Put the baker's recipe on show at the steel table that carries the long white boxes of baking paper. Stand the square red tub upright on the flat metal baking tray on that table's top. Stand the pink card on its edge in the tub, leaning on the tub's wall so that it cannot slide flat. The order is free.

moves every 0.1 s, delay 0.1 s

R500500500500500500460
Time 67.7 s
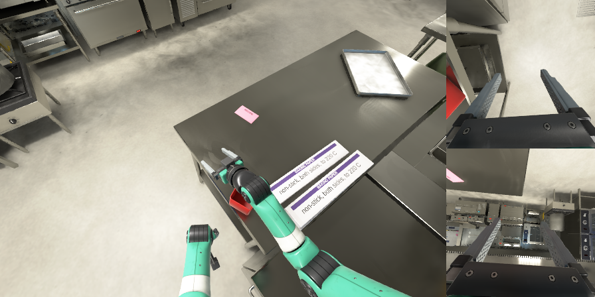C561 R491658332450554568419500441080e557628241 L485711262500600500419500441080e487607219

R505503498 L500501501501500500500
R512509495499502500500 L500502502502500500500e500496504
R526518488499503499500 L500504505504500500500e500503497
R541528480498505498500 L500505509507500500500e501517483
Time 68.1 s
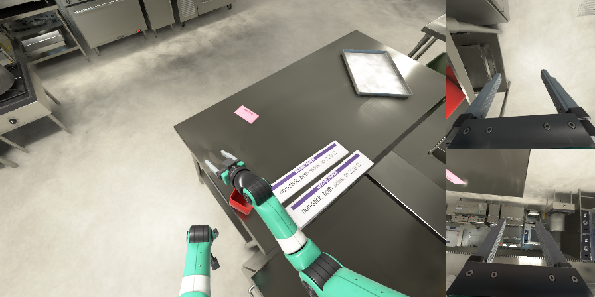C560 R495661330452555568418500442046e560629238 L485712263500600502419501441080e487607219

R553534472497507498500 L500506510510500501500
R559536466497508498500 L500504510513500501500
R560534462497509498500 L499501509514500501500
R560532457497508498500 L499497506515500501500
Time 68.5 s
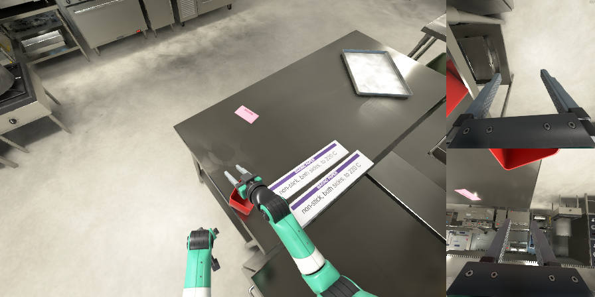C560 R514672320459558570414500450040e570632224 L485713267499599515419508442080e488617208

R559528453496509498500 L499492504516500501500
R558524450496509498500 L500488501516500501500
R555519448496509498500 L499483498516500501500
R552515447497509498500 L497480496515500501500
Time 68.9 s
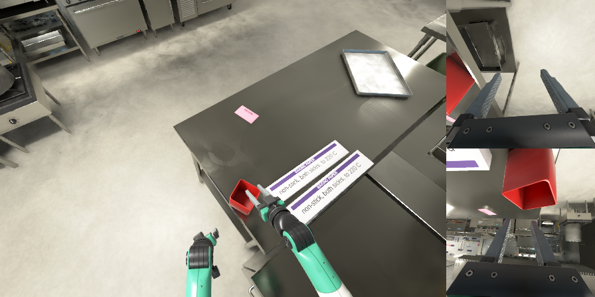C561 R534681303467562571409500458040e579629205 L484710267498594533419518444080e489626192

R543511453497508498500 L492479491514501503500
R531506464498506499500 L486479487512502505500
R518503479 L478480482511504507500
R509501490499502500500 L471482478509505509500
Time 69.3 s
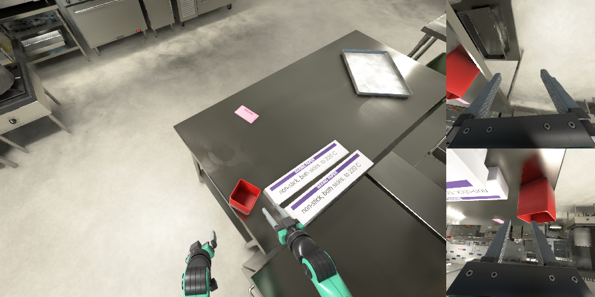C561 R546684289473565571406500465040e583624191 L480702263495588547417522449080e489631176

L467483474508505511500
L466482472507505513500
L466480470506505514500
L468479469504505514500
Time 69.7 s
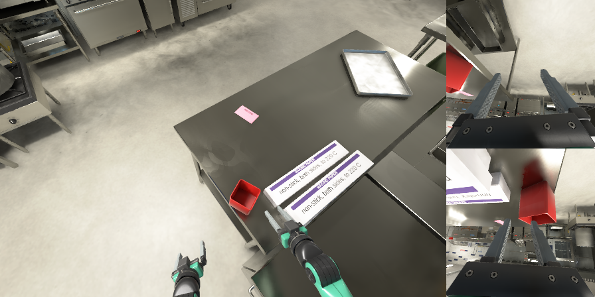C560 R547684288474565571406499466040e582624190 L469696253486582555411514456080e491632162

L471479471504504513500
L476481474503503512500
L482485479502502510500
L488489485501502507500
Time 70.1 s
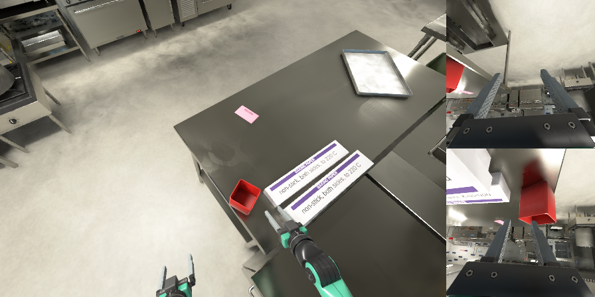C561 R547684288474565571406499466040e582624190 L461689244478578559408503461080e495631151

L493493491501501504500
hold
hold
hold
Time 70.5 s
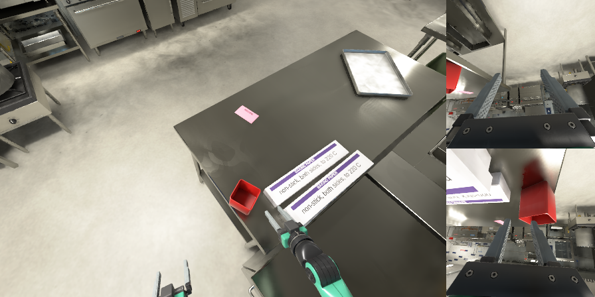C561 R547684288474565571406499466040e582624190 L459687242476577560408500462080e496630149

hold
L500500500 B502502497
B506506489
B512513478
B519520467
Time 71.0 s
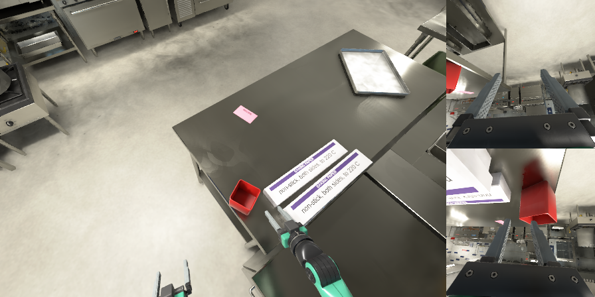C561 R547684288475565572405500468040e580624189 L458687243477577560407500463080e493630150

B525525458
B530530448
B535535440
B540539433
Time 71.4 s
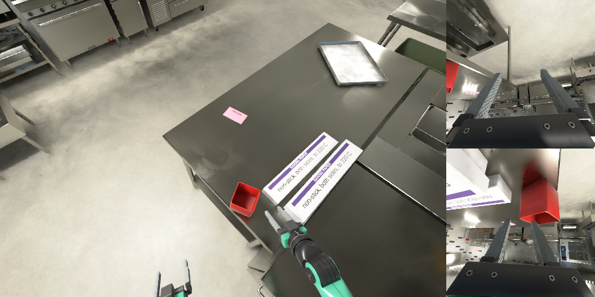C560 R548688291479565573404499472040e577628191 L457692251480577561405500468080e488635156

B544541428
B546543423
B547544420
B548545419
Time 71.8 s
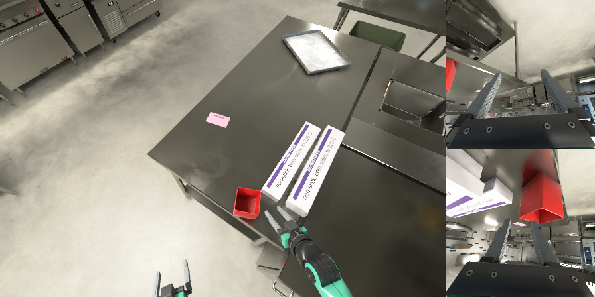C559 R546685289479565573404499473040e574625188 L455688249480577561405500468080e485631154

L500500501500500500500 B548545420
B547544422
B545542426
B541539431
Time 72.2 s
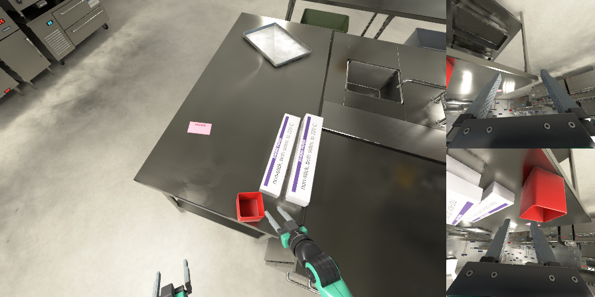C560 R547686286478565573404499472040e576626185 L456689245479577561405500467080e487632150

B537536437
B532532444
B527527453
B522522463
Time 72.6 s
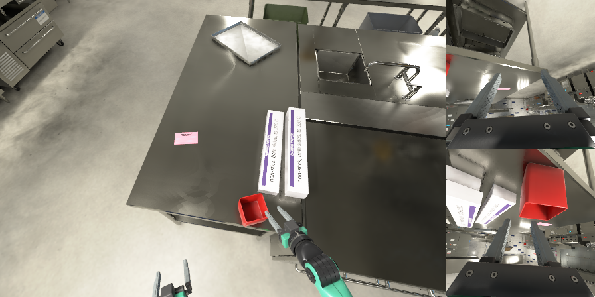C562 R544686284478565573404499471040e574626183 L453689242479577561406500467080e485632148

B516516473
B509509484
hold
hold
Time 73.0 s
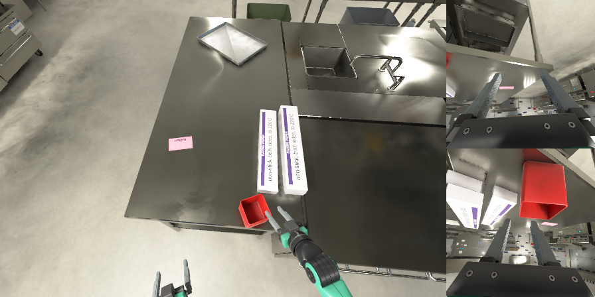C560 R546687288475565572405499467040e580628189 L457691243476577560407500463080e493634150

hold
hold
hold
R497504508502500501500
R494510517505499501500
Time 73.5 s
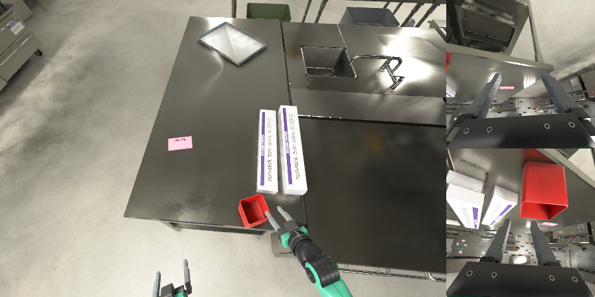C560 R545688289475565572406499467040e580628190 L457691243476577560407500463080e493634150

R490519528508498502500
R487527534509498503500
R489533531507499503500
R492536523
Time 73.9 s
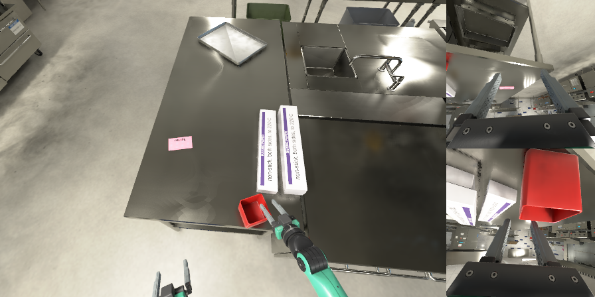C560 R541696299471557577406500465040e576632200 L457691243476577560407500463080e493634150

R496531513502500500500
R498524508
hold
hold
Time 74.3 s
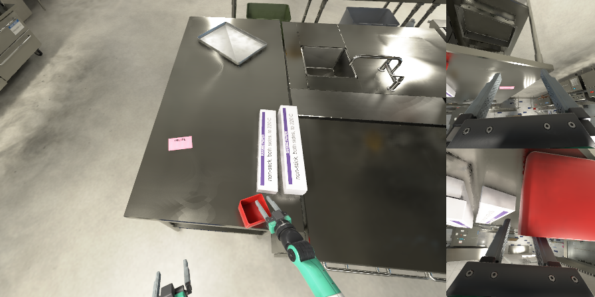C560 R540705303471555578406500465040e573634208 L457691243476577560407500463080e493634150

R501502500
R501501500500500500460
hold
R500500500
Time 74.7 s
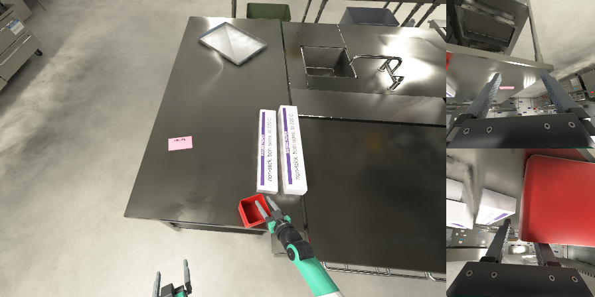C560 R540705303471555578406500465039e573634208 L457691243476577560407500463080e493634150

hold
hold
hold
hold
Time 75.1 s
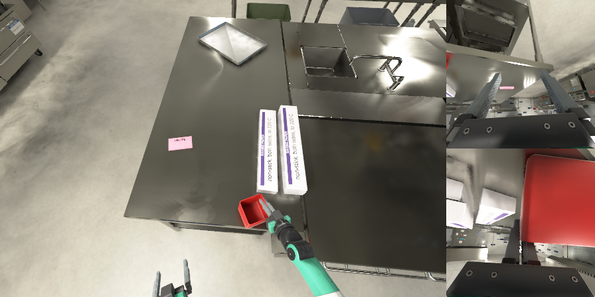C560 R540705303471555578406500465003e573634208 L457691243476577560407500463080e493634150

hold
R500494500 L498500501500499500500
R500485500 L496501503500497500500
R500468500 L491501507501494501500
R500452500500500500500 L488501511501491501500
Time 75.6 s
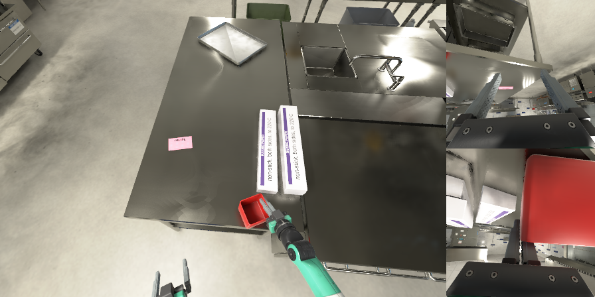C560 R540701303471556578406500465003e574634206 L455691244474576559408500460080e492634151

R500441500 L486501512502490501500
R500437501 L487501512502490501500
R500447501 L489501510502492501500
R499461500 L492500507501494501500
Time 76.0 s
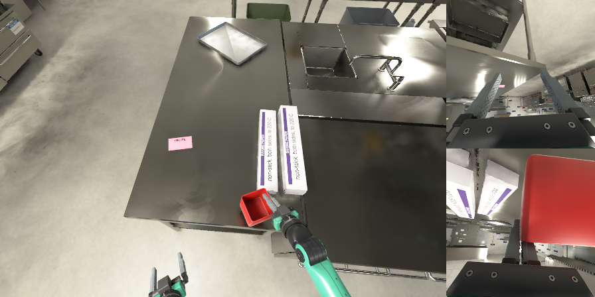C560 R540681303472556578406501465003e576631198 L451692248466575557414500449080e490635155

R499478500 L496500504
R499490500
hold
hold
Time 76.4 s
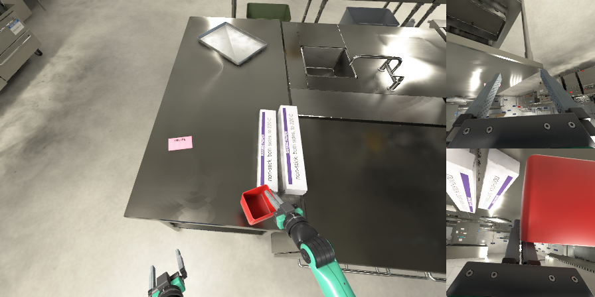C560 R540675303471556578406501465003e577631197 L450692249465574557415500447080e490635156

hold
B504501496
B512504489
B521507481
B529509473
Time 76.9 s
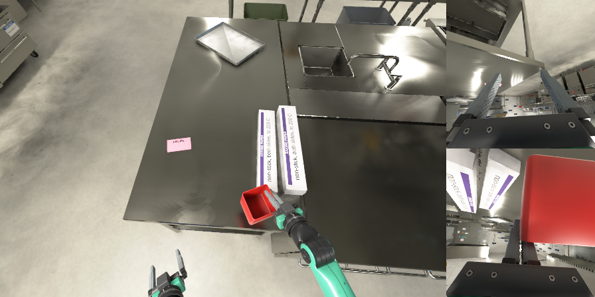C559 R544675309472555578406501466003e579631203 L453692256465574557414500448080e491635164

B537511466
B545513460
B551515454
B557517449
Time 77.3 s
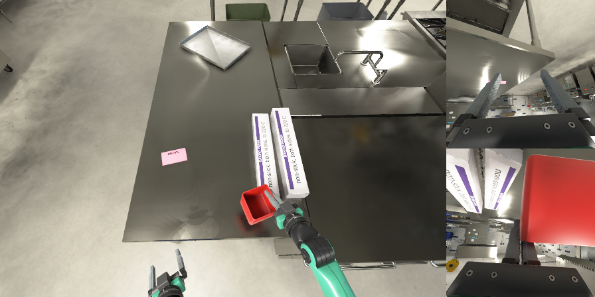C560 R541672306474555579405500469003e573628199 L449688256467574558413500451080e485632162

B561518444
B564519441
B567519439
B568519438
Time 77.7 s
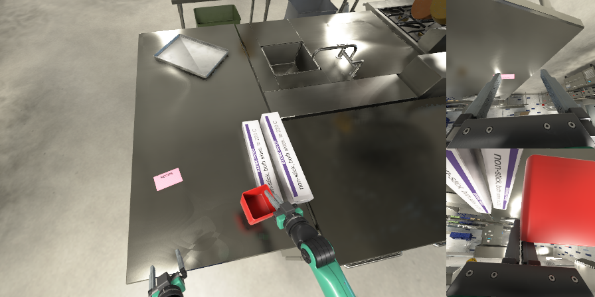C559 R544673308475556579405500470003e574628201 L451689259467574558413500452080e486632165

B568519438
B567519439
B565518441
B562517444
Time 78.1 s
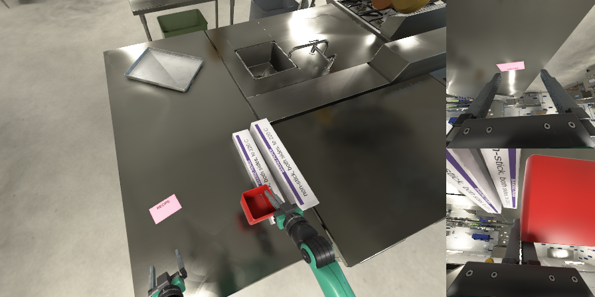C560 R538671307474555579405500468003e571627201 L446687256466574558414499450080e483631163

B557516448
B551515453
B545514459
B538512465
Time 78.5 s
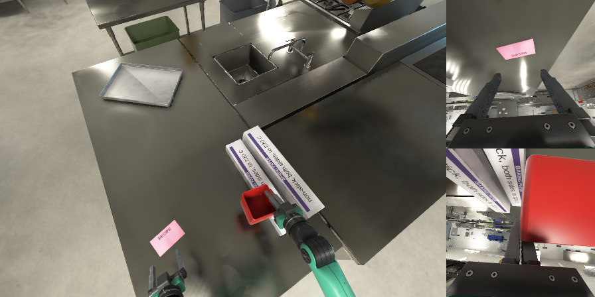C560 R542672305473555579405500468003e575628199 L450689254466574557414500449080e487632160

B530509472
B521507480
B513505488
L500500499
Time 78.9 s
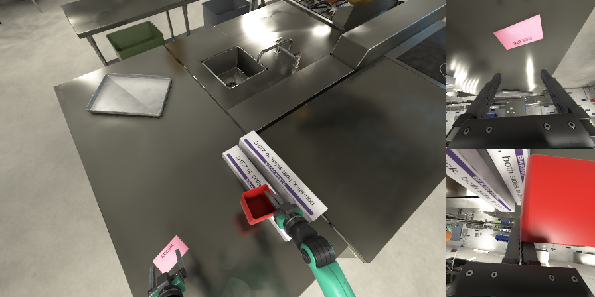C560 R538675308471555578406501465003e575631202 L448691254465574557415500447080e488634161

hold
hold
hold
hold
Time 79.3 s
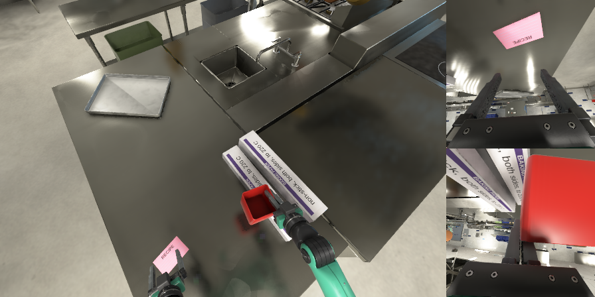C560 R539675307471555578406501465003e576630202 L448691252464574556415500447080e489634160

L500501500500500500470
L499507502499500499500
L498515504497500498500
L497530508493500496500
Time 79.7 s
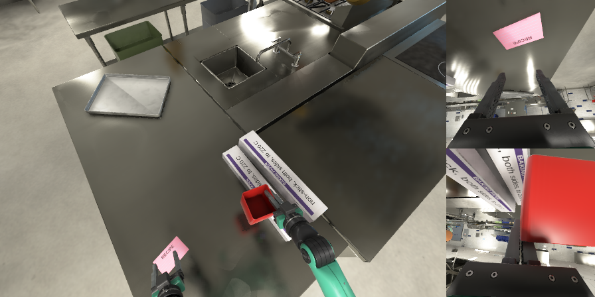C560 R539675307471555578406501465003e576630202 L448693253465575555415500447050e489635162

L496543511489500494500
L495552512487500492500
L495554511486499491500
L496549507487499491500
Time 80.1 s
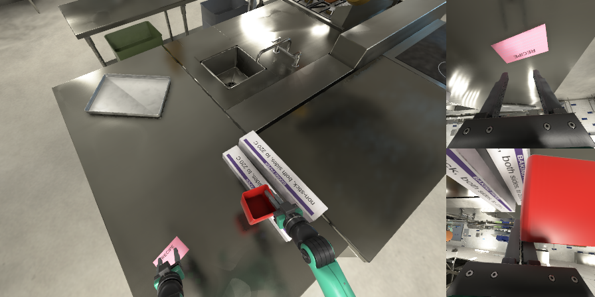C560 R539675307471555578406501465003e576630202 L446710257471585545416500446050e484634176

L497542504490499493500
L499530501494500496500
L500519499497500498500
L501509499
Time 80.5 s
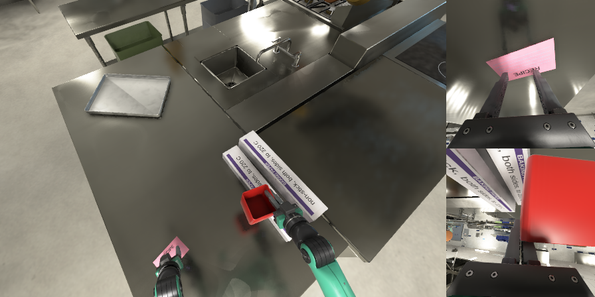C560 R539675307471555578406501465003e576630202 L446722258476590537416500446050e479631188

hold
L500501500
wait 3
L500501500
hold
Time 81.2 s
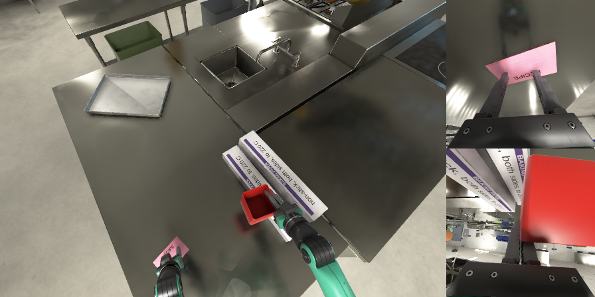C560 R539675307471555578406501465003e576630202 L446722258477590536416500446050e478631189

L500502500
L499501500
L495501497
L488500493
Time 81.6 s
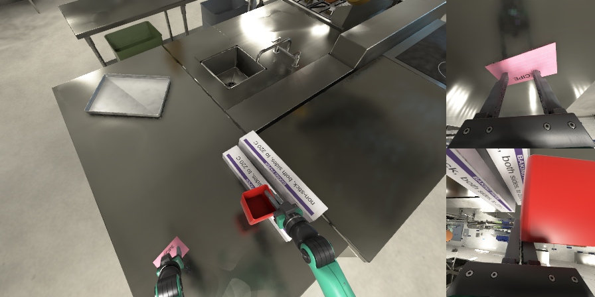C560 R539675307471555578406501465003e576630202 L446723258477590536416500446050e478631190

L477501486
L467501480
L460502475
L457502472
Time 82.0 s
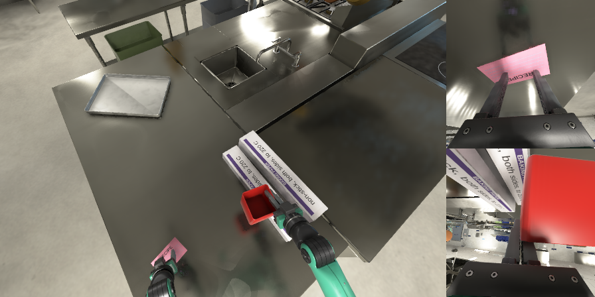C560 R539675307471556578407501464003e576630202 L439723254477590536416500446050e476631188

L455502471
L455502471
L456502472
L460502473
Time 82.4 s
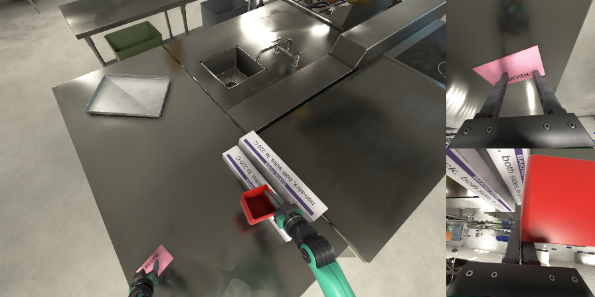C560 R539675307471556578407500464003e576630202 L424723245477590537416500446050e470631186

L468502478
L478501485
L488501491
hold
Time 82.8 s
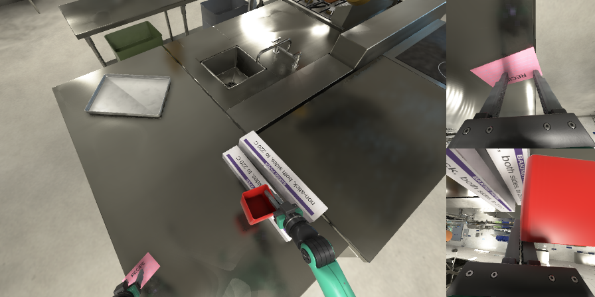C560 R539675307471555578407501465003e576631202 L411723237477590537416500446050e463629185

L499501499
hold
hold
L498501498
L493501495
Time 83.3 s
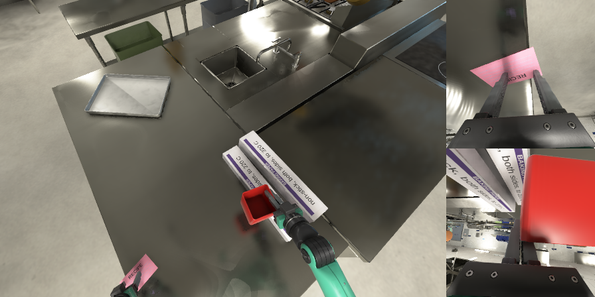C560 R539675307471555578406501465003e576630202 L411723236477590536416500446050e463629185

L489501492
L487501490
L490501492
L494501495
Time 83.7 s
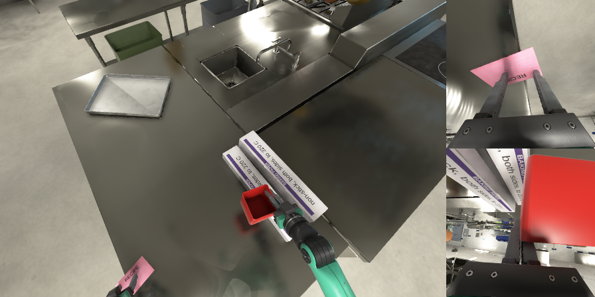C560 R539675307471555578407501465003e576630202 L407723234477590537416500446050e460628185

hold
hold
hold
R496501502500499500500 L500498500
R491502506500497500500 L498494498499499501500
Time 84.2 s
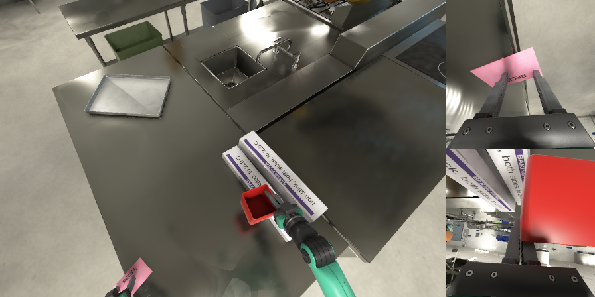C560 R539675307471555578406501465003e576631202 L406723233477590536416500446050e459627185

R482504512499495500500 L490489494498499504500
R473506517499492500500 L481486488497498508478
R464506521499490500500 L468487478496497514500
R458506522499489500500 L458488470494496519500
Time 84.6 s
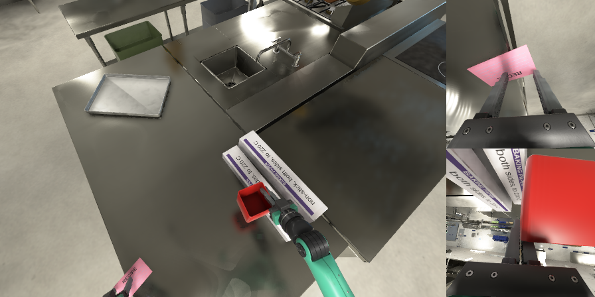C560 R533676311467556576408501460003e575632207 L403720231473590534416496445050e462629183

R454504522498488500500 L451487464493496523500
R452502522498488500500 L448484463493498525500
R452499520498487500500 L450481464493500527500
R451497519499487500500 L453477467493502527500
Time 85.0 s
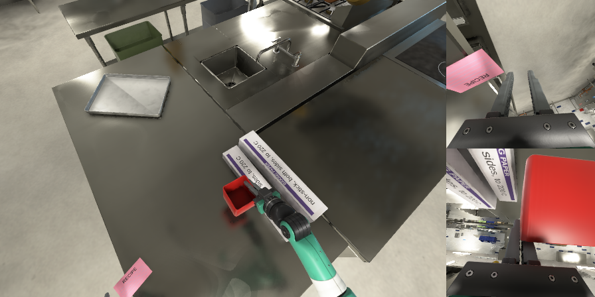C560 R516678319456557569416500446003e569635224 L385715218448581526424469443028e463630179

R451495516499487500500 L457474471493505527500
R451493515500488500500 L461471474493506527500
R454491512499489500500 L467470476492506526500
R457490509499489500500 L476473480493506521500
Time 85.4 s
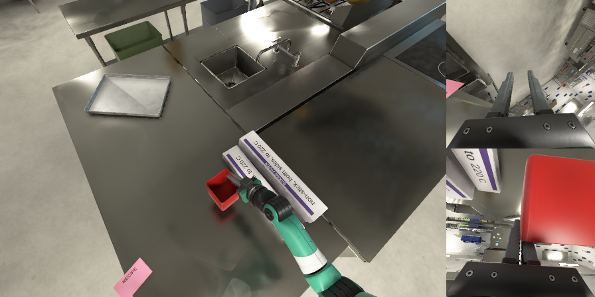C560 R499676325446558562425500434003e562634236 L371706208426563523435442451028e462630176

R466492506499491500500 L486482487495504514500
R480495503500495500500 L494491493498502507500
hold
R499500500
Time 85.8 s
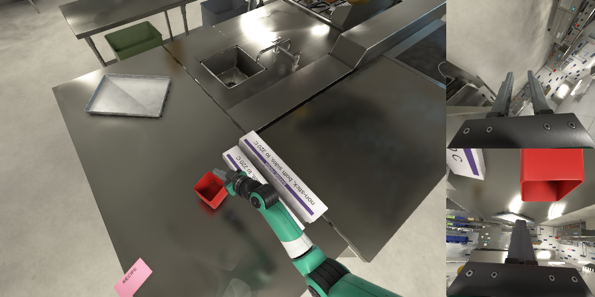C560 R489674327441558556431500428000e558633241 L366701204418552524443430458028e463630175

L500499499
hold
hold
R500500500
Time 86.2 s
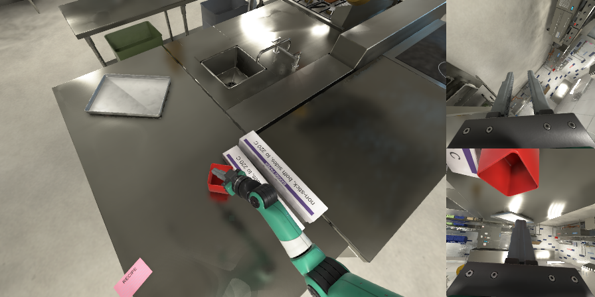C560 R489674327441558556431500428000e558632241 L366700204418552524443430458028e463631175

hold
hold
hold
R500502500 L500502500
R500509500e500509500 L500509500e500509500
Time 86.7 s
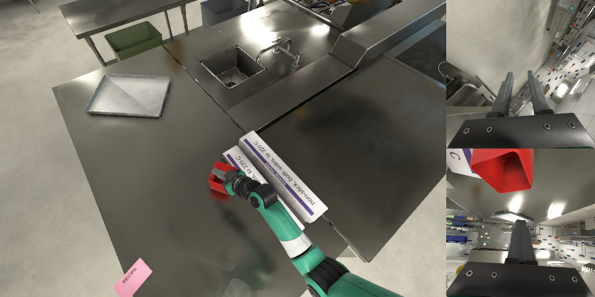C560 R489674327441558556431500428000e558632241 L366700204418552524443430457028e463631175

R500518500e500518500 L500518500e500518500
R500526500e500525500 L500527500e499525500
R500528500e500527500 L500529501e498526501
R500526500e500527500 L500527501e499527500
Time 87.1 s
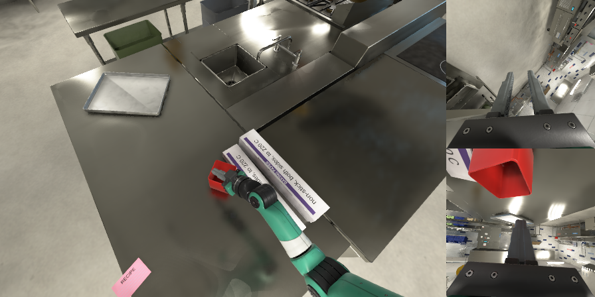C560 R490678322442558557430500428000e559637236 L367704199418552525443430458028e463635170

R500520500e500522500 L500520501e501523500
L500511500e502514499
hold
hold
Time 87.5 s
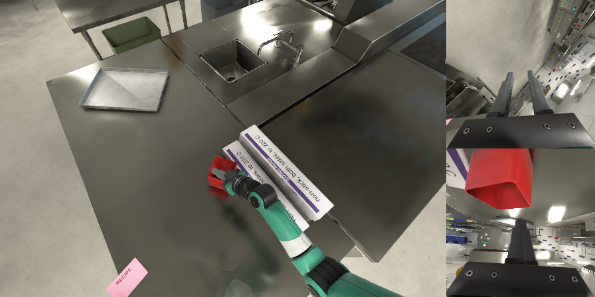C560 R493671325442558557430500429000e561630238 L369698203418552525443429458028e466628173

hold
hold
R500503499499498500540
R500506498499494499500
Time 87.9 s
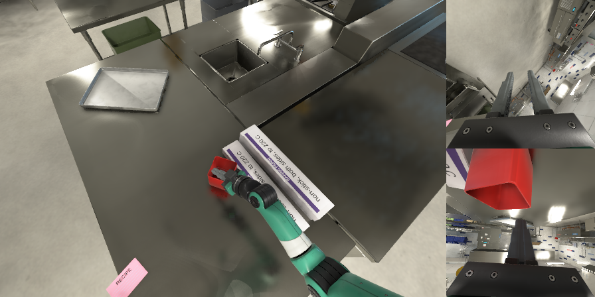C560 R493671325442558557430500429000e561629238 L369697203418552525443429458028e466627173

R500509495498489499500
R499510494498485500500
R499508493500481502500
R498504493502480504500
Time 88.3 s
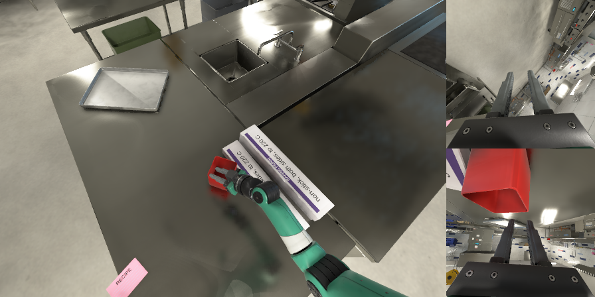C560 R493674323435560547440498420038e561629241 L369697203418552525443429458028e466627173

R498500494504481506500
R497500496505483507500
R497510499504487506500
R496521501504492504500
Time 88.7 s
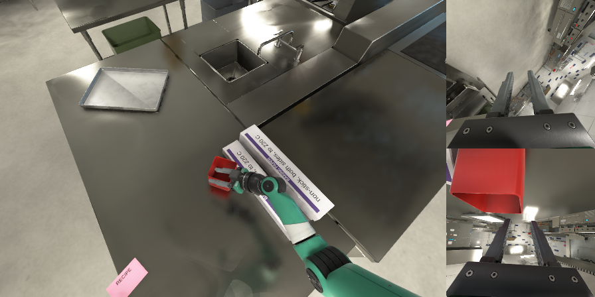C560 R492675321422553534459499409040e562627246 L369697203418552525443429458028e466627173

R495530502
R495533502501499501500
R496528502
R498520501
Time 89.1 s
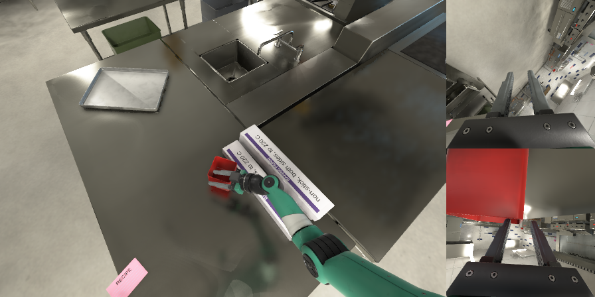C560 R490684322419549531464500407040e559624254 L369697203418552525443429458028e466627173

R499511500
hold
hold
R500501500500500499460
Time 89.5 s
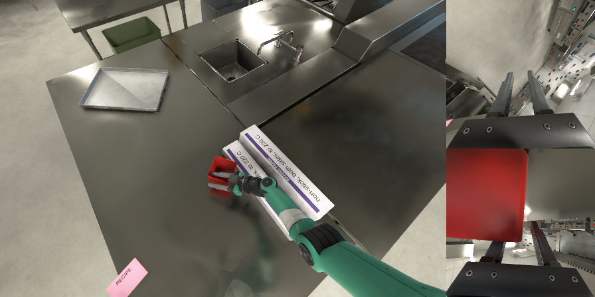C560 R490688322419549531464500407040e558622256 L369697203418552525443429458028e466627173

hold
hold
hold
hold
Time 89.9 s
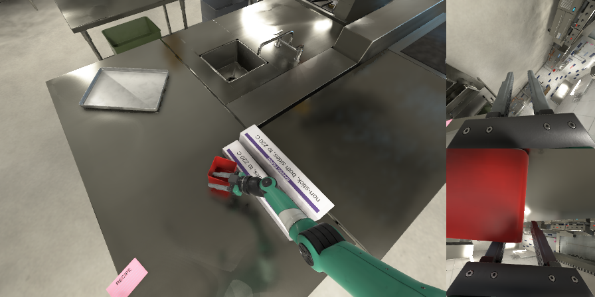C560 R490688322419550531464500407040e558623256 L369697203418552525443429458028e466627173

hold
hold
hold
hold
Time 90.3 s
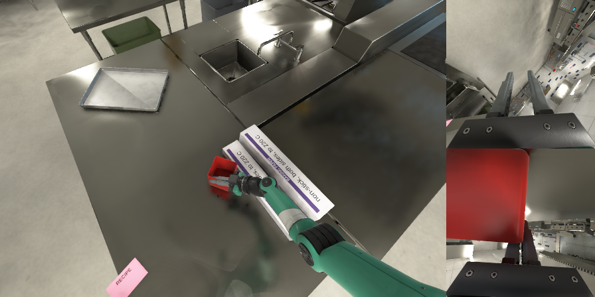C560 R490688322419550531464500407003e558623256 L369697203418552525443429458028e466627173

hold
R499494500
R499486500500499501500
R498470500
R496458500
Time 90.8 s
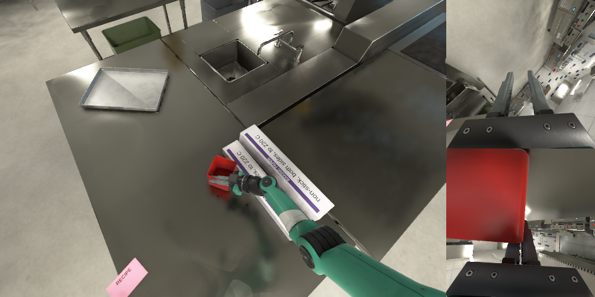C560 R489684322419550531464500407003e559624254 L369697203418552525443429458028e466627173

R487451499500498500500
R474453498500496500500
R458459497500494500500
R446465495500492500500
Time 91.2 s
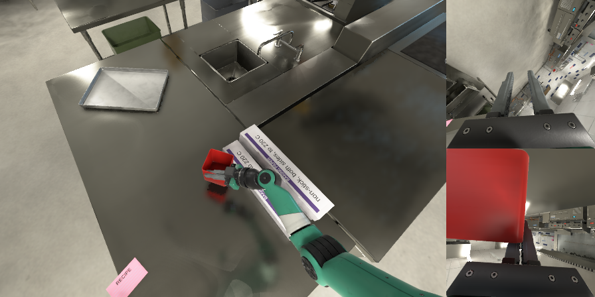C560 R482668322418550528468500405003e558625251 L369697203418552525443429458028e466627173

R440469492500491500500
R439470488500491500500
R440470484501491500500
R441469481501492500500
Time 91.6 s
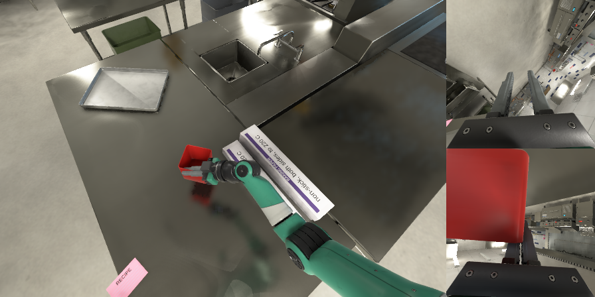C560 R461658318416551519478500402003e548619257 L369697203418552525443429458028e466628173

R442468478500492501500
R444468476500492501500
R447469474500492501500
R452470473501493500500
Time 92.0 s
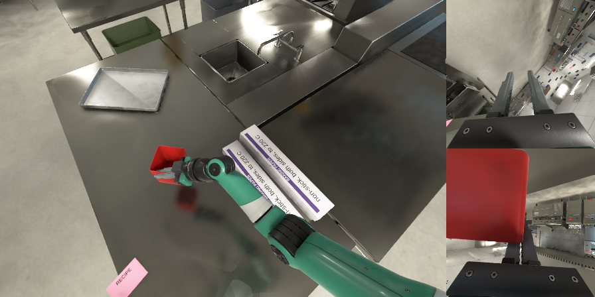C560 R441647310414550511487500401003e536612260 L369697203418552525443429458028e466628173

R463476477500495500500
R475483483500496500500
R487491491500498501500
hold
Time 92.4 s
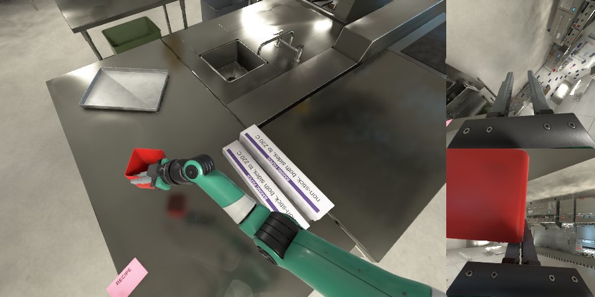C560 R431641304413550506492500400003e530608260 L369697203418552525443429458028e466628173

hold
hold
hold
L499495500499503503500
L497490500498506507500
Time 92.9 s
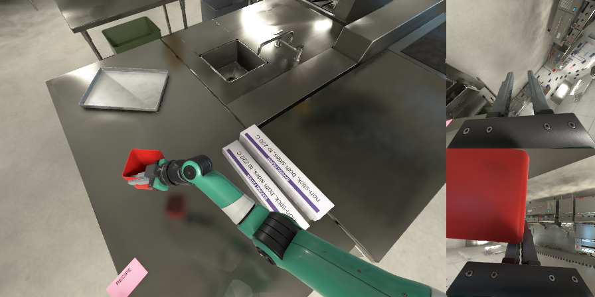C560 R430640303413549506493500400003e530608260 L369697203418551525443429458028e466627173

L495480498497510514500
L494471498495514520500
L498465499494518525500
R500499501501500499500 L504463501493520527500
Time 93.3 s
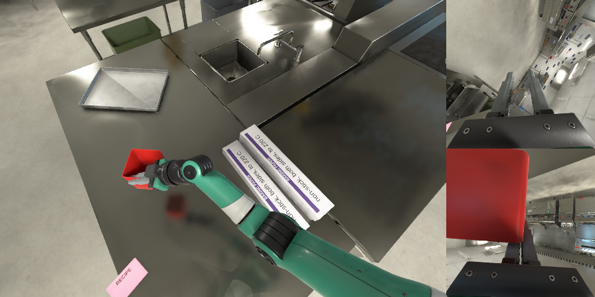C560 R430640303413549506493500400003e530608260 L367690202414538534451419468028e467628171

L514466505493523526500
L524470508493525525500
L535476512494527522500
L545481514494528520500
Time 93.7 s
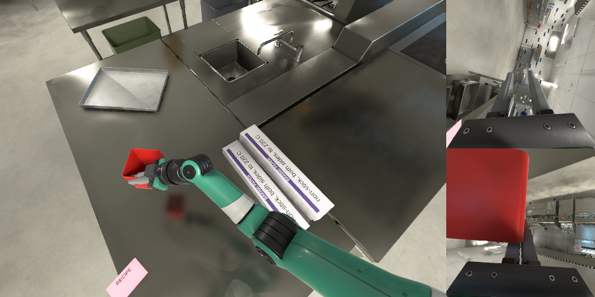C560 R430640304414550506493500400003e530607260 L374678204420514558475404488028e469629166

L556486515496530518500
L564490515497531517500
L569493512498532514500
L570496510499530511500
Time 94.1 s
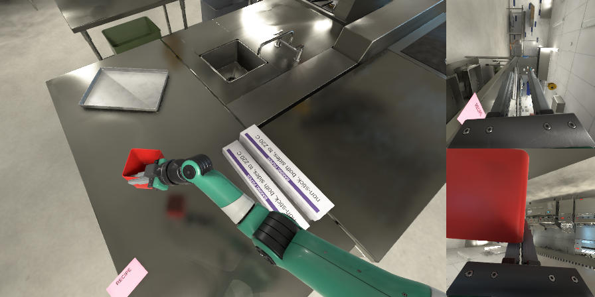C560 R430640304414550506493500400003e530607260 L394674209443503582493400499028e472630163

L559498506500525507500
L543499504501518504500
L524499502501511502500
hold
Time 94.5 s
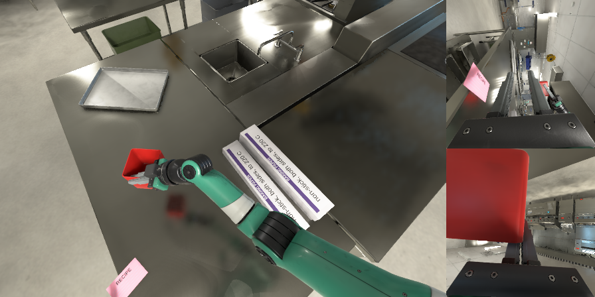C560 R430640304414550507493500400003e530607260 L411673210463500593499400500028e473630161

hold
L501500501
hold
R500501500
R500504500e500503500 L500504500e501504500
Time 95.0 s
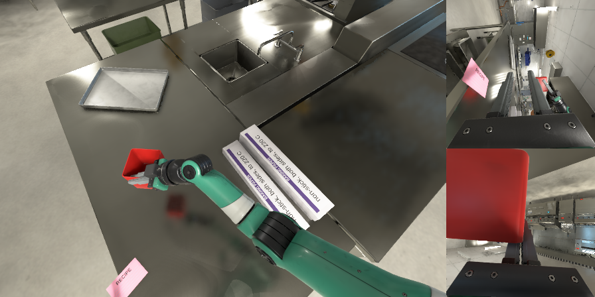C560 R430640304414550507493500400003e530608260 L412673211465500594500400499028e473630161

R500510500e500510500 L500510500e501510500
R500517500e500518500 L500518500e501518500
R500524500e500523500 L499525500e498523499
R500531500e500526500 L499531500e492524498
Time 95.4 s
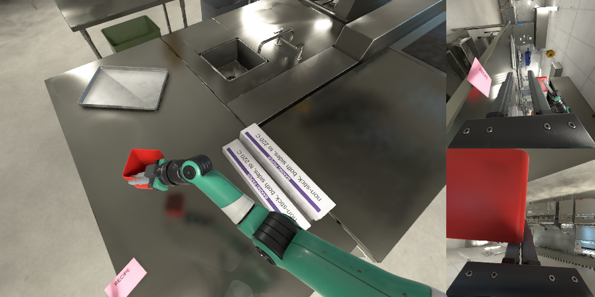C560 R431643300414550505494500400003e531610257 L413676207464500593500400499028e475632157

R500532501e500526500 L499532500e492524498
R500529501e500526500 L500530500e496525499
R500526501e500526500 L500527500e500527500
R500526500e500527500 L500528500e500527500
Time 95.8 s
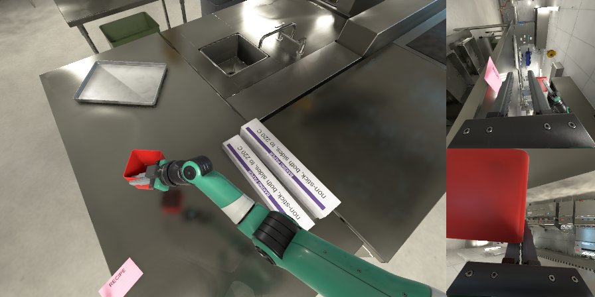C561 R427645295414550506493500400003e526610252 L408677202464499593500400499028e468632152

R500526500e500527500 L500527500e502528500
R500527500e500527500 L500527500e501527500
R500527500e500527500 L500526500e501527500
R500527500e500526500 L500527500e501526500
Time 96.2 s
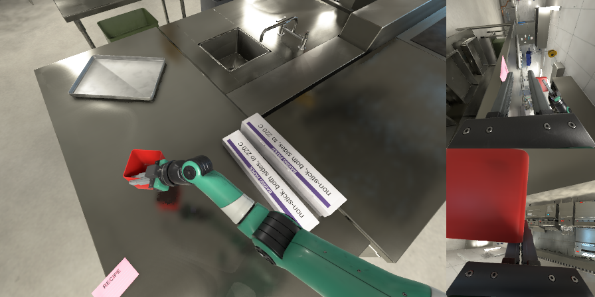C560 R431642303414550506493500400003e531608259 L413675209465500594500400499028e472630159

R500526500e500526500 L500527500e500526500
R500524500e500526500 L500525500e504527501
R500518500e500526500 L500519500e511528503
R500511500 L500511500e510520503
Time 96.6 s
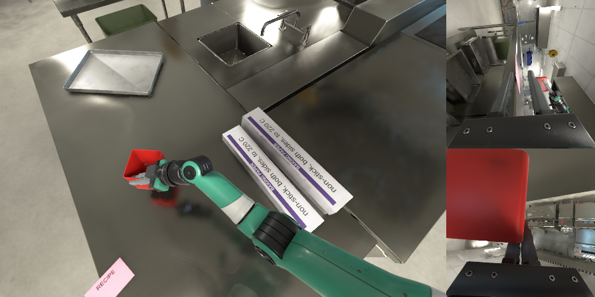C560 R431644304413550504495500400003e531611263 L414677210462500593500400500028e476633162

R500504500 Le506510502
hold
hold
hold
L498500504
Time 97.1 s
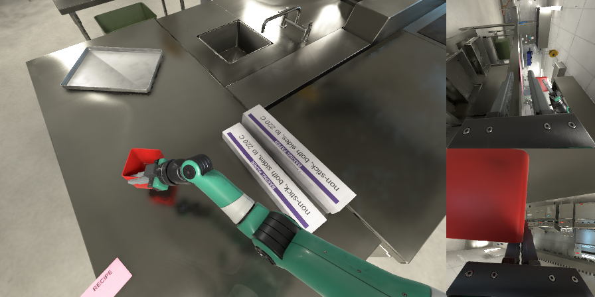C560 R427639302414550506493500400003e526606259 L409672209465500594500400499028e470628160

L496500509
L494500515499500501500
L493501520
L492501521
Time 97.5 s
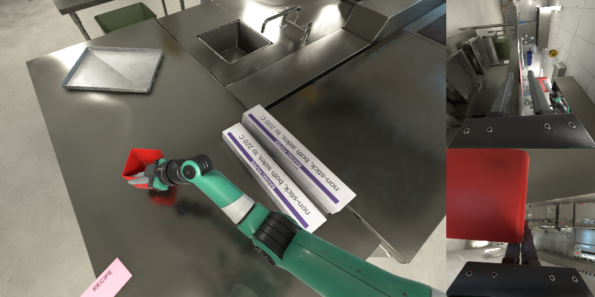C560 R427639303414550506493500400003e526606259 L407672212465500594500400500028e470628160

L492501520
L494500515
L496500510
hold
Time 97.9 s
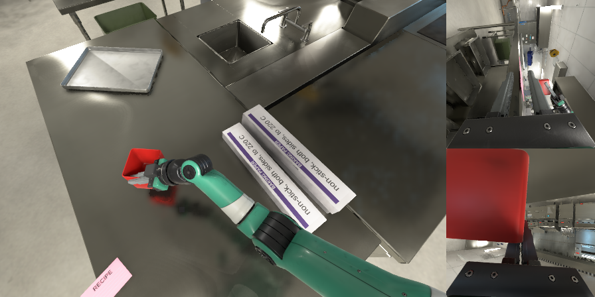C560 R427639302414550506493500400003e526606259 L405672219465500594501400500028e467628163

hold
hold
L500500500500500500472
hold
hold
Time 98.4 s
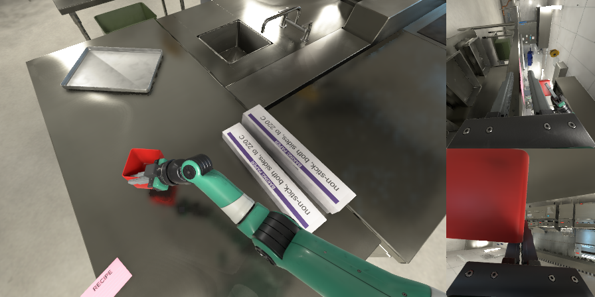C560 R427639303414550506493500400003e526606259 L404672220465500594501400500023e467628163

hold
hold
hold
hold
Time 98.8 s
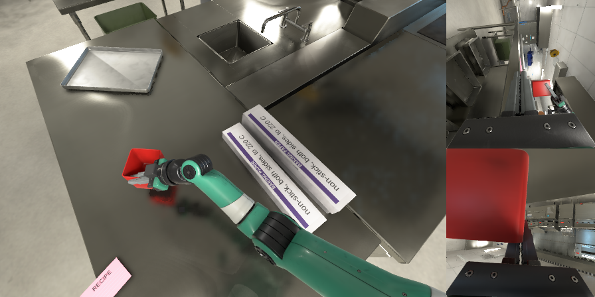C560 R427639302414550506493500400003e526606259 L404672220465500594501400500001e467628163

hold
L500496500
R500500500500501500500 L500491501
L498484506498503502500
R499500500500502500500 L496479513496506505500
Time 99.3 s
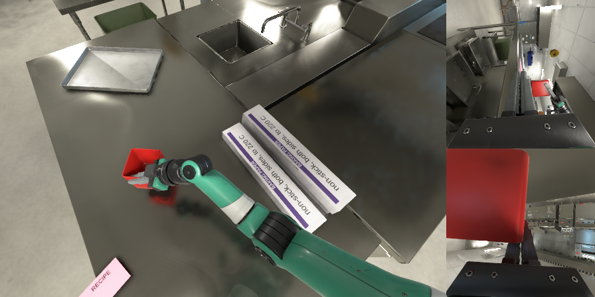C560 R427639302414550507492500400003e527606259 L404669220465501594501400501001e470628163

L493477522492511509500
R499500500500502500500 L491479530490514513500
R499500500500502500500 L490481536488516516500
R499500500500502500500 L490483539488517517500
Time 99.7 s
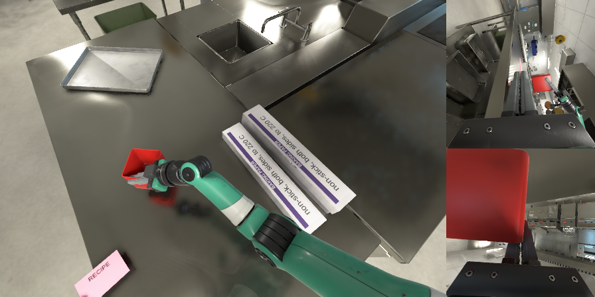C560 R427639302414550509490500401003e526607258 L402662230479507598515402511001e466628165

R499500500500502500500 L490482541488517518500
R499500500500502500500 L491481542488517519500
R499500500500502500500 L492479544488517520500
R500500500500502500500 L493477545488516520500
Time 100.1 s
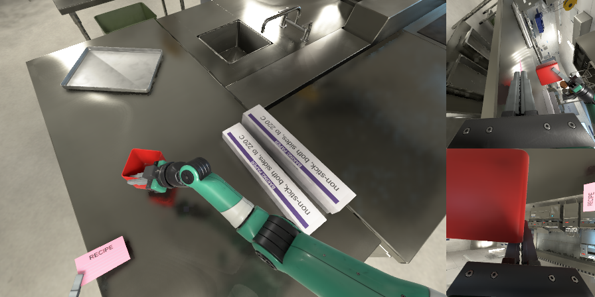C560 R427639302414550511487500401003e526607257 L398656244496519598540410519001e455623170

R500500500 L494474546489515521500
R500500499500501500500 L496472546490515522500
R499499500500501500500 L497469548491514522500
L499466549492514523500
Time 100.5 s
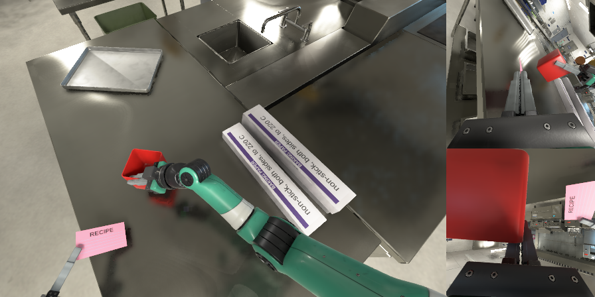C560 R427639302414550512486500401003e527608256 L397646260508532595565426520001e447617179

L500464550493513523500
L502462549494512523500
L504460548495511522500
L506458547496510522500
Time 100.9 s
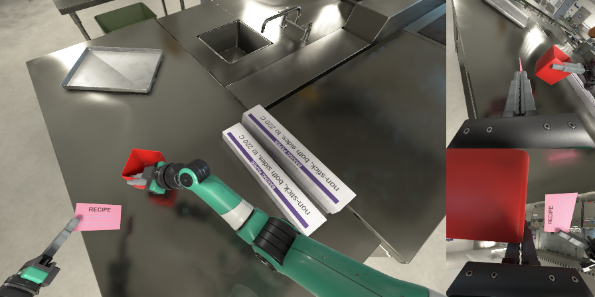C560 R426639302414550512485500401003e526608256 L397635275511541591583445514001e442612187

L508456546496509521500
L510455545497508521500
L511456542499508519500
L512459538500507518500
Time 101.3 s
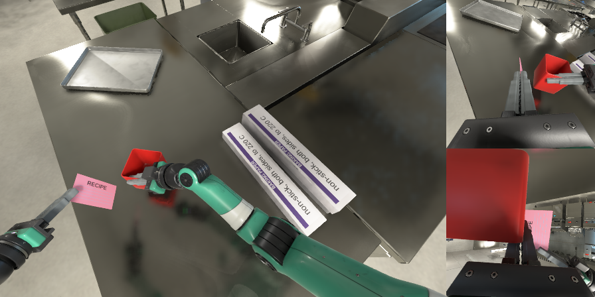C560 R426639302414550512485500401003e526608256 L400618293510548587596472505001e440601201

L510467529500505513500
L507477519500503509500
L504488510
L501495504
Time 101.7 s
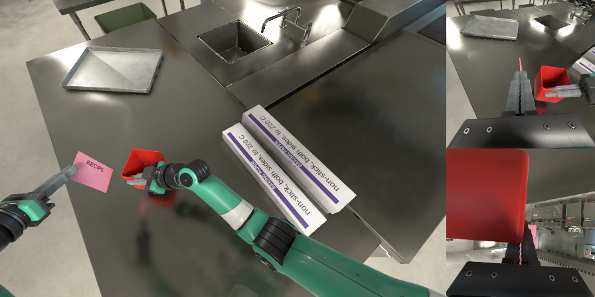C560 R426639302414550512485500401003e526608256 L403609301508549587599484500001e440596207

hold
R500500500
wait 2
B503499500
B509498500
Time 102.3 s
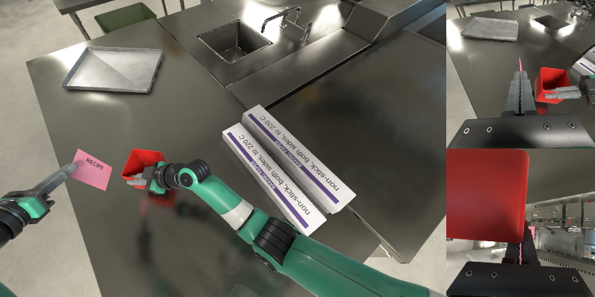C560 R426639302414550512485499401003e526608257 L403609301507549587599484500001e440596208

B517496500
B524495500
L500499501 B531493500
B537492500
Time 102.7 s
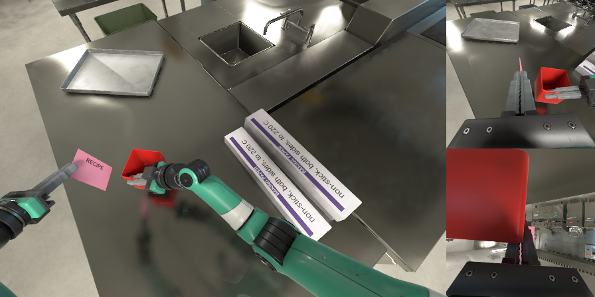C560 R428645309414550512486499401003e528614264 L405615308507549587599484501001e442602215

B542490500
B547489499
B553488499
B558487500
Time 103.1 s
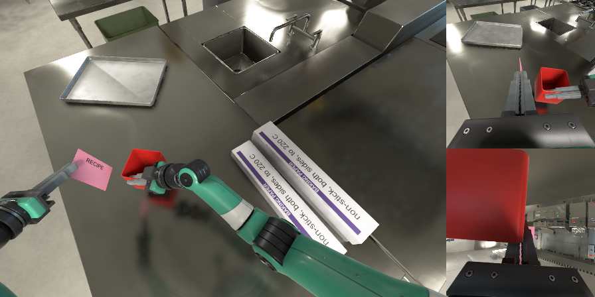C560 R425642307414550512486500401003e525611261 L402612306507549587599484501001e439599212

B561486500
B564485500
B567485500
B570484500
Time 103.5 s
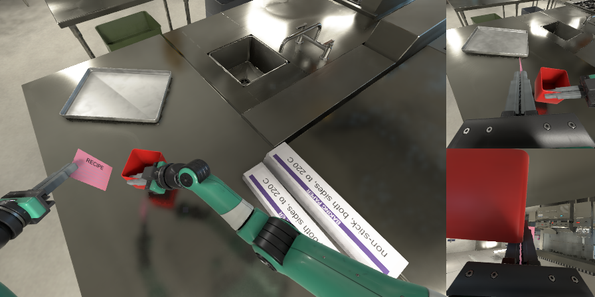C560 R426641306414550513485500401003e528609256 L403610305508549587599484500001e441597208

B571484499
B571484499
B571484500
B571484500
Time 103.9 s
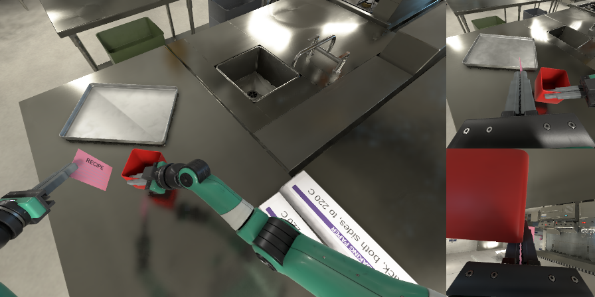C560 R426640310414550513484500401003e526609263 L403610309508549587599484499001e439597215

B570484500
B568484499
B565485499
B561486500
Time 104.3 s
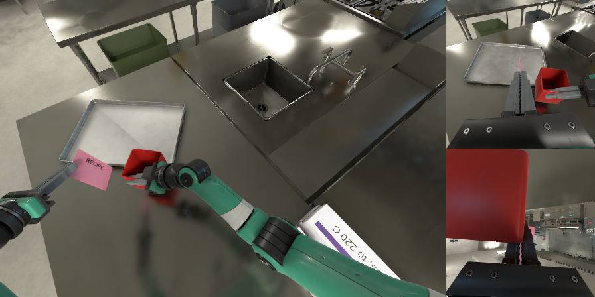C560 R428640308414550513485500401003e528609261 L405610307508549587599484500001e441597213

B557487500
B553488500
B549489500
B543490500
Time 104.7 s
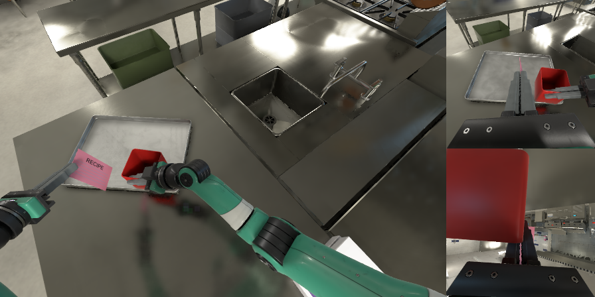C560 R425641307414550512486500401003e525610261 L402611306507549587599484501001e438598212

B537491499
B531493499
B524495500
B517496500
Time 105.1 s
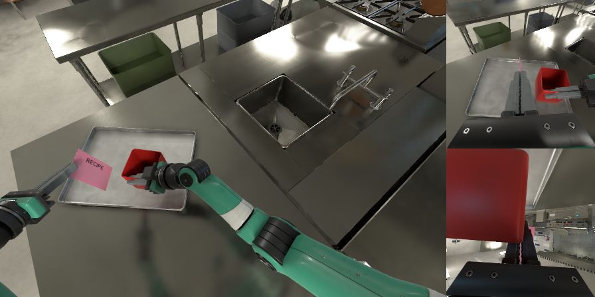C560 R427643304414550512486500401003e528612258 L405613303507549587599484501001e442600209

B511497500
hold
hold
hold
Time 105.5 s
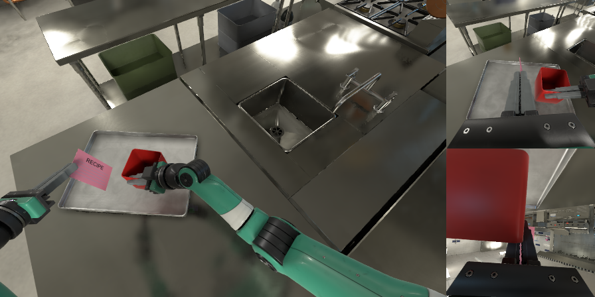C560 R428640302414550512486500401003e529609256 L405610301507549587599484501001e443597207

hold
hold
hold
R500508500
R500518500
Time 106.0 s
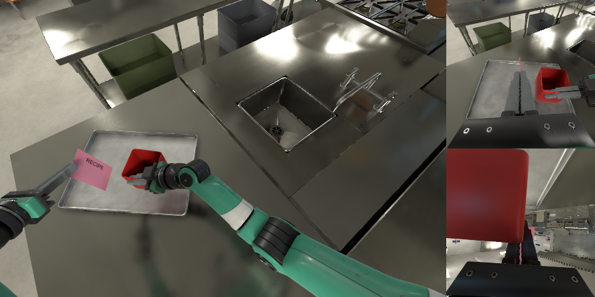C560 R428641302414550512486500401003e529609257 L405610301507549587599484501001e442597207

R501527500
R501531500501500500500
R501525500
R500516500
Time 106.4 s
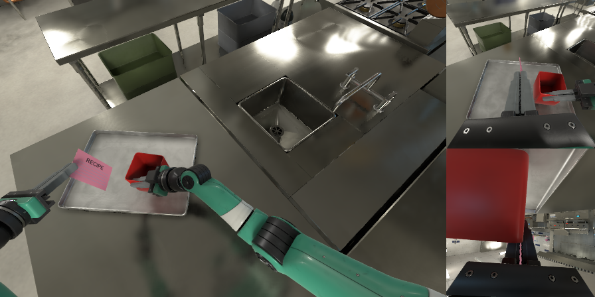C560 R428650302414550512487500401003e528609257 L405610301507549587599484501001e442597207

R500508500
R500503500500500500527
hold
hold
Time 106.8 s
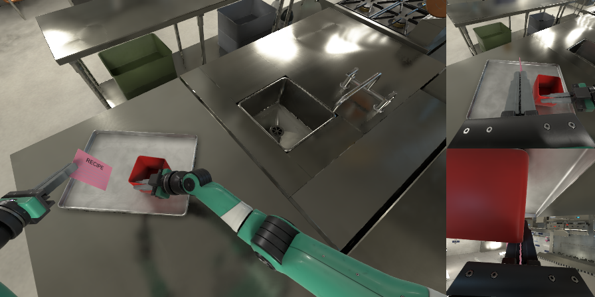C560 R428652302414550512487500401003e528609257 L405610301507549587599484501001e442597207

hold
hold
hold
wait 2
R502494500500500501500
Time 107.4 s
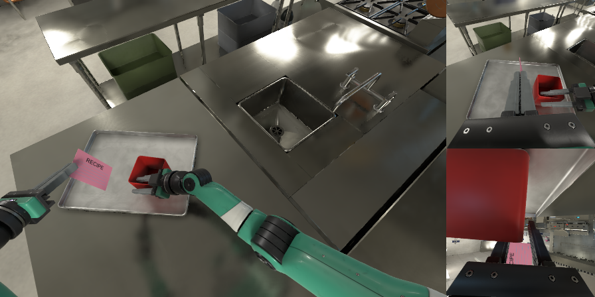C560 R428652302414550512487500401030e528609257 L405610301507549587599484501001e443597207

R504486499500500503500
R510473498500501506500
R515464494501501508500 L501500500
R519470484501503506500 L506500503500501500500
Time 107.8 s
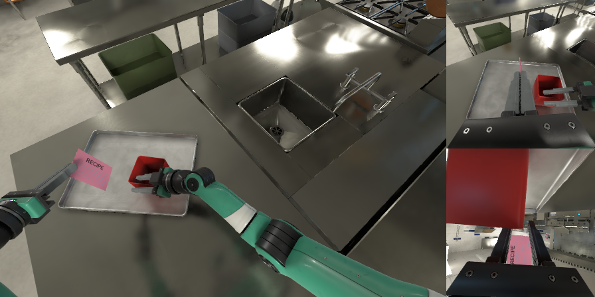C560 R431645301412545513486500401030e533614254 L405610301507549587599484501001e443597207

R521482473500505503500 L514500507500503500500
R523498462500509498500 L527500514500505500500
R525507455500513495500 L538500520500507501500
R530506456501518496500 L545500523500508501500
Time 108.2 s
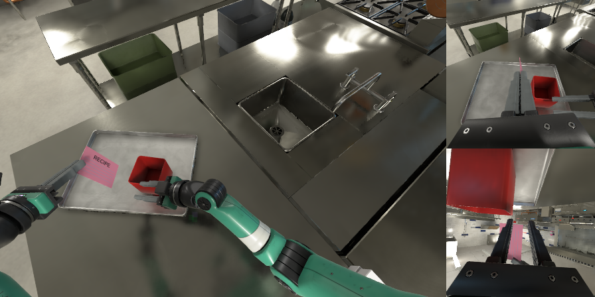C560 R438641292413544519479500402030e539621246 L411610304510549587599484497001e444598208

R535498461501520500500 L546500522500509501500
R538487470502520504500 L537500517500507500500
R537480477502519507500 L526500511500505500500
R530480484502515507500 L514499506
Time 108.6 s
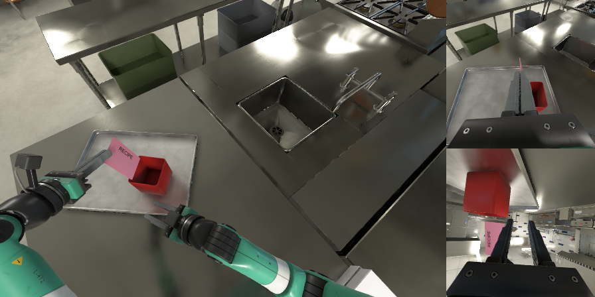C560 R451639278420543542455502411030e554630229 L426610311518549585598485488001e450598213

R521484490501510506500
R511490495501505504500
hold
hold
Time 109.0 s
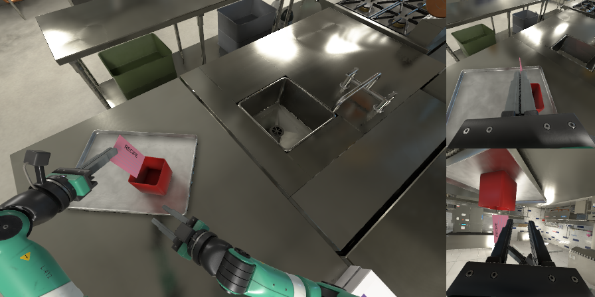C560 R457635276422539549447500415030e559631226 L428610312519549585598485487001e450598214

hold
hold
L499507500
L498515500500501500500
L498528501
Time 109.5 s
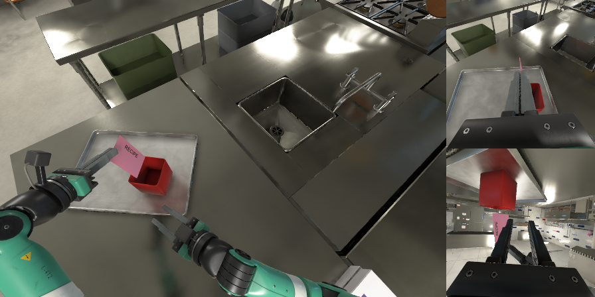C560 R457635276422538549447500415030e559631226 L428612312519549585598485486001e450599213

L498538501
L498546500
L498550500
L498548500
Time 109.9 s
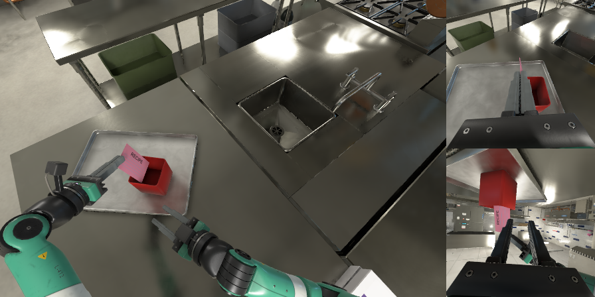C560 R457635276422538549447500415030e559631226 L427627312520549585598485486001e451601212

L498543500
L497534500
L497525499
L498516500
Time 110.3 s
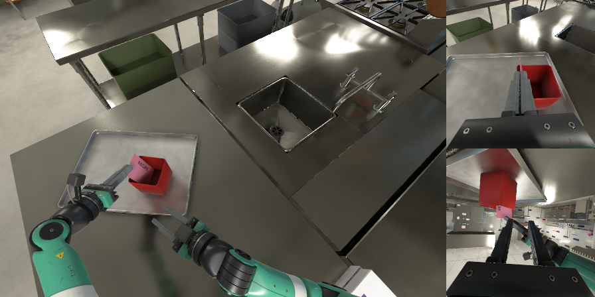C560 R457635276422538549447500415030e559631226 L426639312520549585598485486001e450599212

L499509500500500500500
L500505500
hold
hold
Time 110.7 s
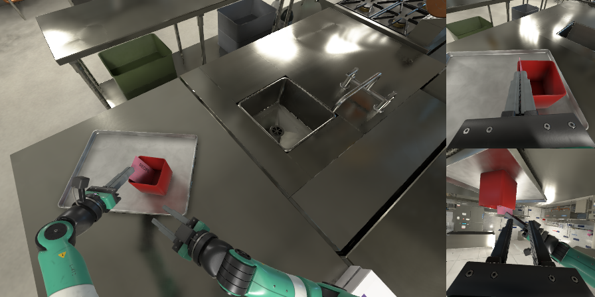C560 R457635276422538549447500415030e559631226 L426642312520549585598485486001e450599213

L500500500
hold
L500499500500500500515
hold
L500500500
hold
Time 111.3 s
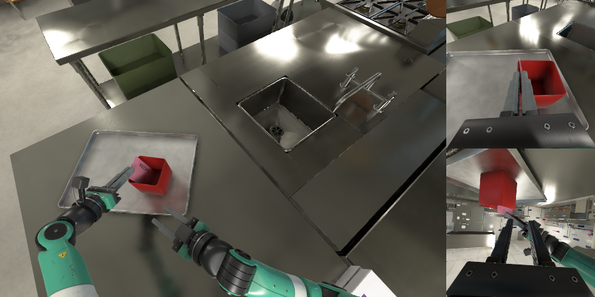C560 R457635276422538549447500415030e559631226 L426642312520549585598485486016e450599213

hold
L499498497
L498495494
L497490487
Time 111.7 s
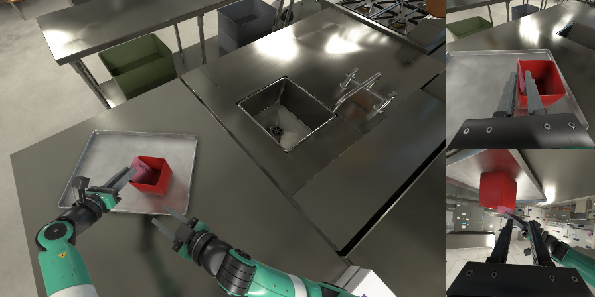C560 R457635276422538549447500415030e559631226 L426641312520549585598485486016e450600212

L496485482500500500534
L495476478
L495468476
L495461475
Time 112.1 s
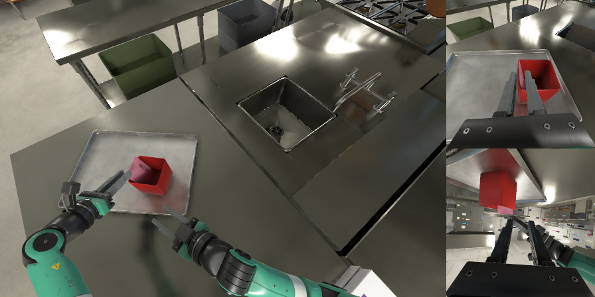C560 R457635276422538549447500415030e559631226 L424635305520549585598485486023e451606206

L496459475
L497466479
L499475485
L500487492
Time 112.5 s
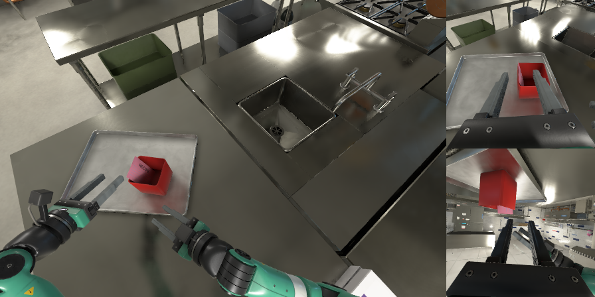C560 R457635276422538549447500415030e559631226 L423623297519549585598485486050e451608203

hold
hold
L500499500
hold
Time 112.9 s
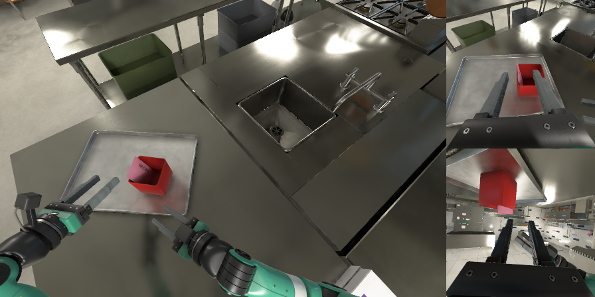C560 R457635276422538549447500415030e559631226 L423620296520549585598485486050e450608202

hold
hold
hold
hold
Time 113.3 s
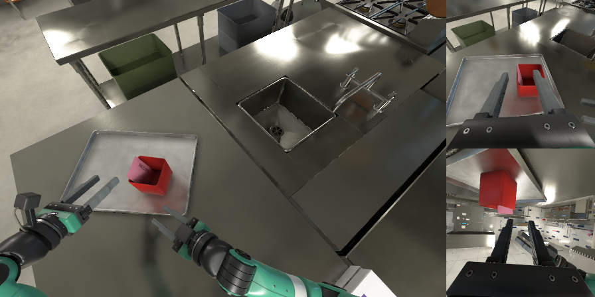C560 R457635276422538549447500415030e559631226 L423620296520549585598485486050e450608202

hold
hold
hold
hold
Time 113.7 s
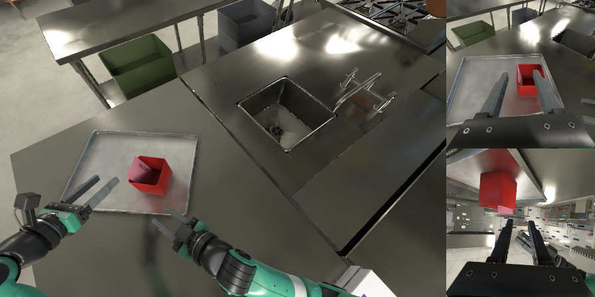C560 R457635276422538549447500415030e559631226 L423620296520549585598485486050e450608202

done
